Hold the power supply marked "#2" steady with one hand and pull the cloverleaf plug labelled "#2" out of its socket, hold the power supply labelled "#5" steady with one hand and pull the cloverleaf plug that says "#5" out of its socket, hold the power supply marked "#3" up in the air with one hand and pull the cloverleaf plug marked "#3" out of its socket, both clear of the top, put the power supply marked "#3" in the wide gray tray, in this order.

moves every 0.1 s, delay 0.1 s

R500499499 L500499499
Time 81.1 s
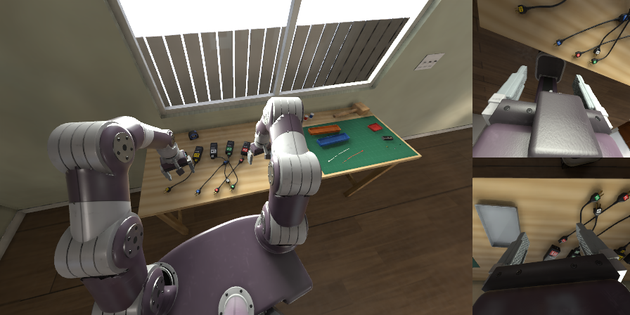C554 R530681375500600499408500460094e529569332 L436659341500600501592500540094e439553290

R498498500501499500500 L500499500
R496498501502496500500 L499500501500501500500
R493497503502492501500 L498500505501502501500
R490496505503488501497 L498500509503502501497
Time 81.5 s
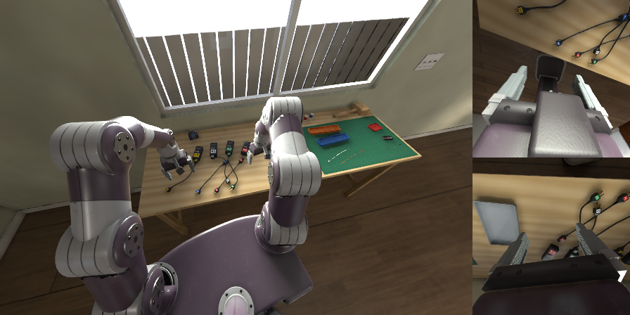C554 R529681376500600501411500454094e529568331 L436659342499600501592500539094e439554291

R485494509504482501500 L498500514505503502500
R481493511505476501500 L497500519506505502500
R477492514506472500500 L496500523507505502500
R475491515507470499497 L495501525508506502497
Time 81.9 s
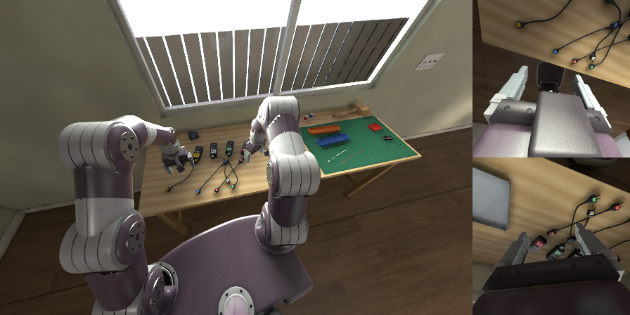C554 R521678381497600507431504428091e525568331 L435659350497600509594500533091e439556293

R474491515508469499500 L496501526508506503500
R474491516509469499500 L496501526508506503500
R474491516509469498500 L496500526508506502500
R474490516509469496496 L496500527509506502496
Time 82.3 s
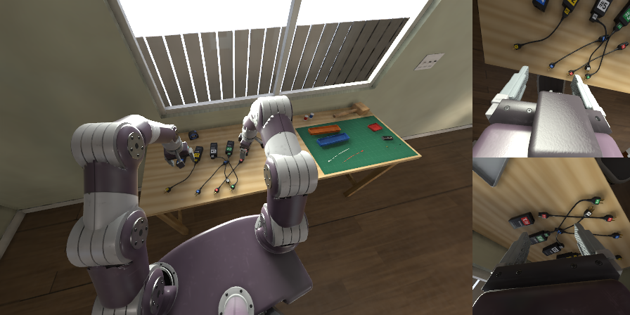C554 R509674390494598518477517404084e521568331 L433660363495598521597500523084e439560297

R474490517509469495500 L496500527509506502500
R474491516509469495500 L496500526509506501500
R474490516510469494500 L497499526509506501500
R474490516510469493496 L497499527509506501496
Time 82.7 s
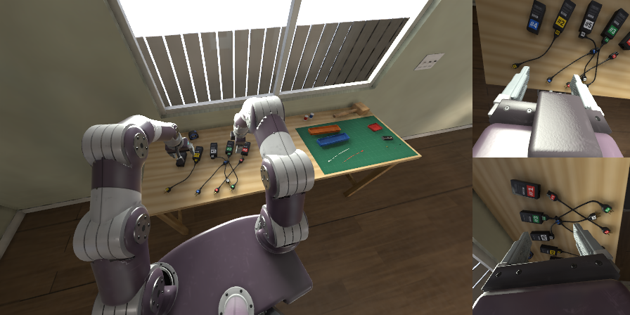C554 R499671396492596527519528406084e516569330 L432660374495595532599500516084e439564300

R474490516510470492500 L497500526508506501500
R474491516510470491500 L497500526508506501500
R474490516510471490500 L497500526509506501500
R475490516510471490497 L497500527509506500497
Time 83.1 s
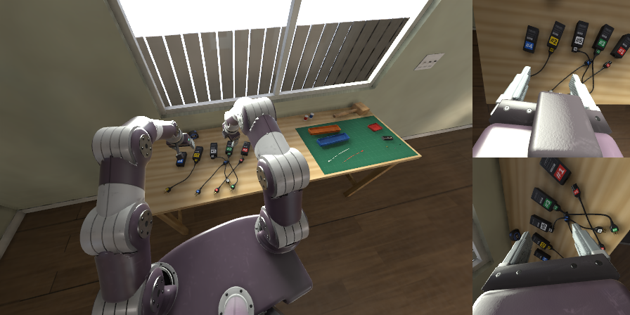C554 R488668404491593536562534429080e511570331 L431661386497590543600500506080e438569304

R475490516511471489500 L497499527509506500500
R474490516511472488500 L497499526509506500500
R474490516511472487500 L497499526509506500500
R475490516511473486496 L498499526509507500496
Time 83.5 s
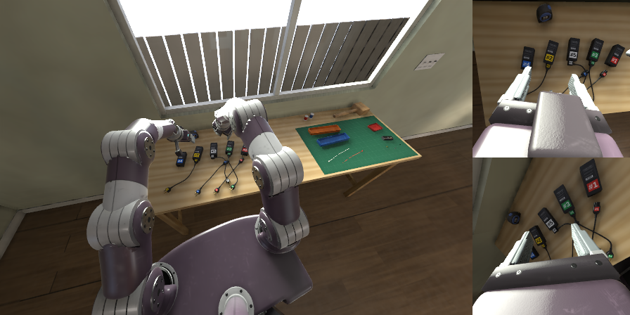C554 R477664412490588545591527468077e505573332 L430661398501584554600500497077e435576308

R476491514510474486500 L498499525509506499500
R478491514510476486500 L498499523508505499500
R481492511509480488500 L498499519507505499500
R485492509507484490500 L499499515506504499500
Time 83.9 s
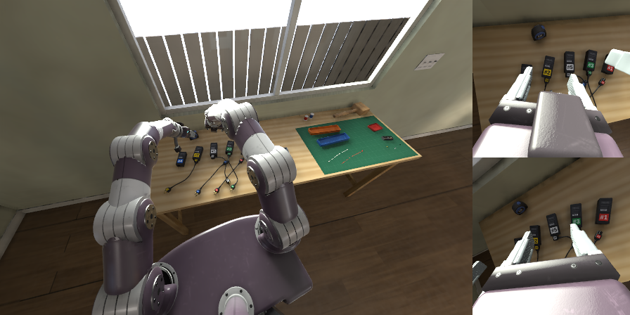C554 R468661418490584553599509505073e500576333 L429661408507578562599500489073e433583311

R489495506505489492500 L499499510504503500500
R494496503504493495500 L500499506503502500500
R497498501502496498500 L500499503
L500499500
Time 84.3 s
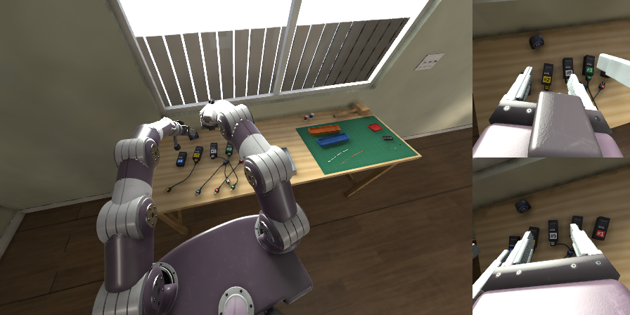C554 R465659421490582556598500518073e498578333 L429661412509576565599500486073e433587312

hold
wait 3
R500498498
R500498497 L500498497
R500498497
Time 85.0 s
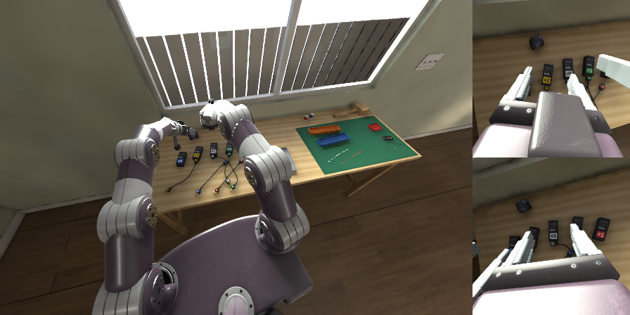C554 R465659421490582556598500517073e498578333 L429661412509575565599500486073e433587312

hold
hold
hold
R500501499 L500500498
R500505499e500509501 L500504498e500507501
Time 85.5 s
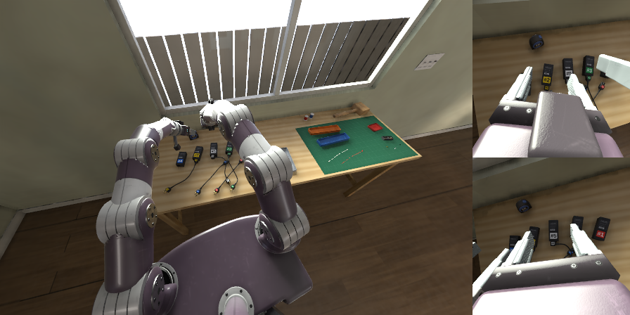C554 R464659420490582556598500517073e498578333 L429661411509575565599500486073e432587312

R500510498e500515500 L500511498e500513501
R501515498e500519501 L500517498e500519501
R500520499e499522502 L500520499e500523501
R500525499e499525503 L500523499e500525502
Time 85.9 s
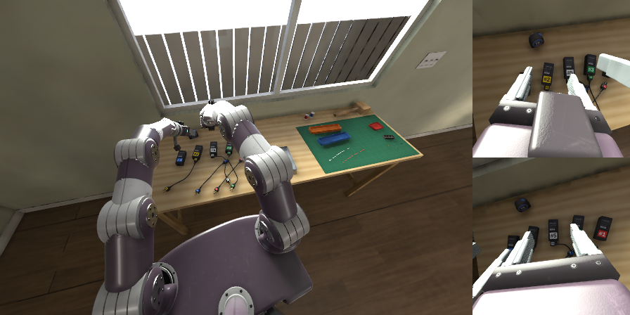C554 R465660420490582556598500517073e498579333 L429662411509576565599500486073e432588312

R500523498e499523502 L500522498e500524502
R500518499e499521501 L500519498e500522501
R500518498e499521501 L500518498e500522501
R501518498e499521501 L500518498e500522501
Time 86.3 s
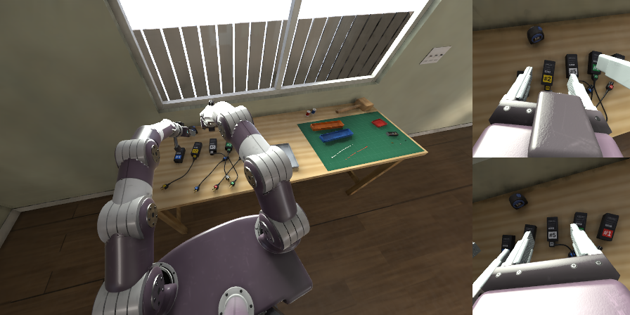C554 R464661420490582556598500517073e498580334 L429663411509576565599500486073e432588312

R500517499e500521501 L500517499e500521501
R500516499e499520501 L500516499e500520501
R500517499e499520501 L500517498e500520501
R500517498e499520501 L500518498e500521501
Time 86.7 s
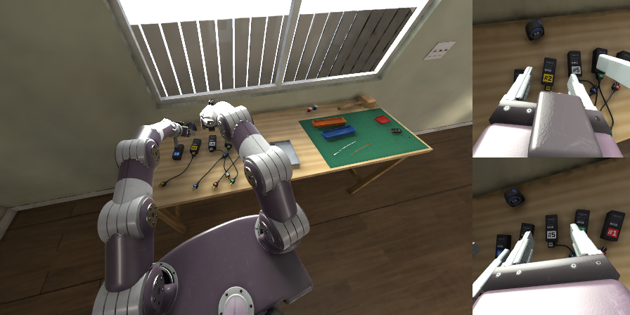C554 R464661420490582556598500517073e498580334 L429663411509576565599500486073e432588312

R500517498e500520501 L500517499e500521501
R500517499e499520501 L500516499e500520501
R500516499e499519501 L501516498e500519501
R501515499e500519501 L500516498e500519500
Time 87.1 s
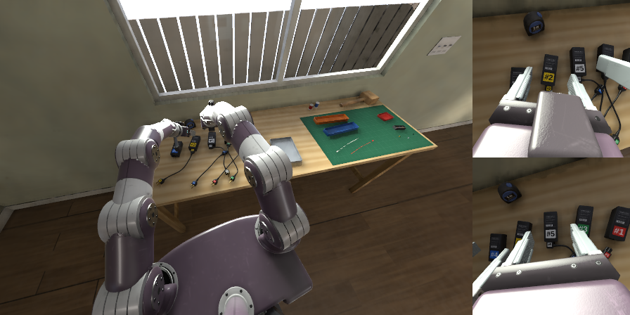C554 R464661420490582556598500517073e498580334 L429663411509575565599500486073e432589312

R501516499e500519501 L500516498e500520501
R500517499e499520501 L500516499e500520501
R500516498e499519501 L500516499e500520501
R500516498e499519501 L500517499e500520501
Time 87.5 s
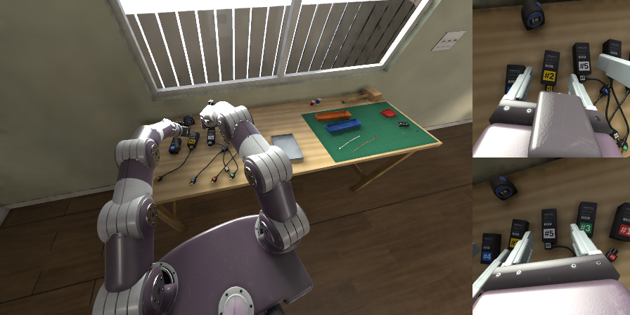C554 R465661420490582556598500517073e498580334 L429663411509575565599500486073e432588312

R500516499e499519501 L500517498e500520501
R500516499e499519501 L500516498e500519500
R500512499e500517500 L500512499e500517500
R500506499e500512500 L500506499e500512500
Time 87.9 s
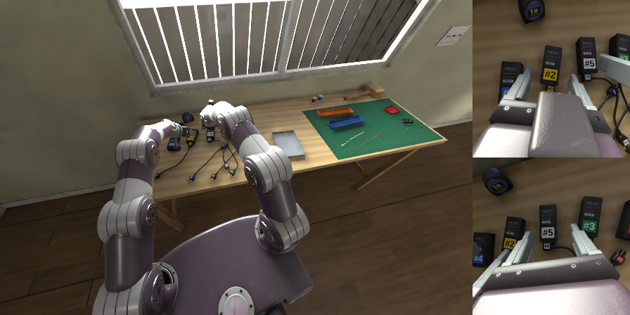C554 R465661420490582556598500517073e498579333 L429663411509576565599500486073e432588312

hold
hold
hold
hold
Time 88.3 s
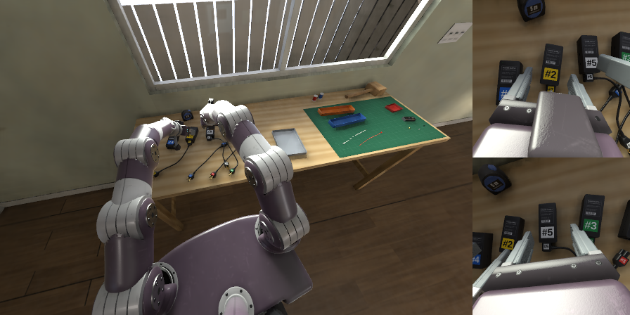C554 R464659421490582556598500517073e498578333 L429661412509575565599500486073e432587312

hold
L502508501
L503516503500499500500
L504523507
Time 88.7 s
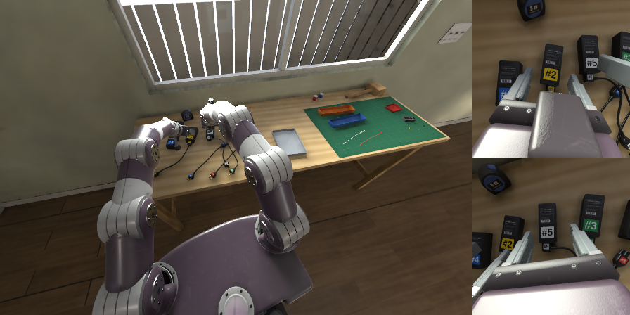C554 R464659421490582556598500517073e498578334 L429664412509576565599500486073e433590313

L503523509
L502519508
L502513505
L501506502
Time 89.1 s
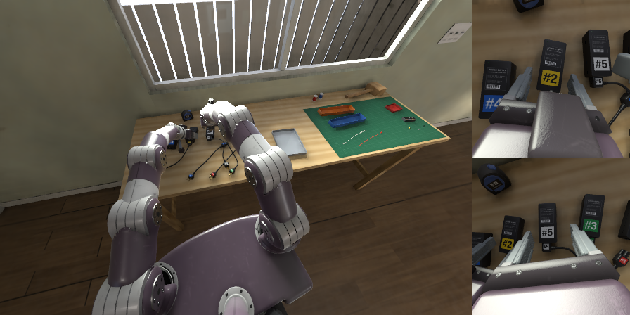C554 R464660420490582556598500517073e499578333 L430673416509576565599500487073e433600316

hold
hold
L500499499500500500460
L500499499500500500460
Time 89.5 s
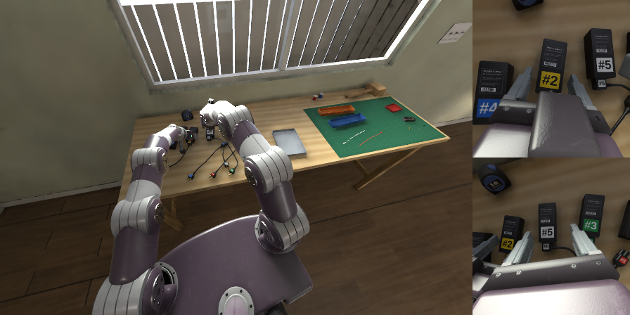C554 R464660420490582556598500517073e498578333 L430674416509576565599500487073e433601316

L500499498501500500460
hold
L500498498500500500500
hold
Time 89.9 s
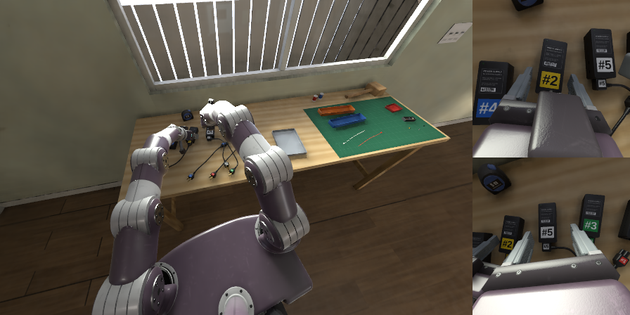C554 R464660420490582556598500517073e498578333 L430674416509575565599500487073e433601316

L500499499500500500460
L500500499500500500490
L501500498500499500490
L503499495500495500490
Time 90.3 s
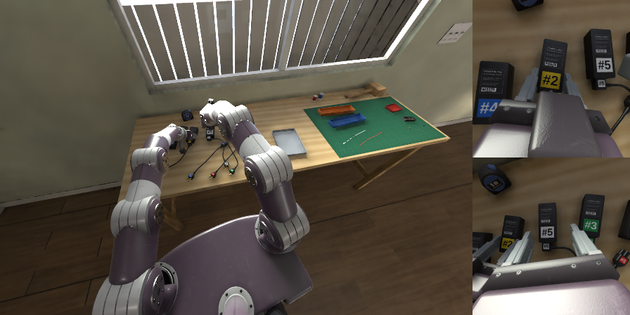C554 R464660421490582556598500517073e498578334 L430674417509575565599500487050e433601316

L506499491500490501500
L509499487500487501500
L511499485500486500500
L511500486500487500500
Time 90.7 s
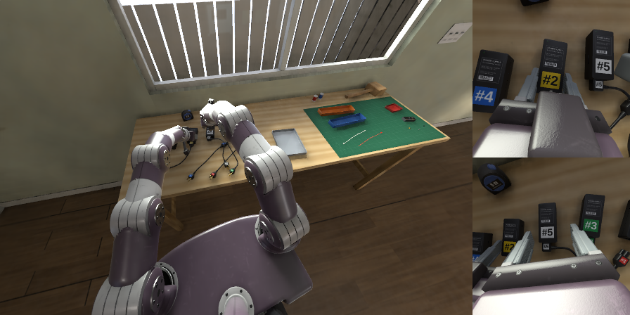C554 R464660421490582556598500517073e498578333 L433674413498575566600500502050e439593315

L510500488500488500522
L507500492500492500500
L501498496500497500495
R491497497 L492493491501499500500
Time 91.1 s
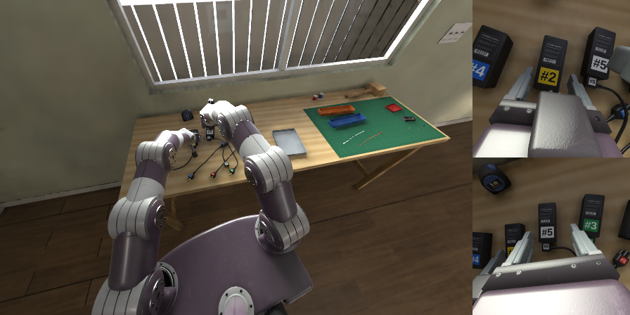C554 R464660421490582556598500517073e498578333 L436674409489575565599500516072e443591314

R480495494 L482486483501500500489
R469494491 L480480476502500501500
R462495490 L483479470503500501492
R459501490 L498483470503500500500
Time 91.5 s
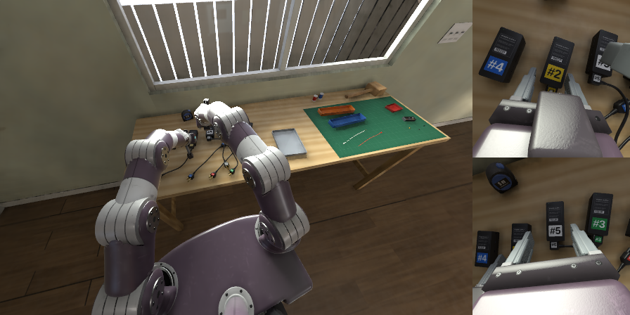C554 R455658418490582556598500517073e492581332 L430668402489574567599500516051e439583306

R458506490500501500500 L513488472502500500495
R464509492 L524494479502500501500
R471510493 L528497484
R484506496 L521499491
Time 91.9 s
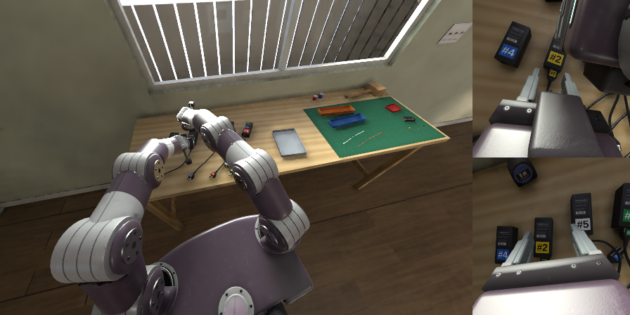C554 R438661416491582556599499516073e483590332 L435664392489571570599500516046e444584294

R494502497 L510500496500500500500
hold
hold
hold
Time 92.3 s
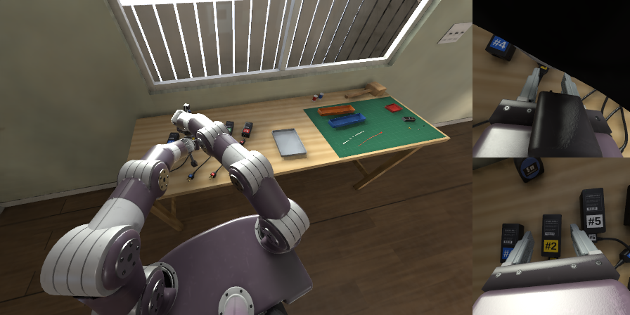C554 R435662415491582556599500516073e482591331 L439664391488571570599500516046e445584293

hold
R501499500
hold
R501499500
hold
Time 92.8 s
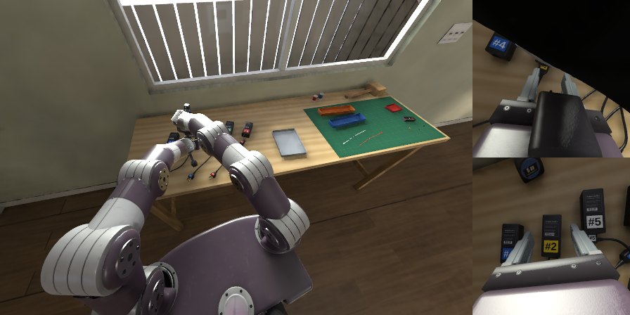C554 R435662415491582556599500516073e482591332 L439664391488571570599500516046e445584293

L501499499
hold
R505499498 L500499497500500500503
R516499497499502500500 L500499492499501500500
R528499496498505500500 L500499487498502499505
R540499494497506500500 L499499484497504499500
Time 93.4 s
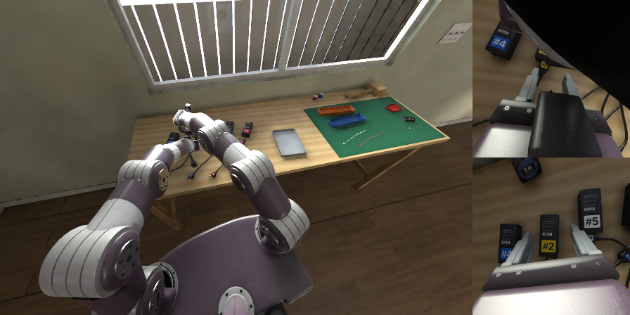C554 R440663414492583556599500514073e485587331 L439664389489572569599500515053e445582291

R546499493497507499500 L498500487496505500506
R548499493497508499500 L496500494495505500500
R542500494497507500500 L496501499495504499500
R524500496
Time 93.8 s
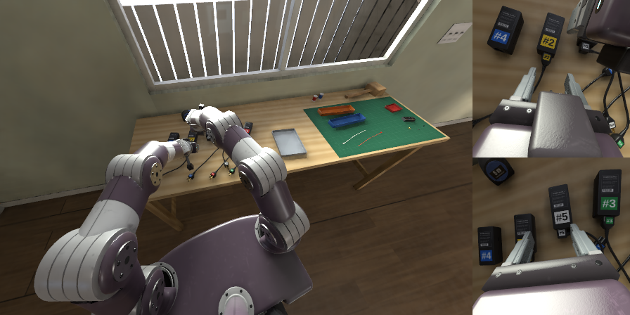C554 R458662412497585553600501504073e494578330 L438664386494576565600500508059e442575296

R507500498499501499500
Le499502499
Re499502501 Le500505496
L500499498
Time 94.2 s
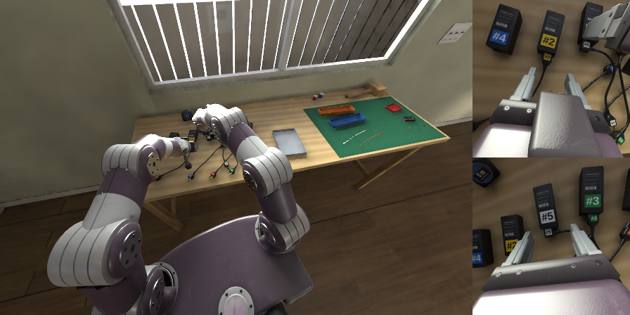C554 R462662411499585552600500502073e495577330 L438663386495577564600500507059e442574295

hold
hold
R508499498499501500500 L499500504499501500505e498503506
R523499496498504500500 L496500513497503500500
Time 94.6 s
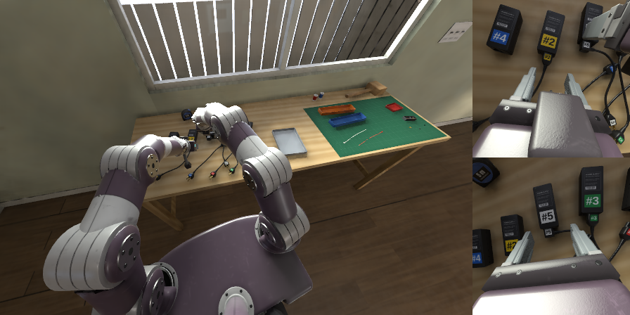C554 R462661411499586552600500502073e495576330 L437663386495577564600500507063e442574296

R526499496498504500500 L495500524496505500505
R515500498 L495501534495506500500
R504500499 L495499536496505500500
L495498530498504500500
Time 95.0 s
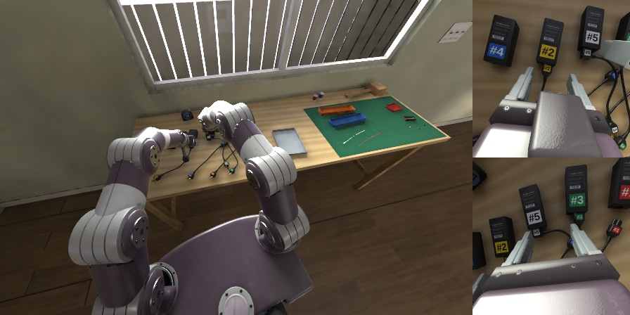C554 R470662410501587550600500498073e498574330 L435664397500581559600500500069e439581306

L497498518499502500500
R500498498 L499497507
L500497501501500500503
hold
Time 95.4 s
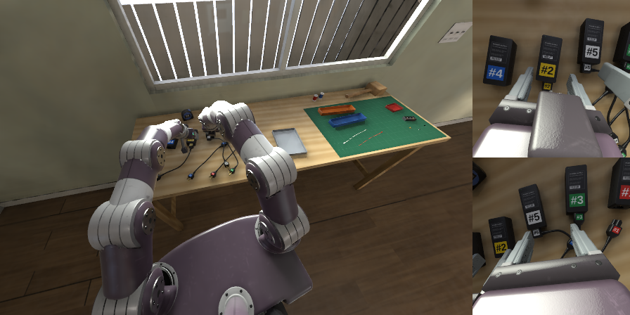C554 R470662410501587550600500498073e498574330 L434664404501582557600500498072e438585309

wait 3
L500499499
hold
R499499498 L499499499
hold
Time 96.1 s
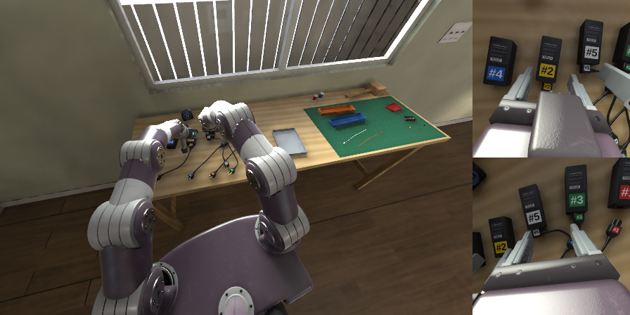C554 R470662410501587550600500498073e498574330 L434664404501582557600500498072e438585309

hold
hold
L498506502
L495513506
L495518509
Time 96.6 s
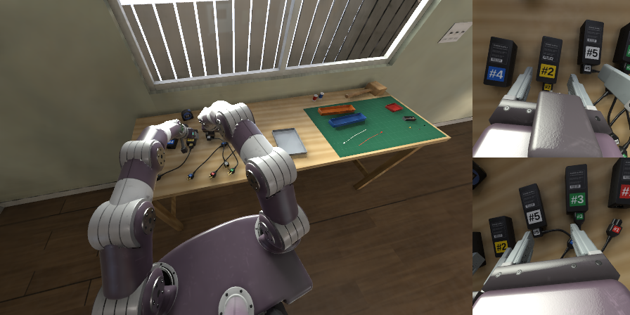C554 R470662410501587550600500498073e498574330 L433666405501582557600500498072e437589311

L497518510
L499515508
L500509505
L500504502
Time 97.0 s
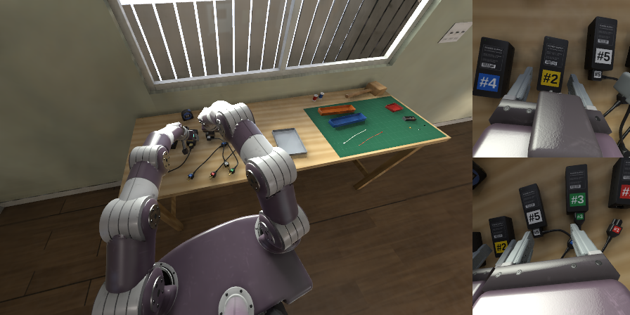C554 R470662410501587550600500498073e498574329 L432673409501582557600500498072e437597313

hold
hold
L500499499500500500460
L500499499500500500460
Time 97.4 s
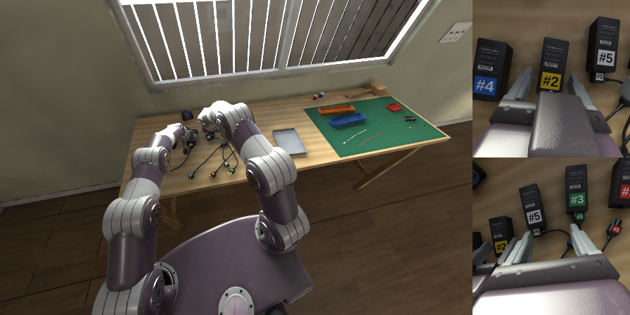C554 R470662410501587550600500498073e498574330 L432674410501582557600500498061e437598314

L500499498500500500460
L500499498500500500490
L501499498500500500490
L504499495500500500490
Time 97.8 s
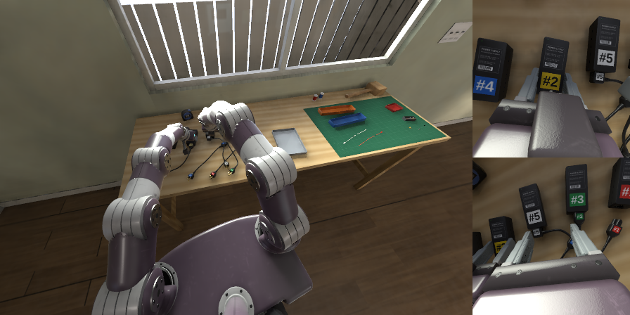C554 R470662410501587550600500498073e498574330 L432674410501582557600500498050e437598314

L507498491
L509498487
L511498485
L511499486
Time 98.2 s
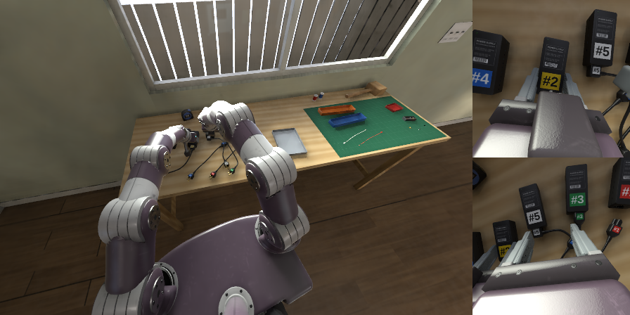C554 R470662410501587550600500498073e498574330 L437674405501582557600500498050e439592311

L508499489500500500522
L504499493
hold
hold
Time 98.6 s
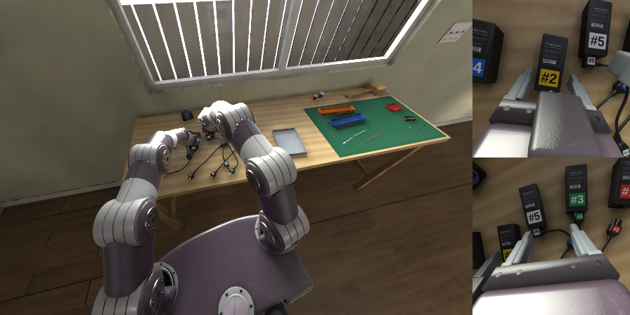C554 R470662410501587550600500498073e498574330 L438674403501582557600500498072e440590310

L500498498500500500494
L500490491501500500500
R500498499 L500481482503500500490
R496497498 L500477474504500500500
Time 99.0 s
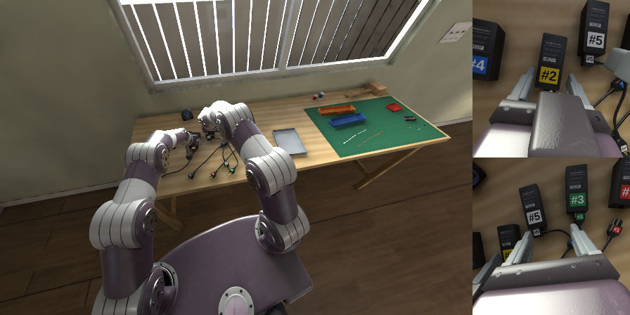C554 R470662410501587550600500498073e498574329 L438670399501581559600500498056e440584307

R489495498 L499478470504500500491
R473493499 L499484469503500500500
R458492500 L499490470503500500500
R450495499 L498496479
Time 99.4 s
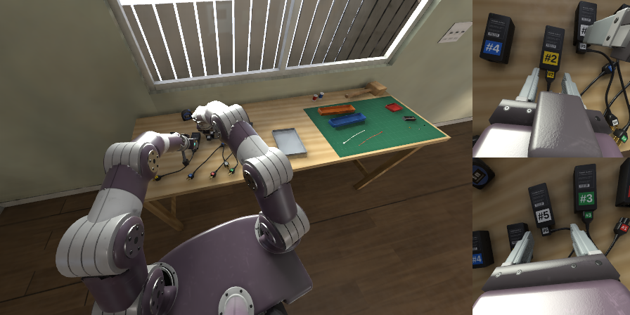C554 R459659411501587550600500498073e492577330 L438663387501577564600500498047e440575296

R448500499 L499499488501500500500
R455506499
R465508499
R481505499
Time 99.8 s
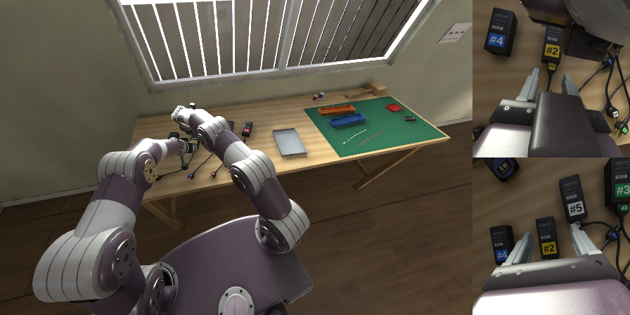C554 R440661410502587549600499498073e482589331 L438663384501576564600500498047e441575292

R494501499
hold
hold
hold
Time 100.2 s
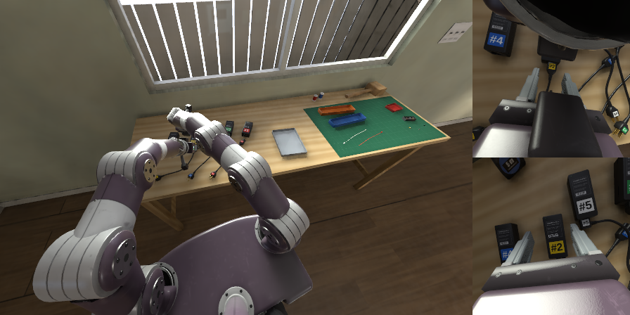C554 R438662410501587550600500498073e480590331 L438663384501577564600500498047e440575293

L500500499
R501499500
R501499501
hold
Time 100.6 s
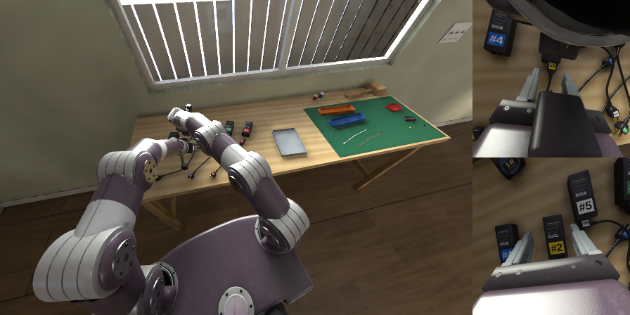C554 R438662411501587550600500498073e481591331 L438663384501577564600500498047e440575292

L500499499
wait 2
R502508501504500500500 L500504499
R504517505507501500500 L500510499
R504525508506501500500 L501512499
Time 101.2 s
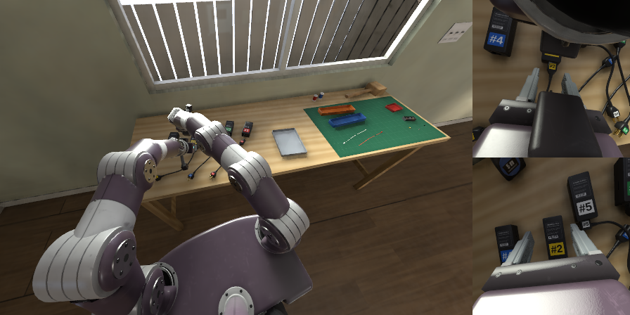C554 R439666412501584554600500498073e480593331 L438665384501577564600500498047e440578293

R502527510504500500500 L501511499
R501524508 L500507499
R501515505 L500502499
R501507502
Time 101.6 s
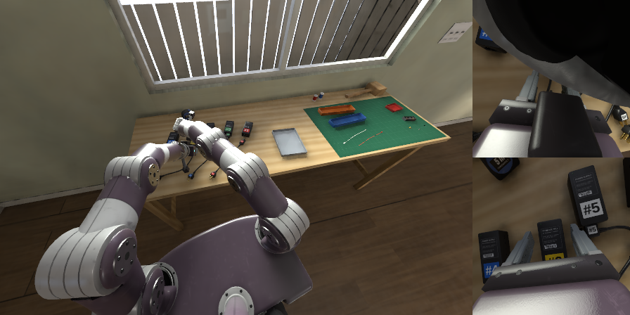C554 R440675415502582557600500497073e480602333 L438669384501577564600500498047e440581292

hold
hold
R500499499501500500460
R500499499501500500460
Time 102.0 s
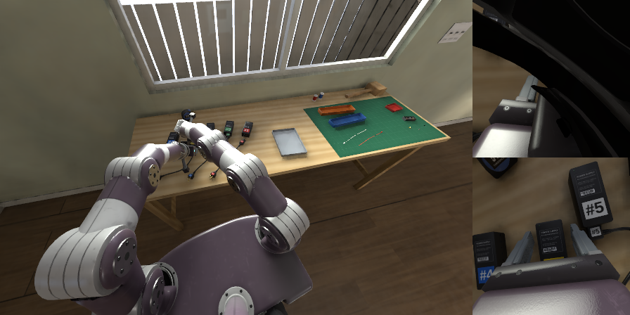C554 R440676416502582557600500497073e480602333 L438669384501577564600500498047e440581293

R500499499500500500460
hold
hold
R501498499500500500460
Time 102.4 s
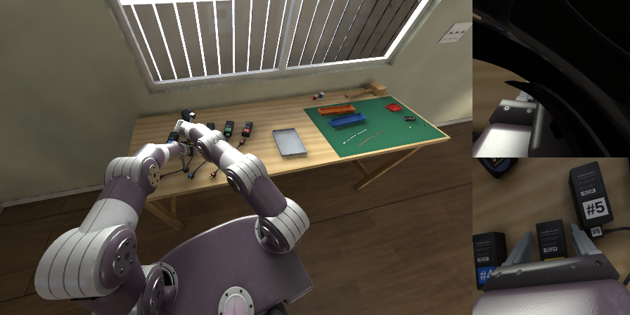C554 R439676416502582557600500497050e480602333 L438669384501577564600500498047e440581293

R501498499500500500490
R501498499500500500490
R500498499500499500490 L501499500
R498498502500498500500 L501499503500498500500
R496498505500496501500 L501499507501495500500
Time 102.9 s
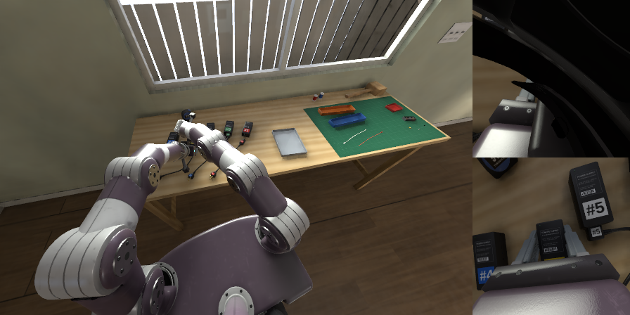C554 R439676416501582557600500498050e480603334 L438669384501577564600500498047e441580294

R494498508500493501500 L502498511501494500500
R494497509501492500500 L503498512501494500500
R494498508501493500500 L502499511501494500500
R495498506500495500500 L501498508501494500500
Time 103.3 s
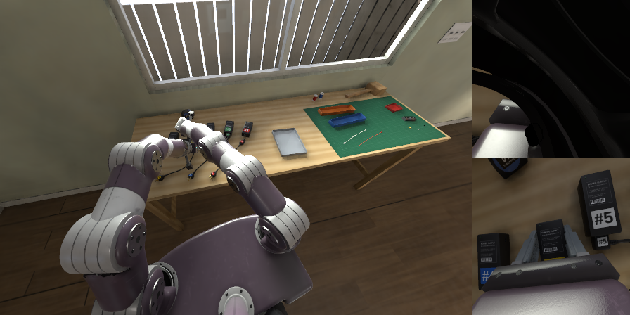C554 R436676420495582557600500509050e480607335 L438669390495576565600500508047e443575303

R497498502500497500500 L501497504
hold
R500498498
hold
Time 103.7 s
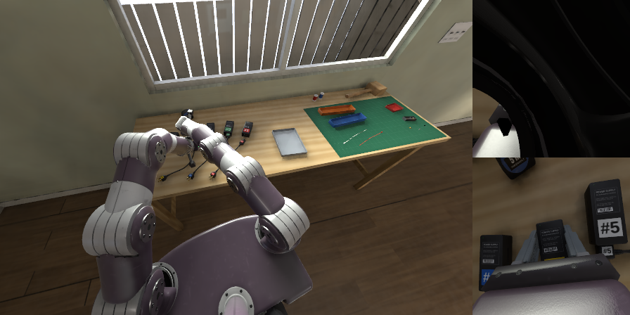C554 R435676422494582557599500511050e480608336 L439669391493576565599500511047e443574305

hold
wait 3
R500498497
hold
hold
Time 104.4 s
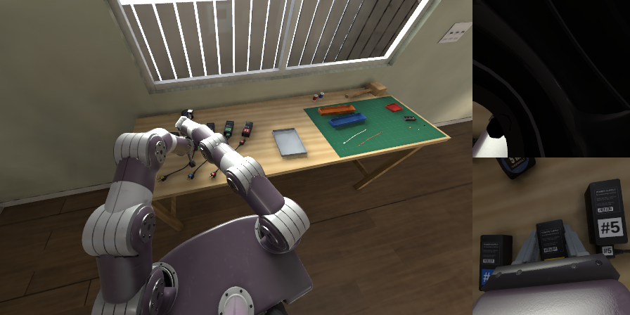C554 R435676421494582557599500511050e480608336 L439668391493576565599500511047e443574305

hold
L500505503502499500500
L500510508503499501500
L499513511504499501500
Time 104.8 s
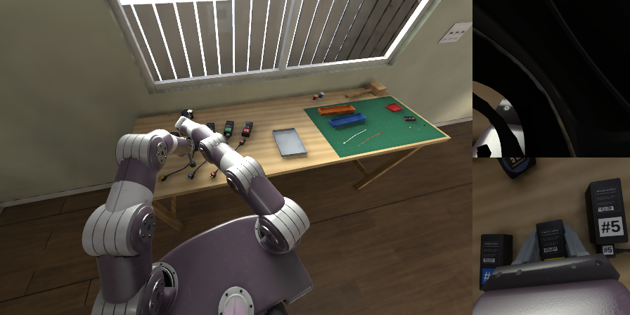C554 R435676421494582557599500511050e480608336 L439671394491574567599500512047e444578306

L499513512504499501500
L499509509504499500500
L500505505
L500501502
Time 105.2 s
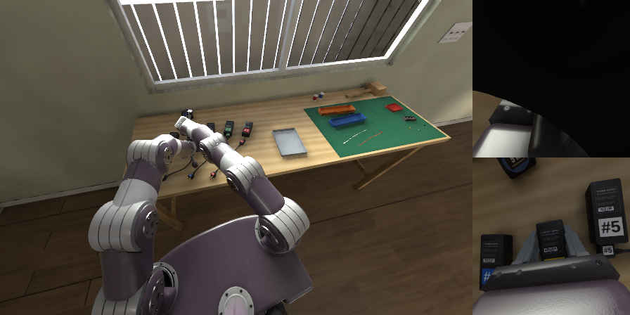C554 R435676421494582557599500511050e480608336 L438675397491571570599500513047e444584308

hold
hold
L500499499500500500460
L500499499500500500460
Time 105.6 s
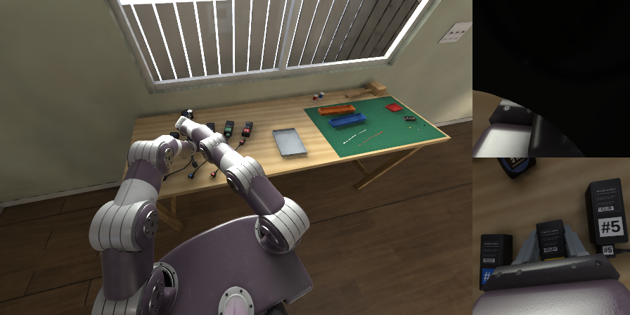C554 R435676421494582557599500511050e480608336 L438675397491571570599500513033e444585308

L500499499500500500467
R501498498
L501499498
L501499496
L501499494
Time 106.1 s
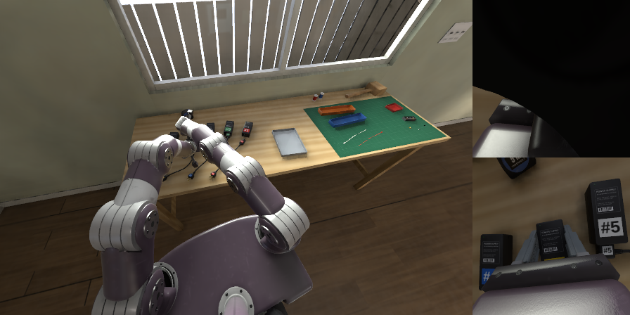C554 R435676421493582557599500512050e480608336 L438675397491571570599500513025e444585308

L502499490
L502499486
L503500481
L504501477
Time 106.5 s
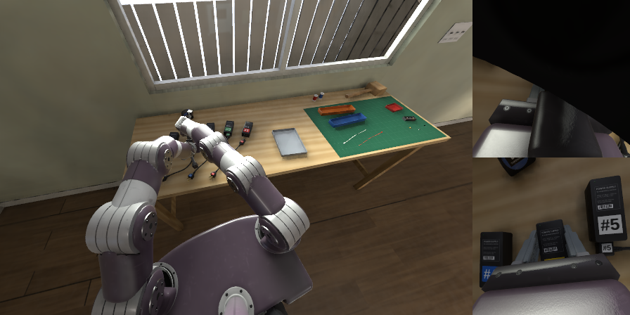C554 R435676420494583555599500512050e480607336 L438675395490570571599500514025e444584306

L504500477
R501498499 L502499483
L501502488500500500500
L501504493
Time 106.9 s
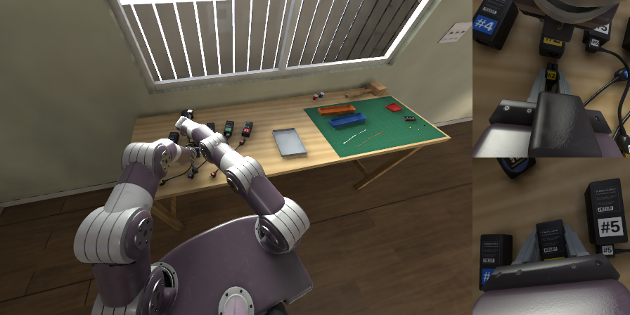C554 R435676421494582557599500511050e480608336 L440676387491571570599500513025e445581303

hold
hold
L500499499
hold
R501498498500500500522 L500499499500500500521
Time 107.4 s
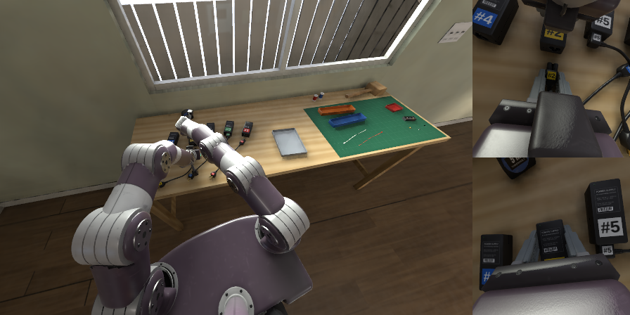C554 R435676421494582557599500511050e480608336 L440677386491571570599500513025e445581303

hold
hold
hold
R501498498 L500498499
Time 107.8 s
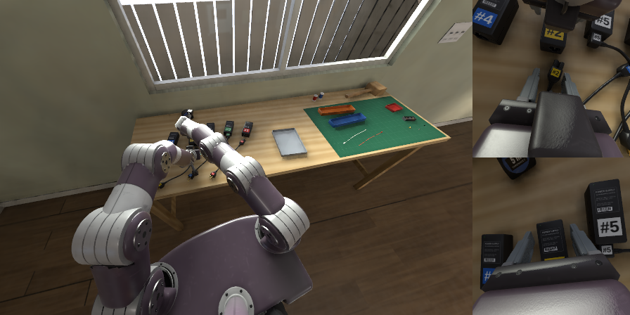C554 R435676421494582557599500511072e480608336 L440677386491571570599500513046e445581303

R501493498 L500493498
R501486497 L500486498
R501477496 L501477497
R502471496 L502471497
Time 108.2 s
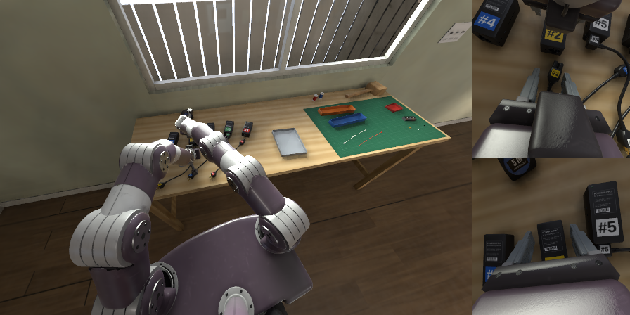C554 R435672421493582557599500511072e480603335 L440673386491571570599500513046e445577301

R510471500500501500500 L507471504500501500500
R519474505500502500500 L514475513500502500500
R528481509500502500500 L521481522500503500500
R535488512499503500500 L525488527500504500500
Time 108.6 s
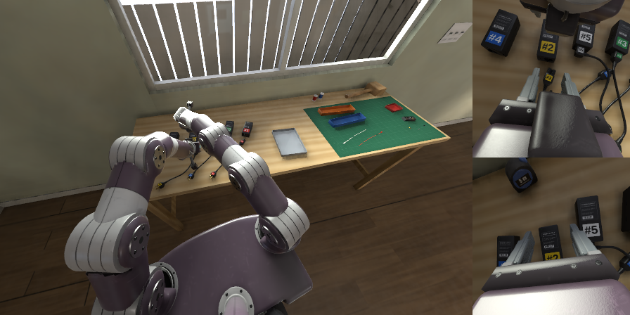C554 R441661422494582557600500510072e485592336 L444662390492571570599500511046e447571302

R536496513500504500500 L527496529500504501500
R536503513500504500500 L527503529500504500500
R530509511 L523508525501503500500
R523510508500502499500 L518508519501503500500
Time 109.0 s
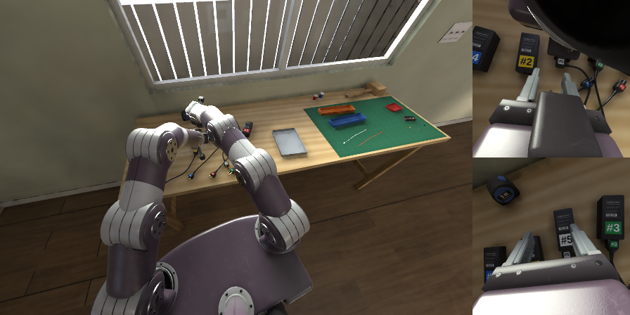C554 R455661428496582557600501505072e491589339 L454661401496571570600500506046e452576309

R513506504 L511504511
L503500504
hold
hold
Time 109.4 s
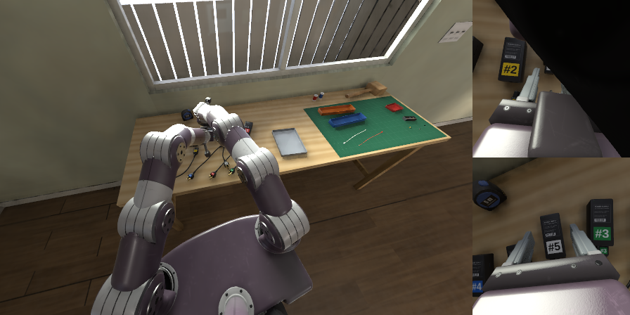C554 R460663430498582557600500504072e492590340 L458663406497571570600500504046e453580310

hold
hold
hold
R499499498 L499499497
hold
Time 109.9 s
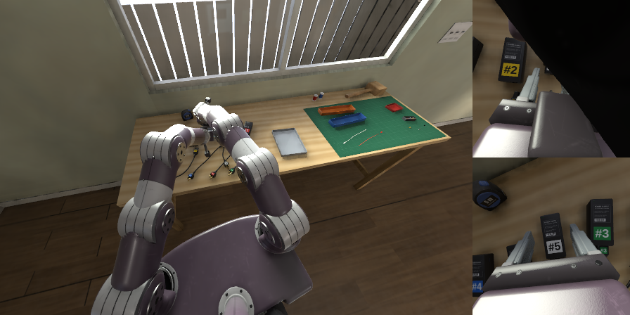C554 R460663430498582557600500504072e492590340 L458663406497571571600500504046e453579310

L499500498
R500499499
hold
R500503501 L500503500
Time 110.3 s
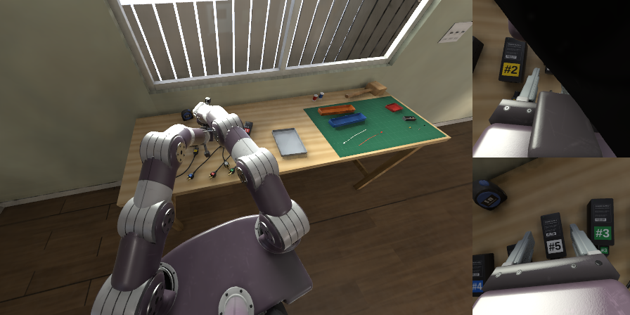C554 R460663430498582557600500504072e492590340 L458664406497571571600500504046e453580310

R500511505 L500509503
R500520508 L499516507
R499525511 L499521510
R499522510 L500519509
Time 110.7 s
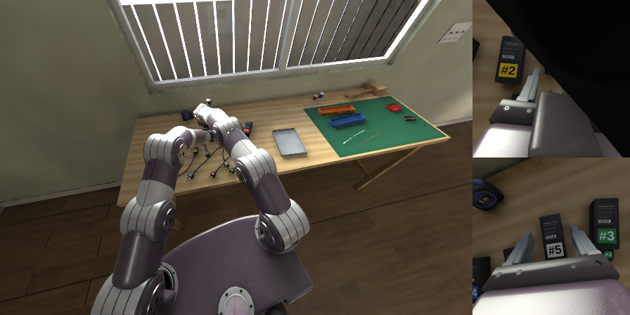C554 R459671433498582557600500504072e492600343 L458670409497571570600500504046e453587313

R500517508 L500513507
R501509504 L500506504
hold
hold
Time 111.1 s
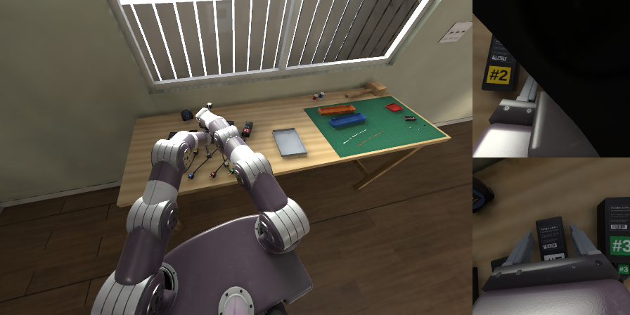C554 R460676436498582557600500504072e492607344 L458674411497571571600500504046e453592314

hold
R500499498500500500460 L500500498500499500460
R500499498500500500460 L500500498500499500460
R500499499500500500460 L500499498500500500463
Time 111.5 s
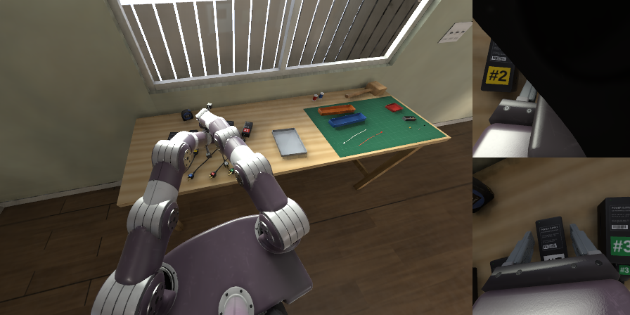C554 R460676436498582557600500504057e492608344 L458674411497571570600500505026e453592315

R500498499500500500460
R500498498501500501490
R500498498501500501490
R500499498500500500490 L500499496
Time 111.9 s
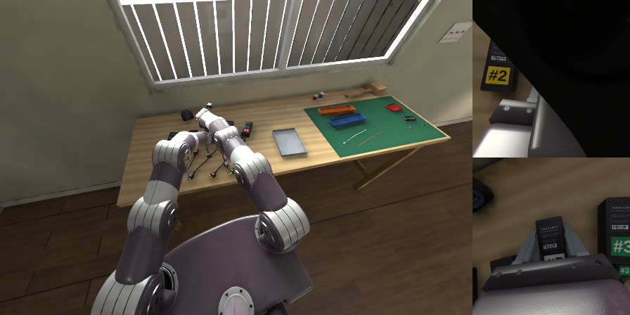C554 R460676436497582558600500504050e492607344 L458674411497571570600500504025e453592315

L500499494
L500499491
L500499487
L500500482
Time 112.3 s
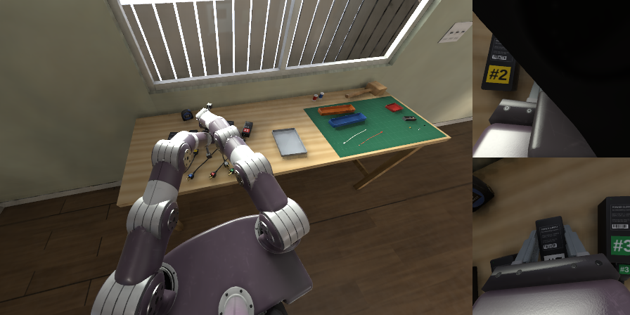C554 R459676435498582556600500504050e492606344 L458674411497570571600500505025e453591314

L501501477
L501501475
L500498479
L500501483
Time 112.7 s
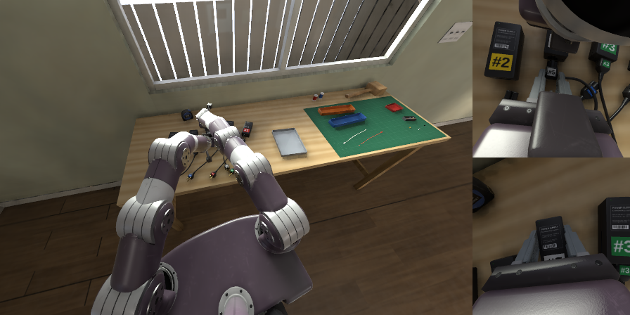C554 R459676436498582557600500504050e492607344 L458674403497571571600500504025e454586311

L499503490
L499504495
hold
hold
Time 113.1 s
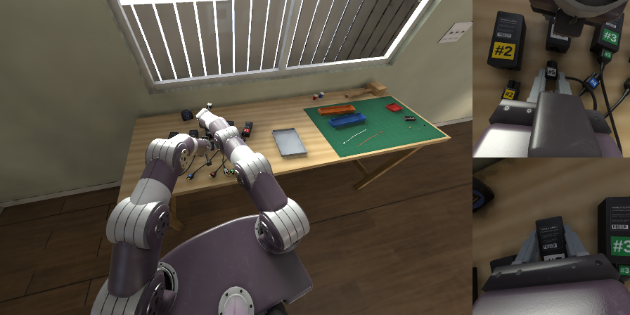C554 R460676436498582557600500504050e492607344 L458676400497571570600500504025e454586310

hold
hold
hold
R500498499500500500522 L500499498500500500521
hold
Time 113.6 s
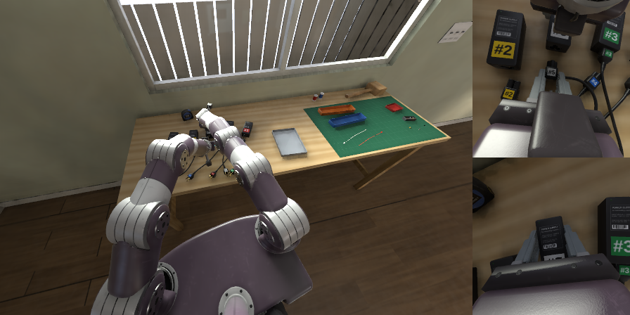C554 R459676436498582557600500504068e492608344 L458676400497571570600500505026e454586310

R500499498
hold
R500497498 L499498499
R500492498 L499493498
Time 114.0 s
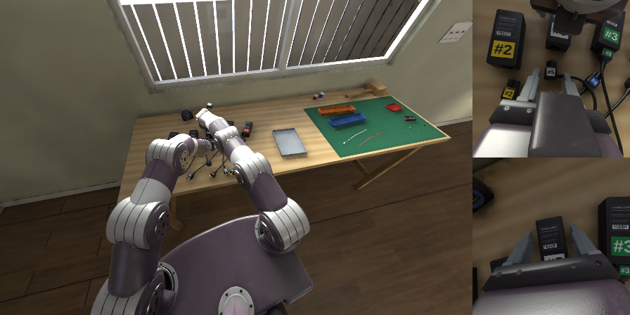C554 R459676436498582557600500504072e492607344 L458675400497571570600500504046e454586310

R501486497 L500486497501501500500
R501477496 L501477497501504500500
R502471495 L503471497500508500500
R511471495499502500500 L511471500500512500500
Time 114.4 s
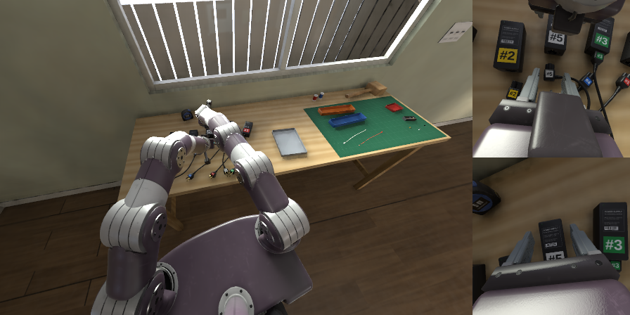C554 R460668435498582557600500504072e492599343 L459667399501570571600500498046e452580307

R521474496498504500500 L519475505500514500500
R526483497498505500500 L524484509500511500500
R527490498498505500500 L525491510500506500500
R527495498497505500500 L524495511500504499500
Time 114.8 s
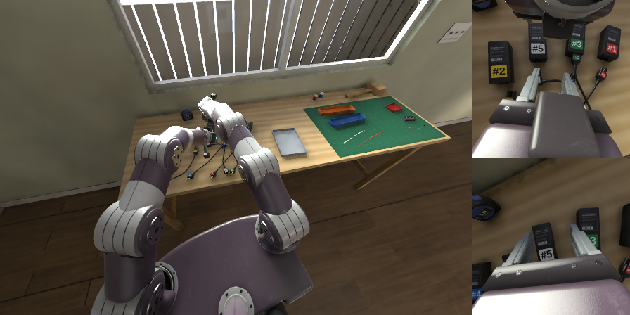C554 R470660434501583555600501498072e497589343 L468660403511571570599501483046e454577307

R531498498497505500500 L529499512500505499500
R538504498496507499500 L534504514500505500500
R535507497497507500500 L532508513499501501500
R526508498498505500500 L524509511499495501500
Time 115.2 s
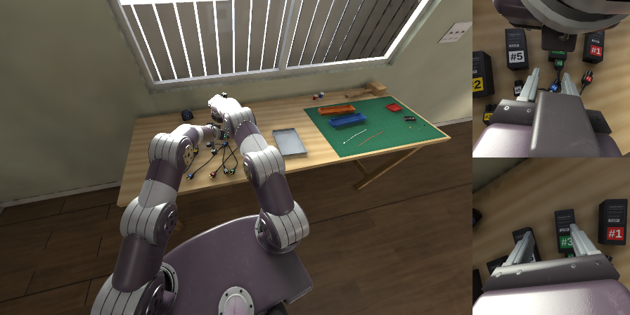C554 R484662434505586551599501489072e503586343 L481662408516571568597500478046e459583311

R519508498498503500500 L517507508501492500500
R510505498499502500500 L508504504502494499500
R503500498 L502500501
hold
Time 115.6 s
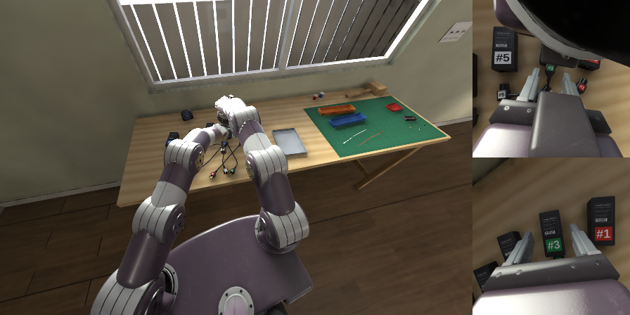C554 R489664434507587550599501486072e505586344 L485664411510571570599500485046e463589312

hold
hold
hold
R499507502 L501506502
R499516506 L501513506
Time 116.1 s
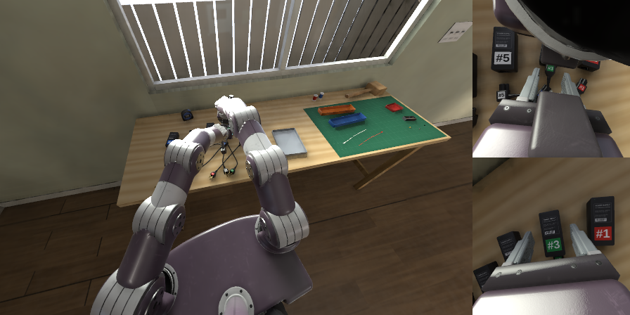C554 R489665434507587550599501486072e505587345 L485665412511571570599500485046e463590312

R500523510 L501519509
R501523511 L501519511
R501518508 L501516508
R501512505 L501510505
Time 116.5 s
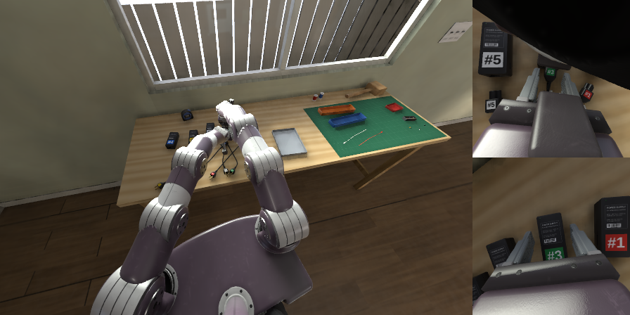C554 R489675438507587549599500486072e505598348 L486673416510571570599500485046e464602314

R501505501 L500504501
hold
hold
R499498499500500500460 L500498498500500500460
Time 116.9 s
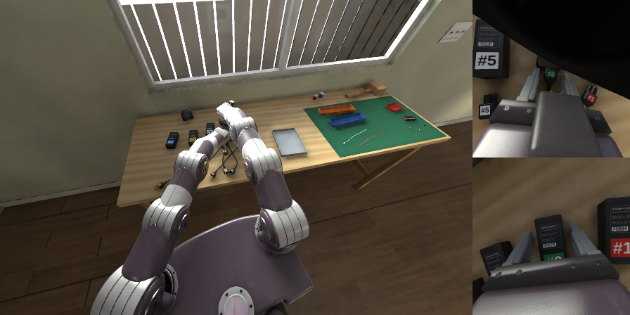C554 R489677439507587550599501486072e505600349 L486674417511571570599500485046e464605315

R499499499500500500460 L500498499500500500460
R500499499500500500460 L500499499500500500463
R500499498500501500490 L500498498
R500498498500501500490
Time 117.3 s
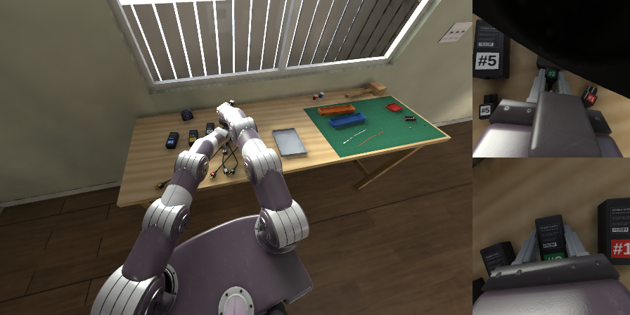C554 R490677440507587549599501486050e505601349 L486674417510571570599500485025e464605315

R499493498500500500490 L500493498
R499486498 L500486498
R500476498 L500476498
R500469498 L500469498
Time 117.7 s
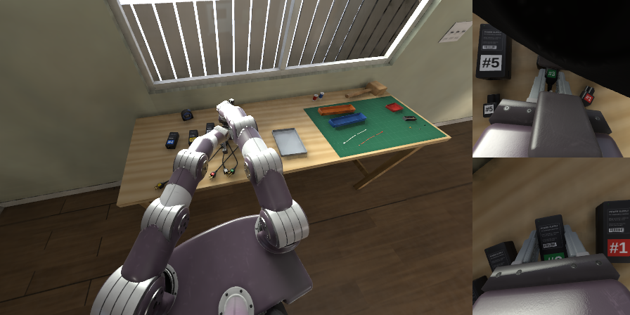C554 R489672439507587549599501486050e505597348 L486670417510571570599500486025e464601314

R500465498 L500465498
R499465498 L500465499
R499473498 L500472498
R499482498 L500481498501500500500
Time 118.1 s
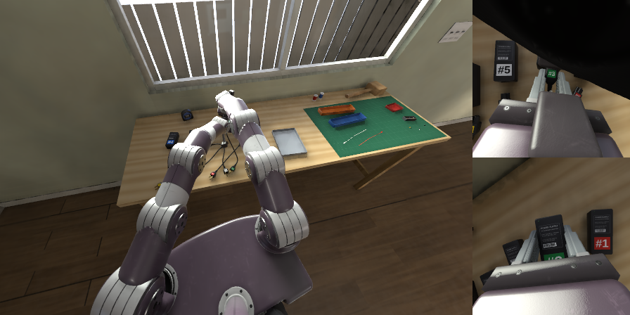C554 R489658439507587549599500486050e506590347 L486656417510571569599500486025e463592313

R500491499 L499490497
L499495494
R500499499501501500500 L498498490
L498498486
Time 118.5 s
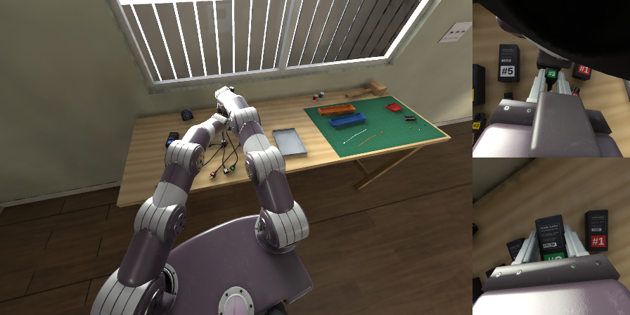C554 R489657438507588548599500485050e506588346 L486654416510570571599500486025e463589311

L498499482
L498499479
L498499481
L498499486
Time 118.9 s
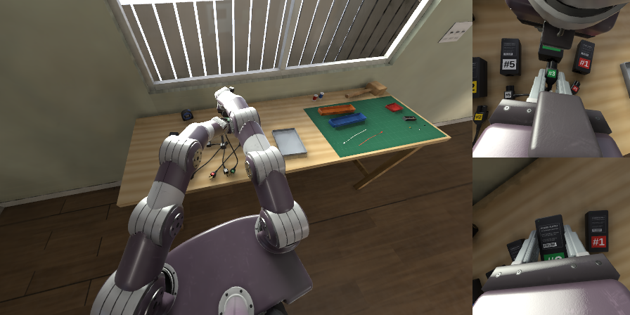C554 R489657439507587549599501485050e506589346 L485654409510570570599500486025e463581309

L498500491
hold
hold
L500500498
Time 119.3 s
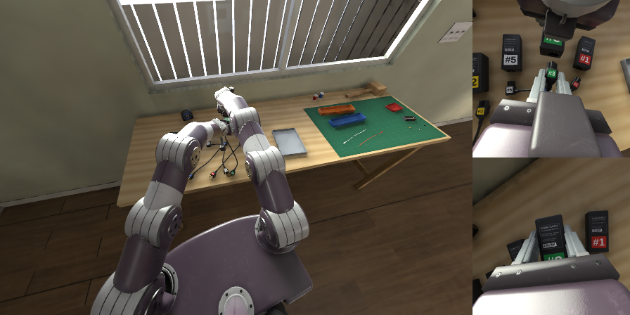C554 R489657439507587549599500485050e506589346 L485654408510571570599500486025e463580308

L500500498
R505498496500501500500 L500504498
R512499494500502500500 L500510500
R525500491500504500500 L501519505
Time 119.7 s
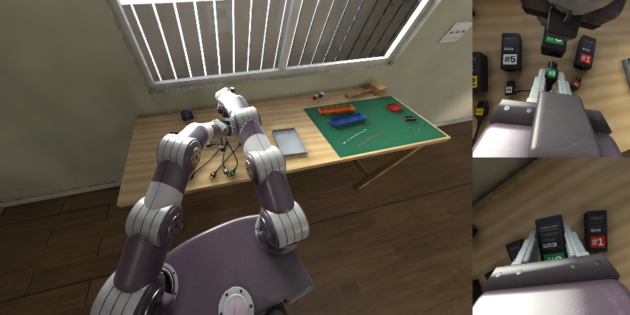C554 R492657439508587549599501484050e507587346 L485657408510571570599500486025e463582309

R536500487500506500500 L502527510
R545501484500507500500 L502531512
R550502482499508499500 L501530513
R552502482499509499500 L501524511
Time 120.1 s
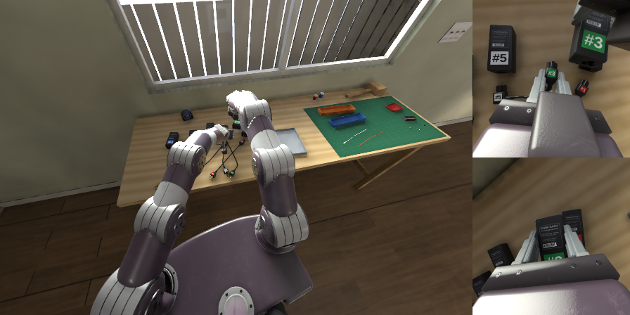C554 R510658433512587549597501474050e515578343 L486670414510571569599500486025e464597313

R553502482500509499500 L500517507
R553502482500509500500 L500510503
R553502482499509500500 L499505500501500500521
R553503482499509499500
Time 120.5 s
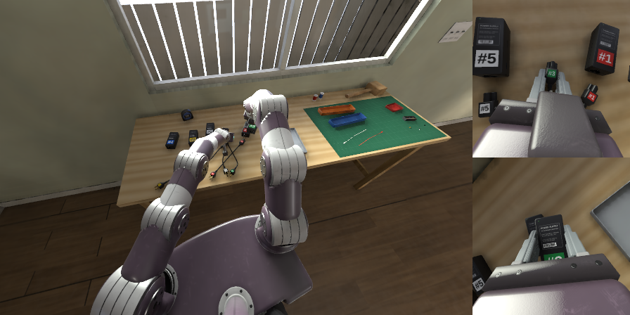C554 R533660426518587546593501462050e525572340 L486675416510571570599500486042e464605315

R554503482500509499500 L499500498
R553502482500509500500
R553502482500509500500 L500498498
R553503482500509499500 L500493497
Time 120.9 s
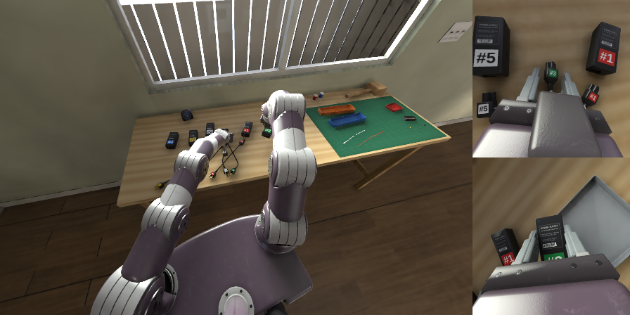C554 R556662418524587544587501450050e536570337 L486676416510571570599500486046e464605315

R552502483500509499500 L499486496
R547501484500508499500 L498475492
R541501485500507500500 L498468488
R528500489500505500500 L498467485
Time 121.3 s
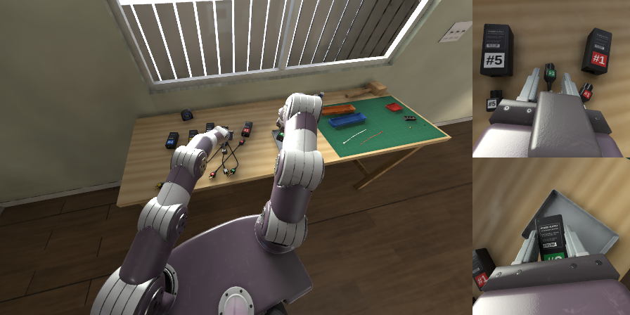C554 R576664411529587540580501440050e545570335 L485667414510570570599500486046e463594313

R516499494500503499500 L498472484
R507498497500502499500 L497478487
R502498498 L498485490
L499493494
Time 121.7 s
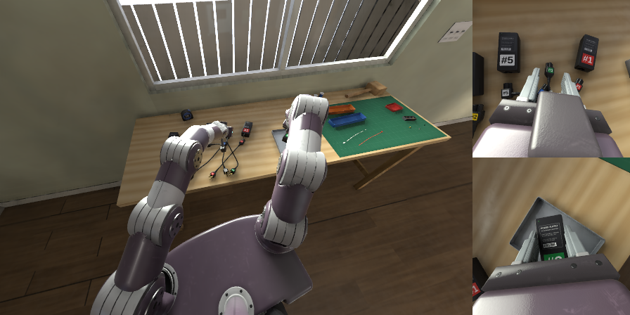C554 R581664410531587539578500438050e547570335 L485657409510570570599500486046e463583310

hold
hold
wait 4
R499497499
hold
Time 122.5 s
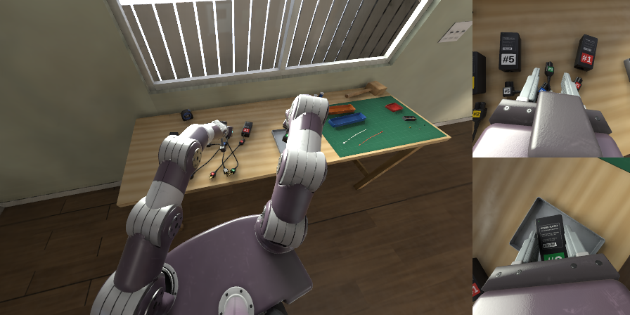C554 R581664410531587539578500438050e547570335 L485657409510571570599500486046e463582309

hold
R499498498
R499503499
R500510501
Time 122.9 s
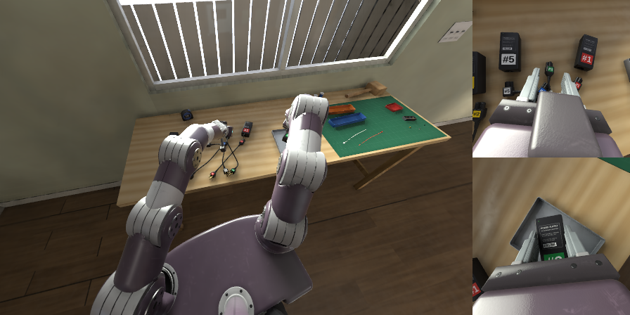C554 R581665410531587539578500438050e547571335 L485657409510571570599500486046e463582309

R501517502
R501520501
R500518500
R499512499
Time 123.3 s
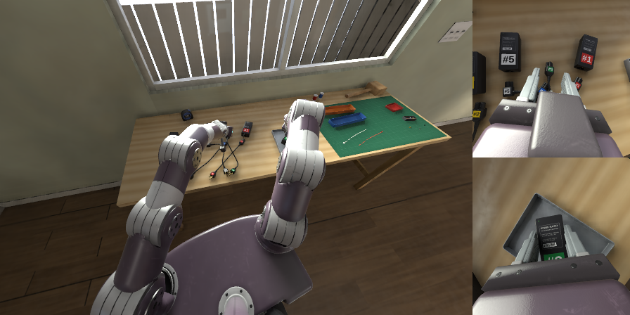C554 R582674411531587539578500438050e548577338 L485657409510571570599500486046e463582309

R499506498500500500516
R499502498
hold
hold
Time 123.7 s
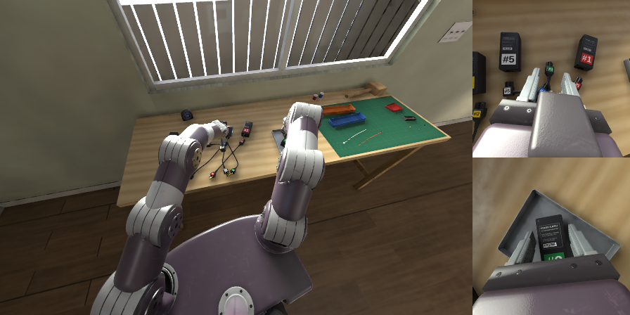C554 R581676411531587539578500438066e548579339 L485657409510571570599500486046e463582309

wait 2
R499491498
R498482497
R497469496
R497458495
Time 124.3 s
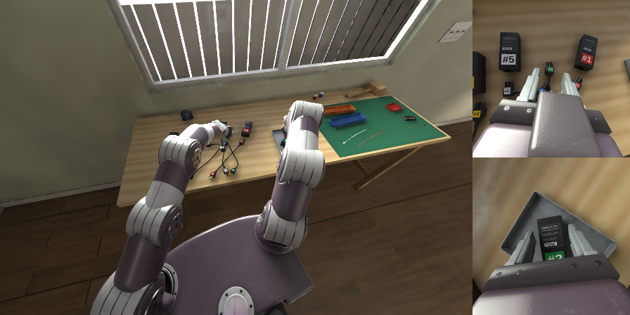C554 R581671411531587539578500438066e547573337 L485657409510571570599500486046e463582309

R497457495
R497463496
R498474497
R499484497
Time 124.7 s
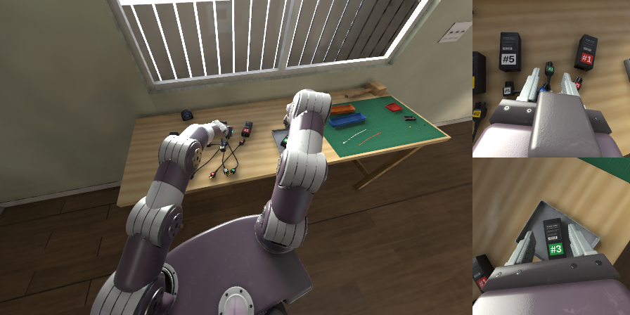C554 R580655410531587539578500438066e545564332 L485657409510571570599500486046e463583310

R499491499
hold
hold
R500498498
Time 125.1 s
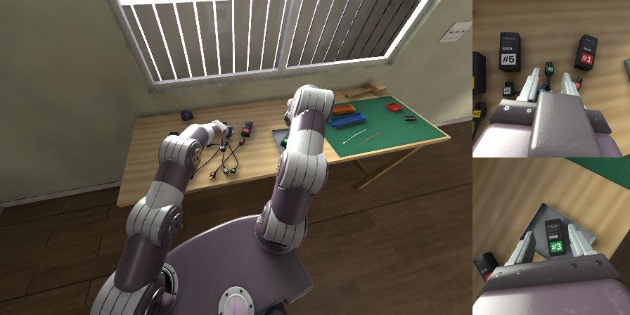C554 R580652410531587539578500438066e545563331 L485657409510571570599500486046e463583309

hold
hold
hold
hold
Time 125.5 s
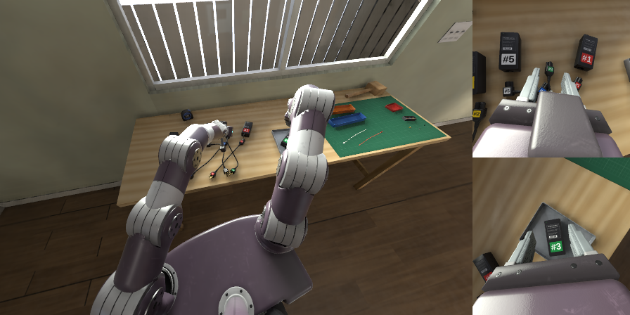C554 R580652409531587539578500438066e545563331 L485657409510571570599500486046e463582309

hold
hold
hold
hold
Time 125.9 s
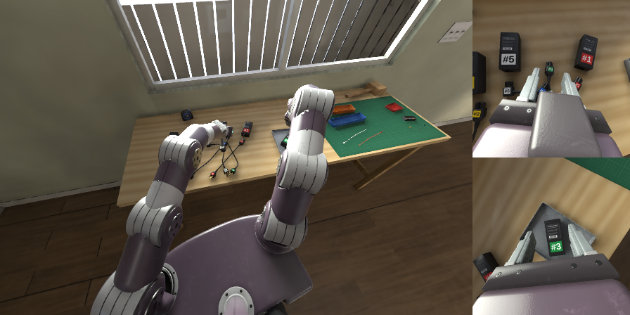C554 R580652409531587539578500438066e545563331 L485657409510571570599500486046e463582309

hold
hold
hold
hold
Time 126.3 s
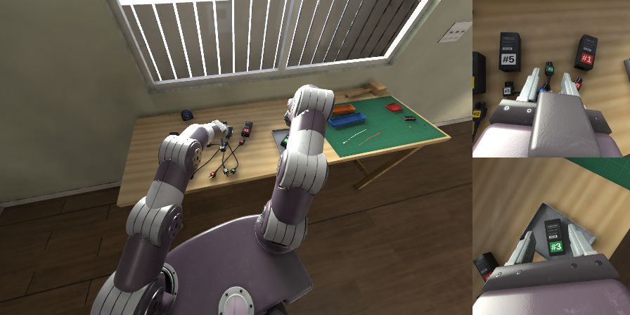C554 R580652409531587539578500438066e545563331 L485657409510571570599500486046e463582309

done
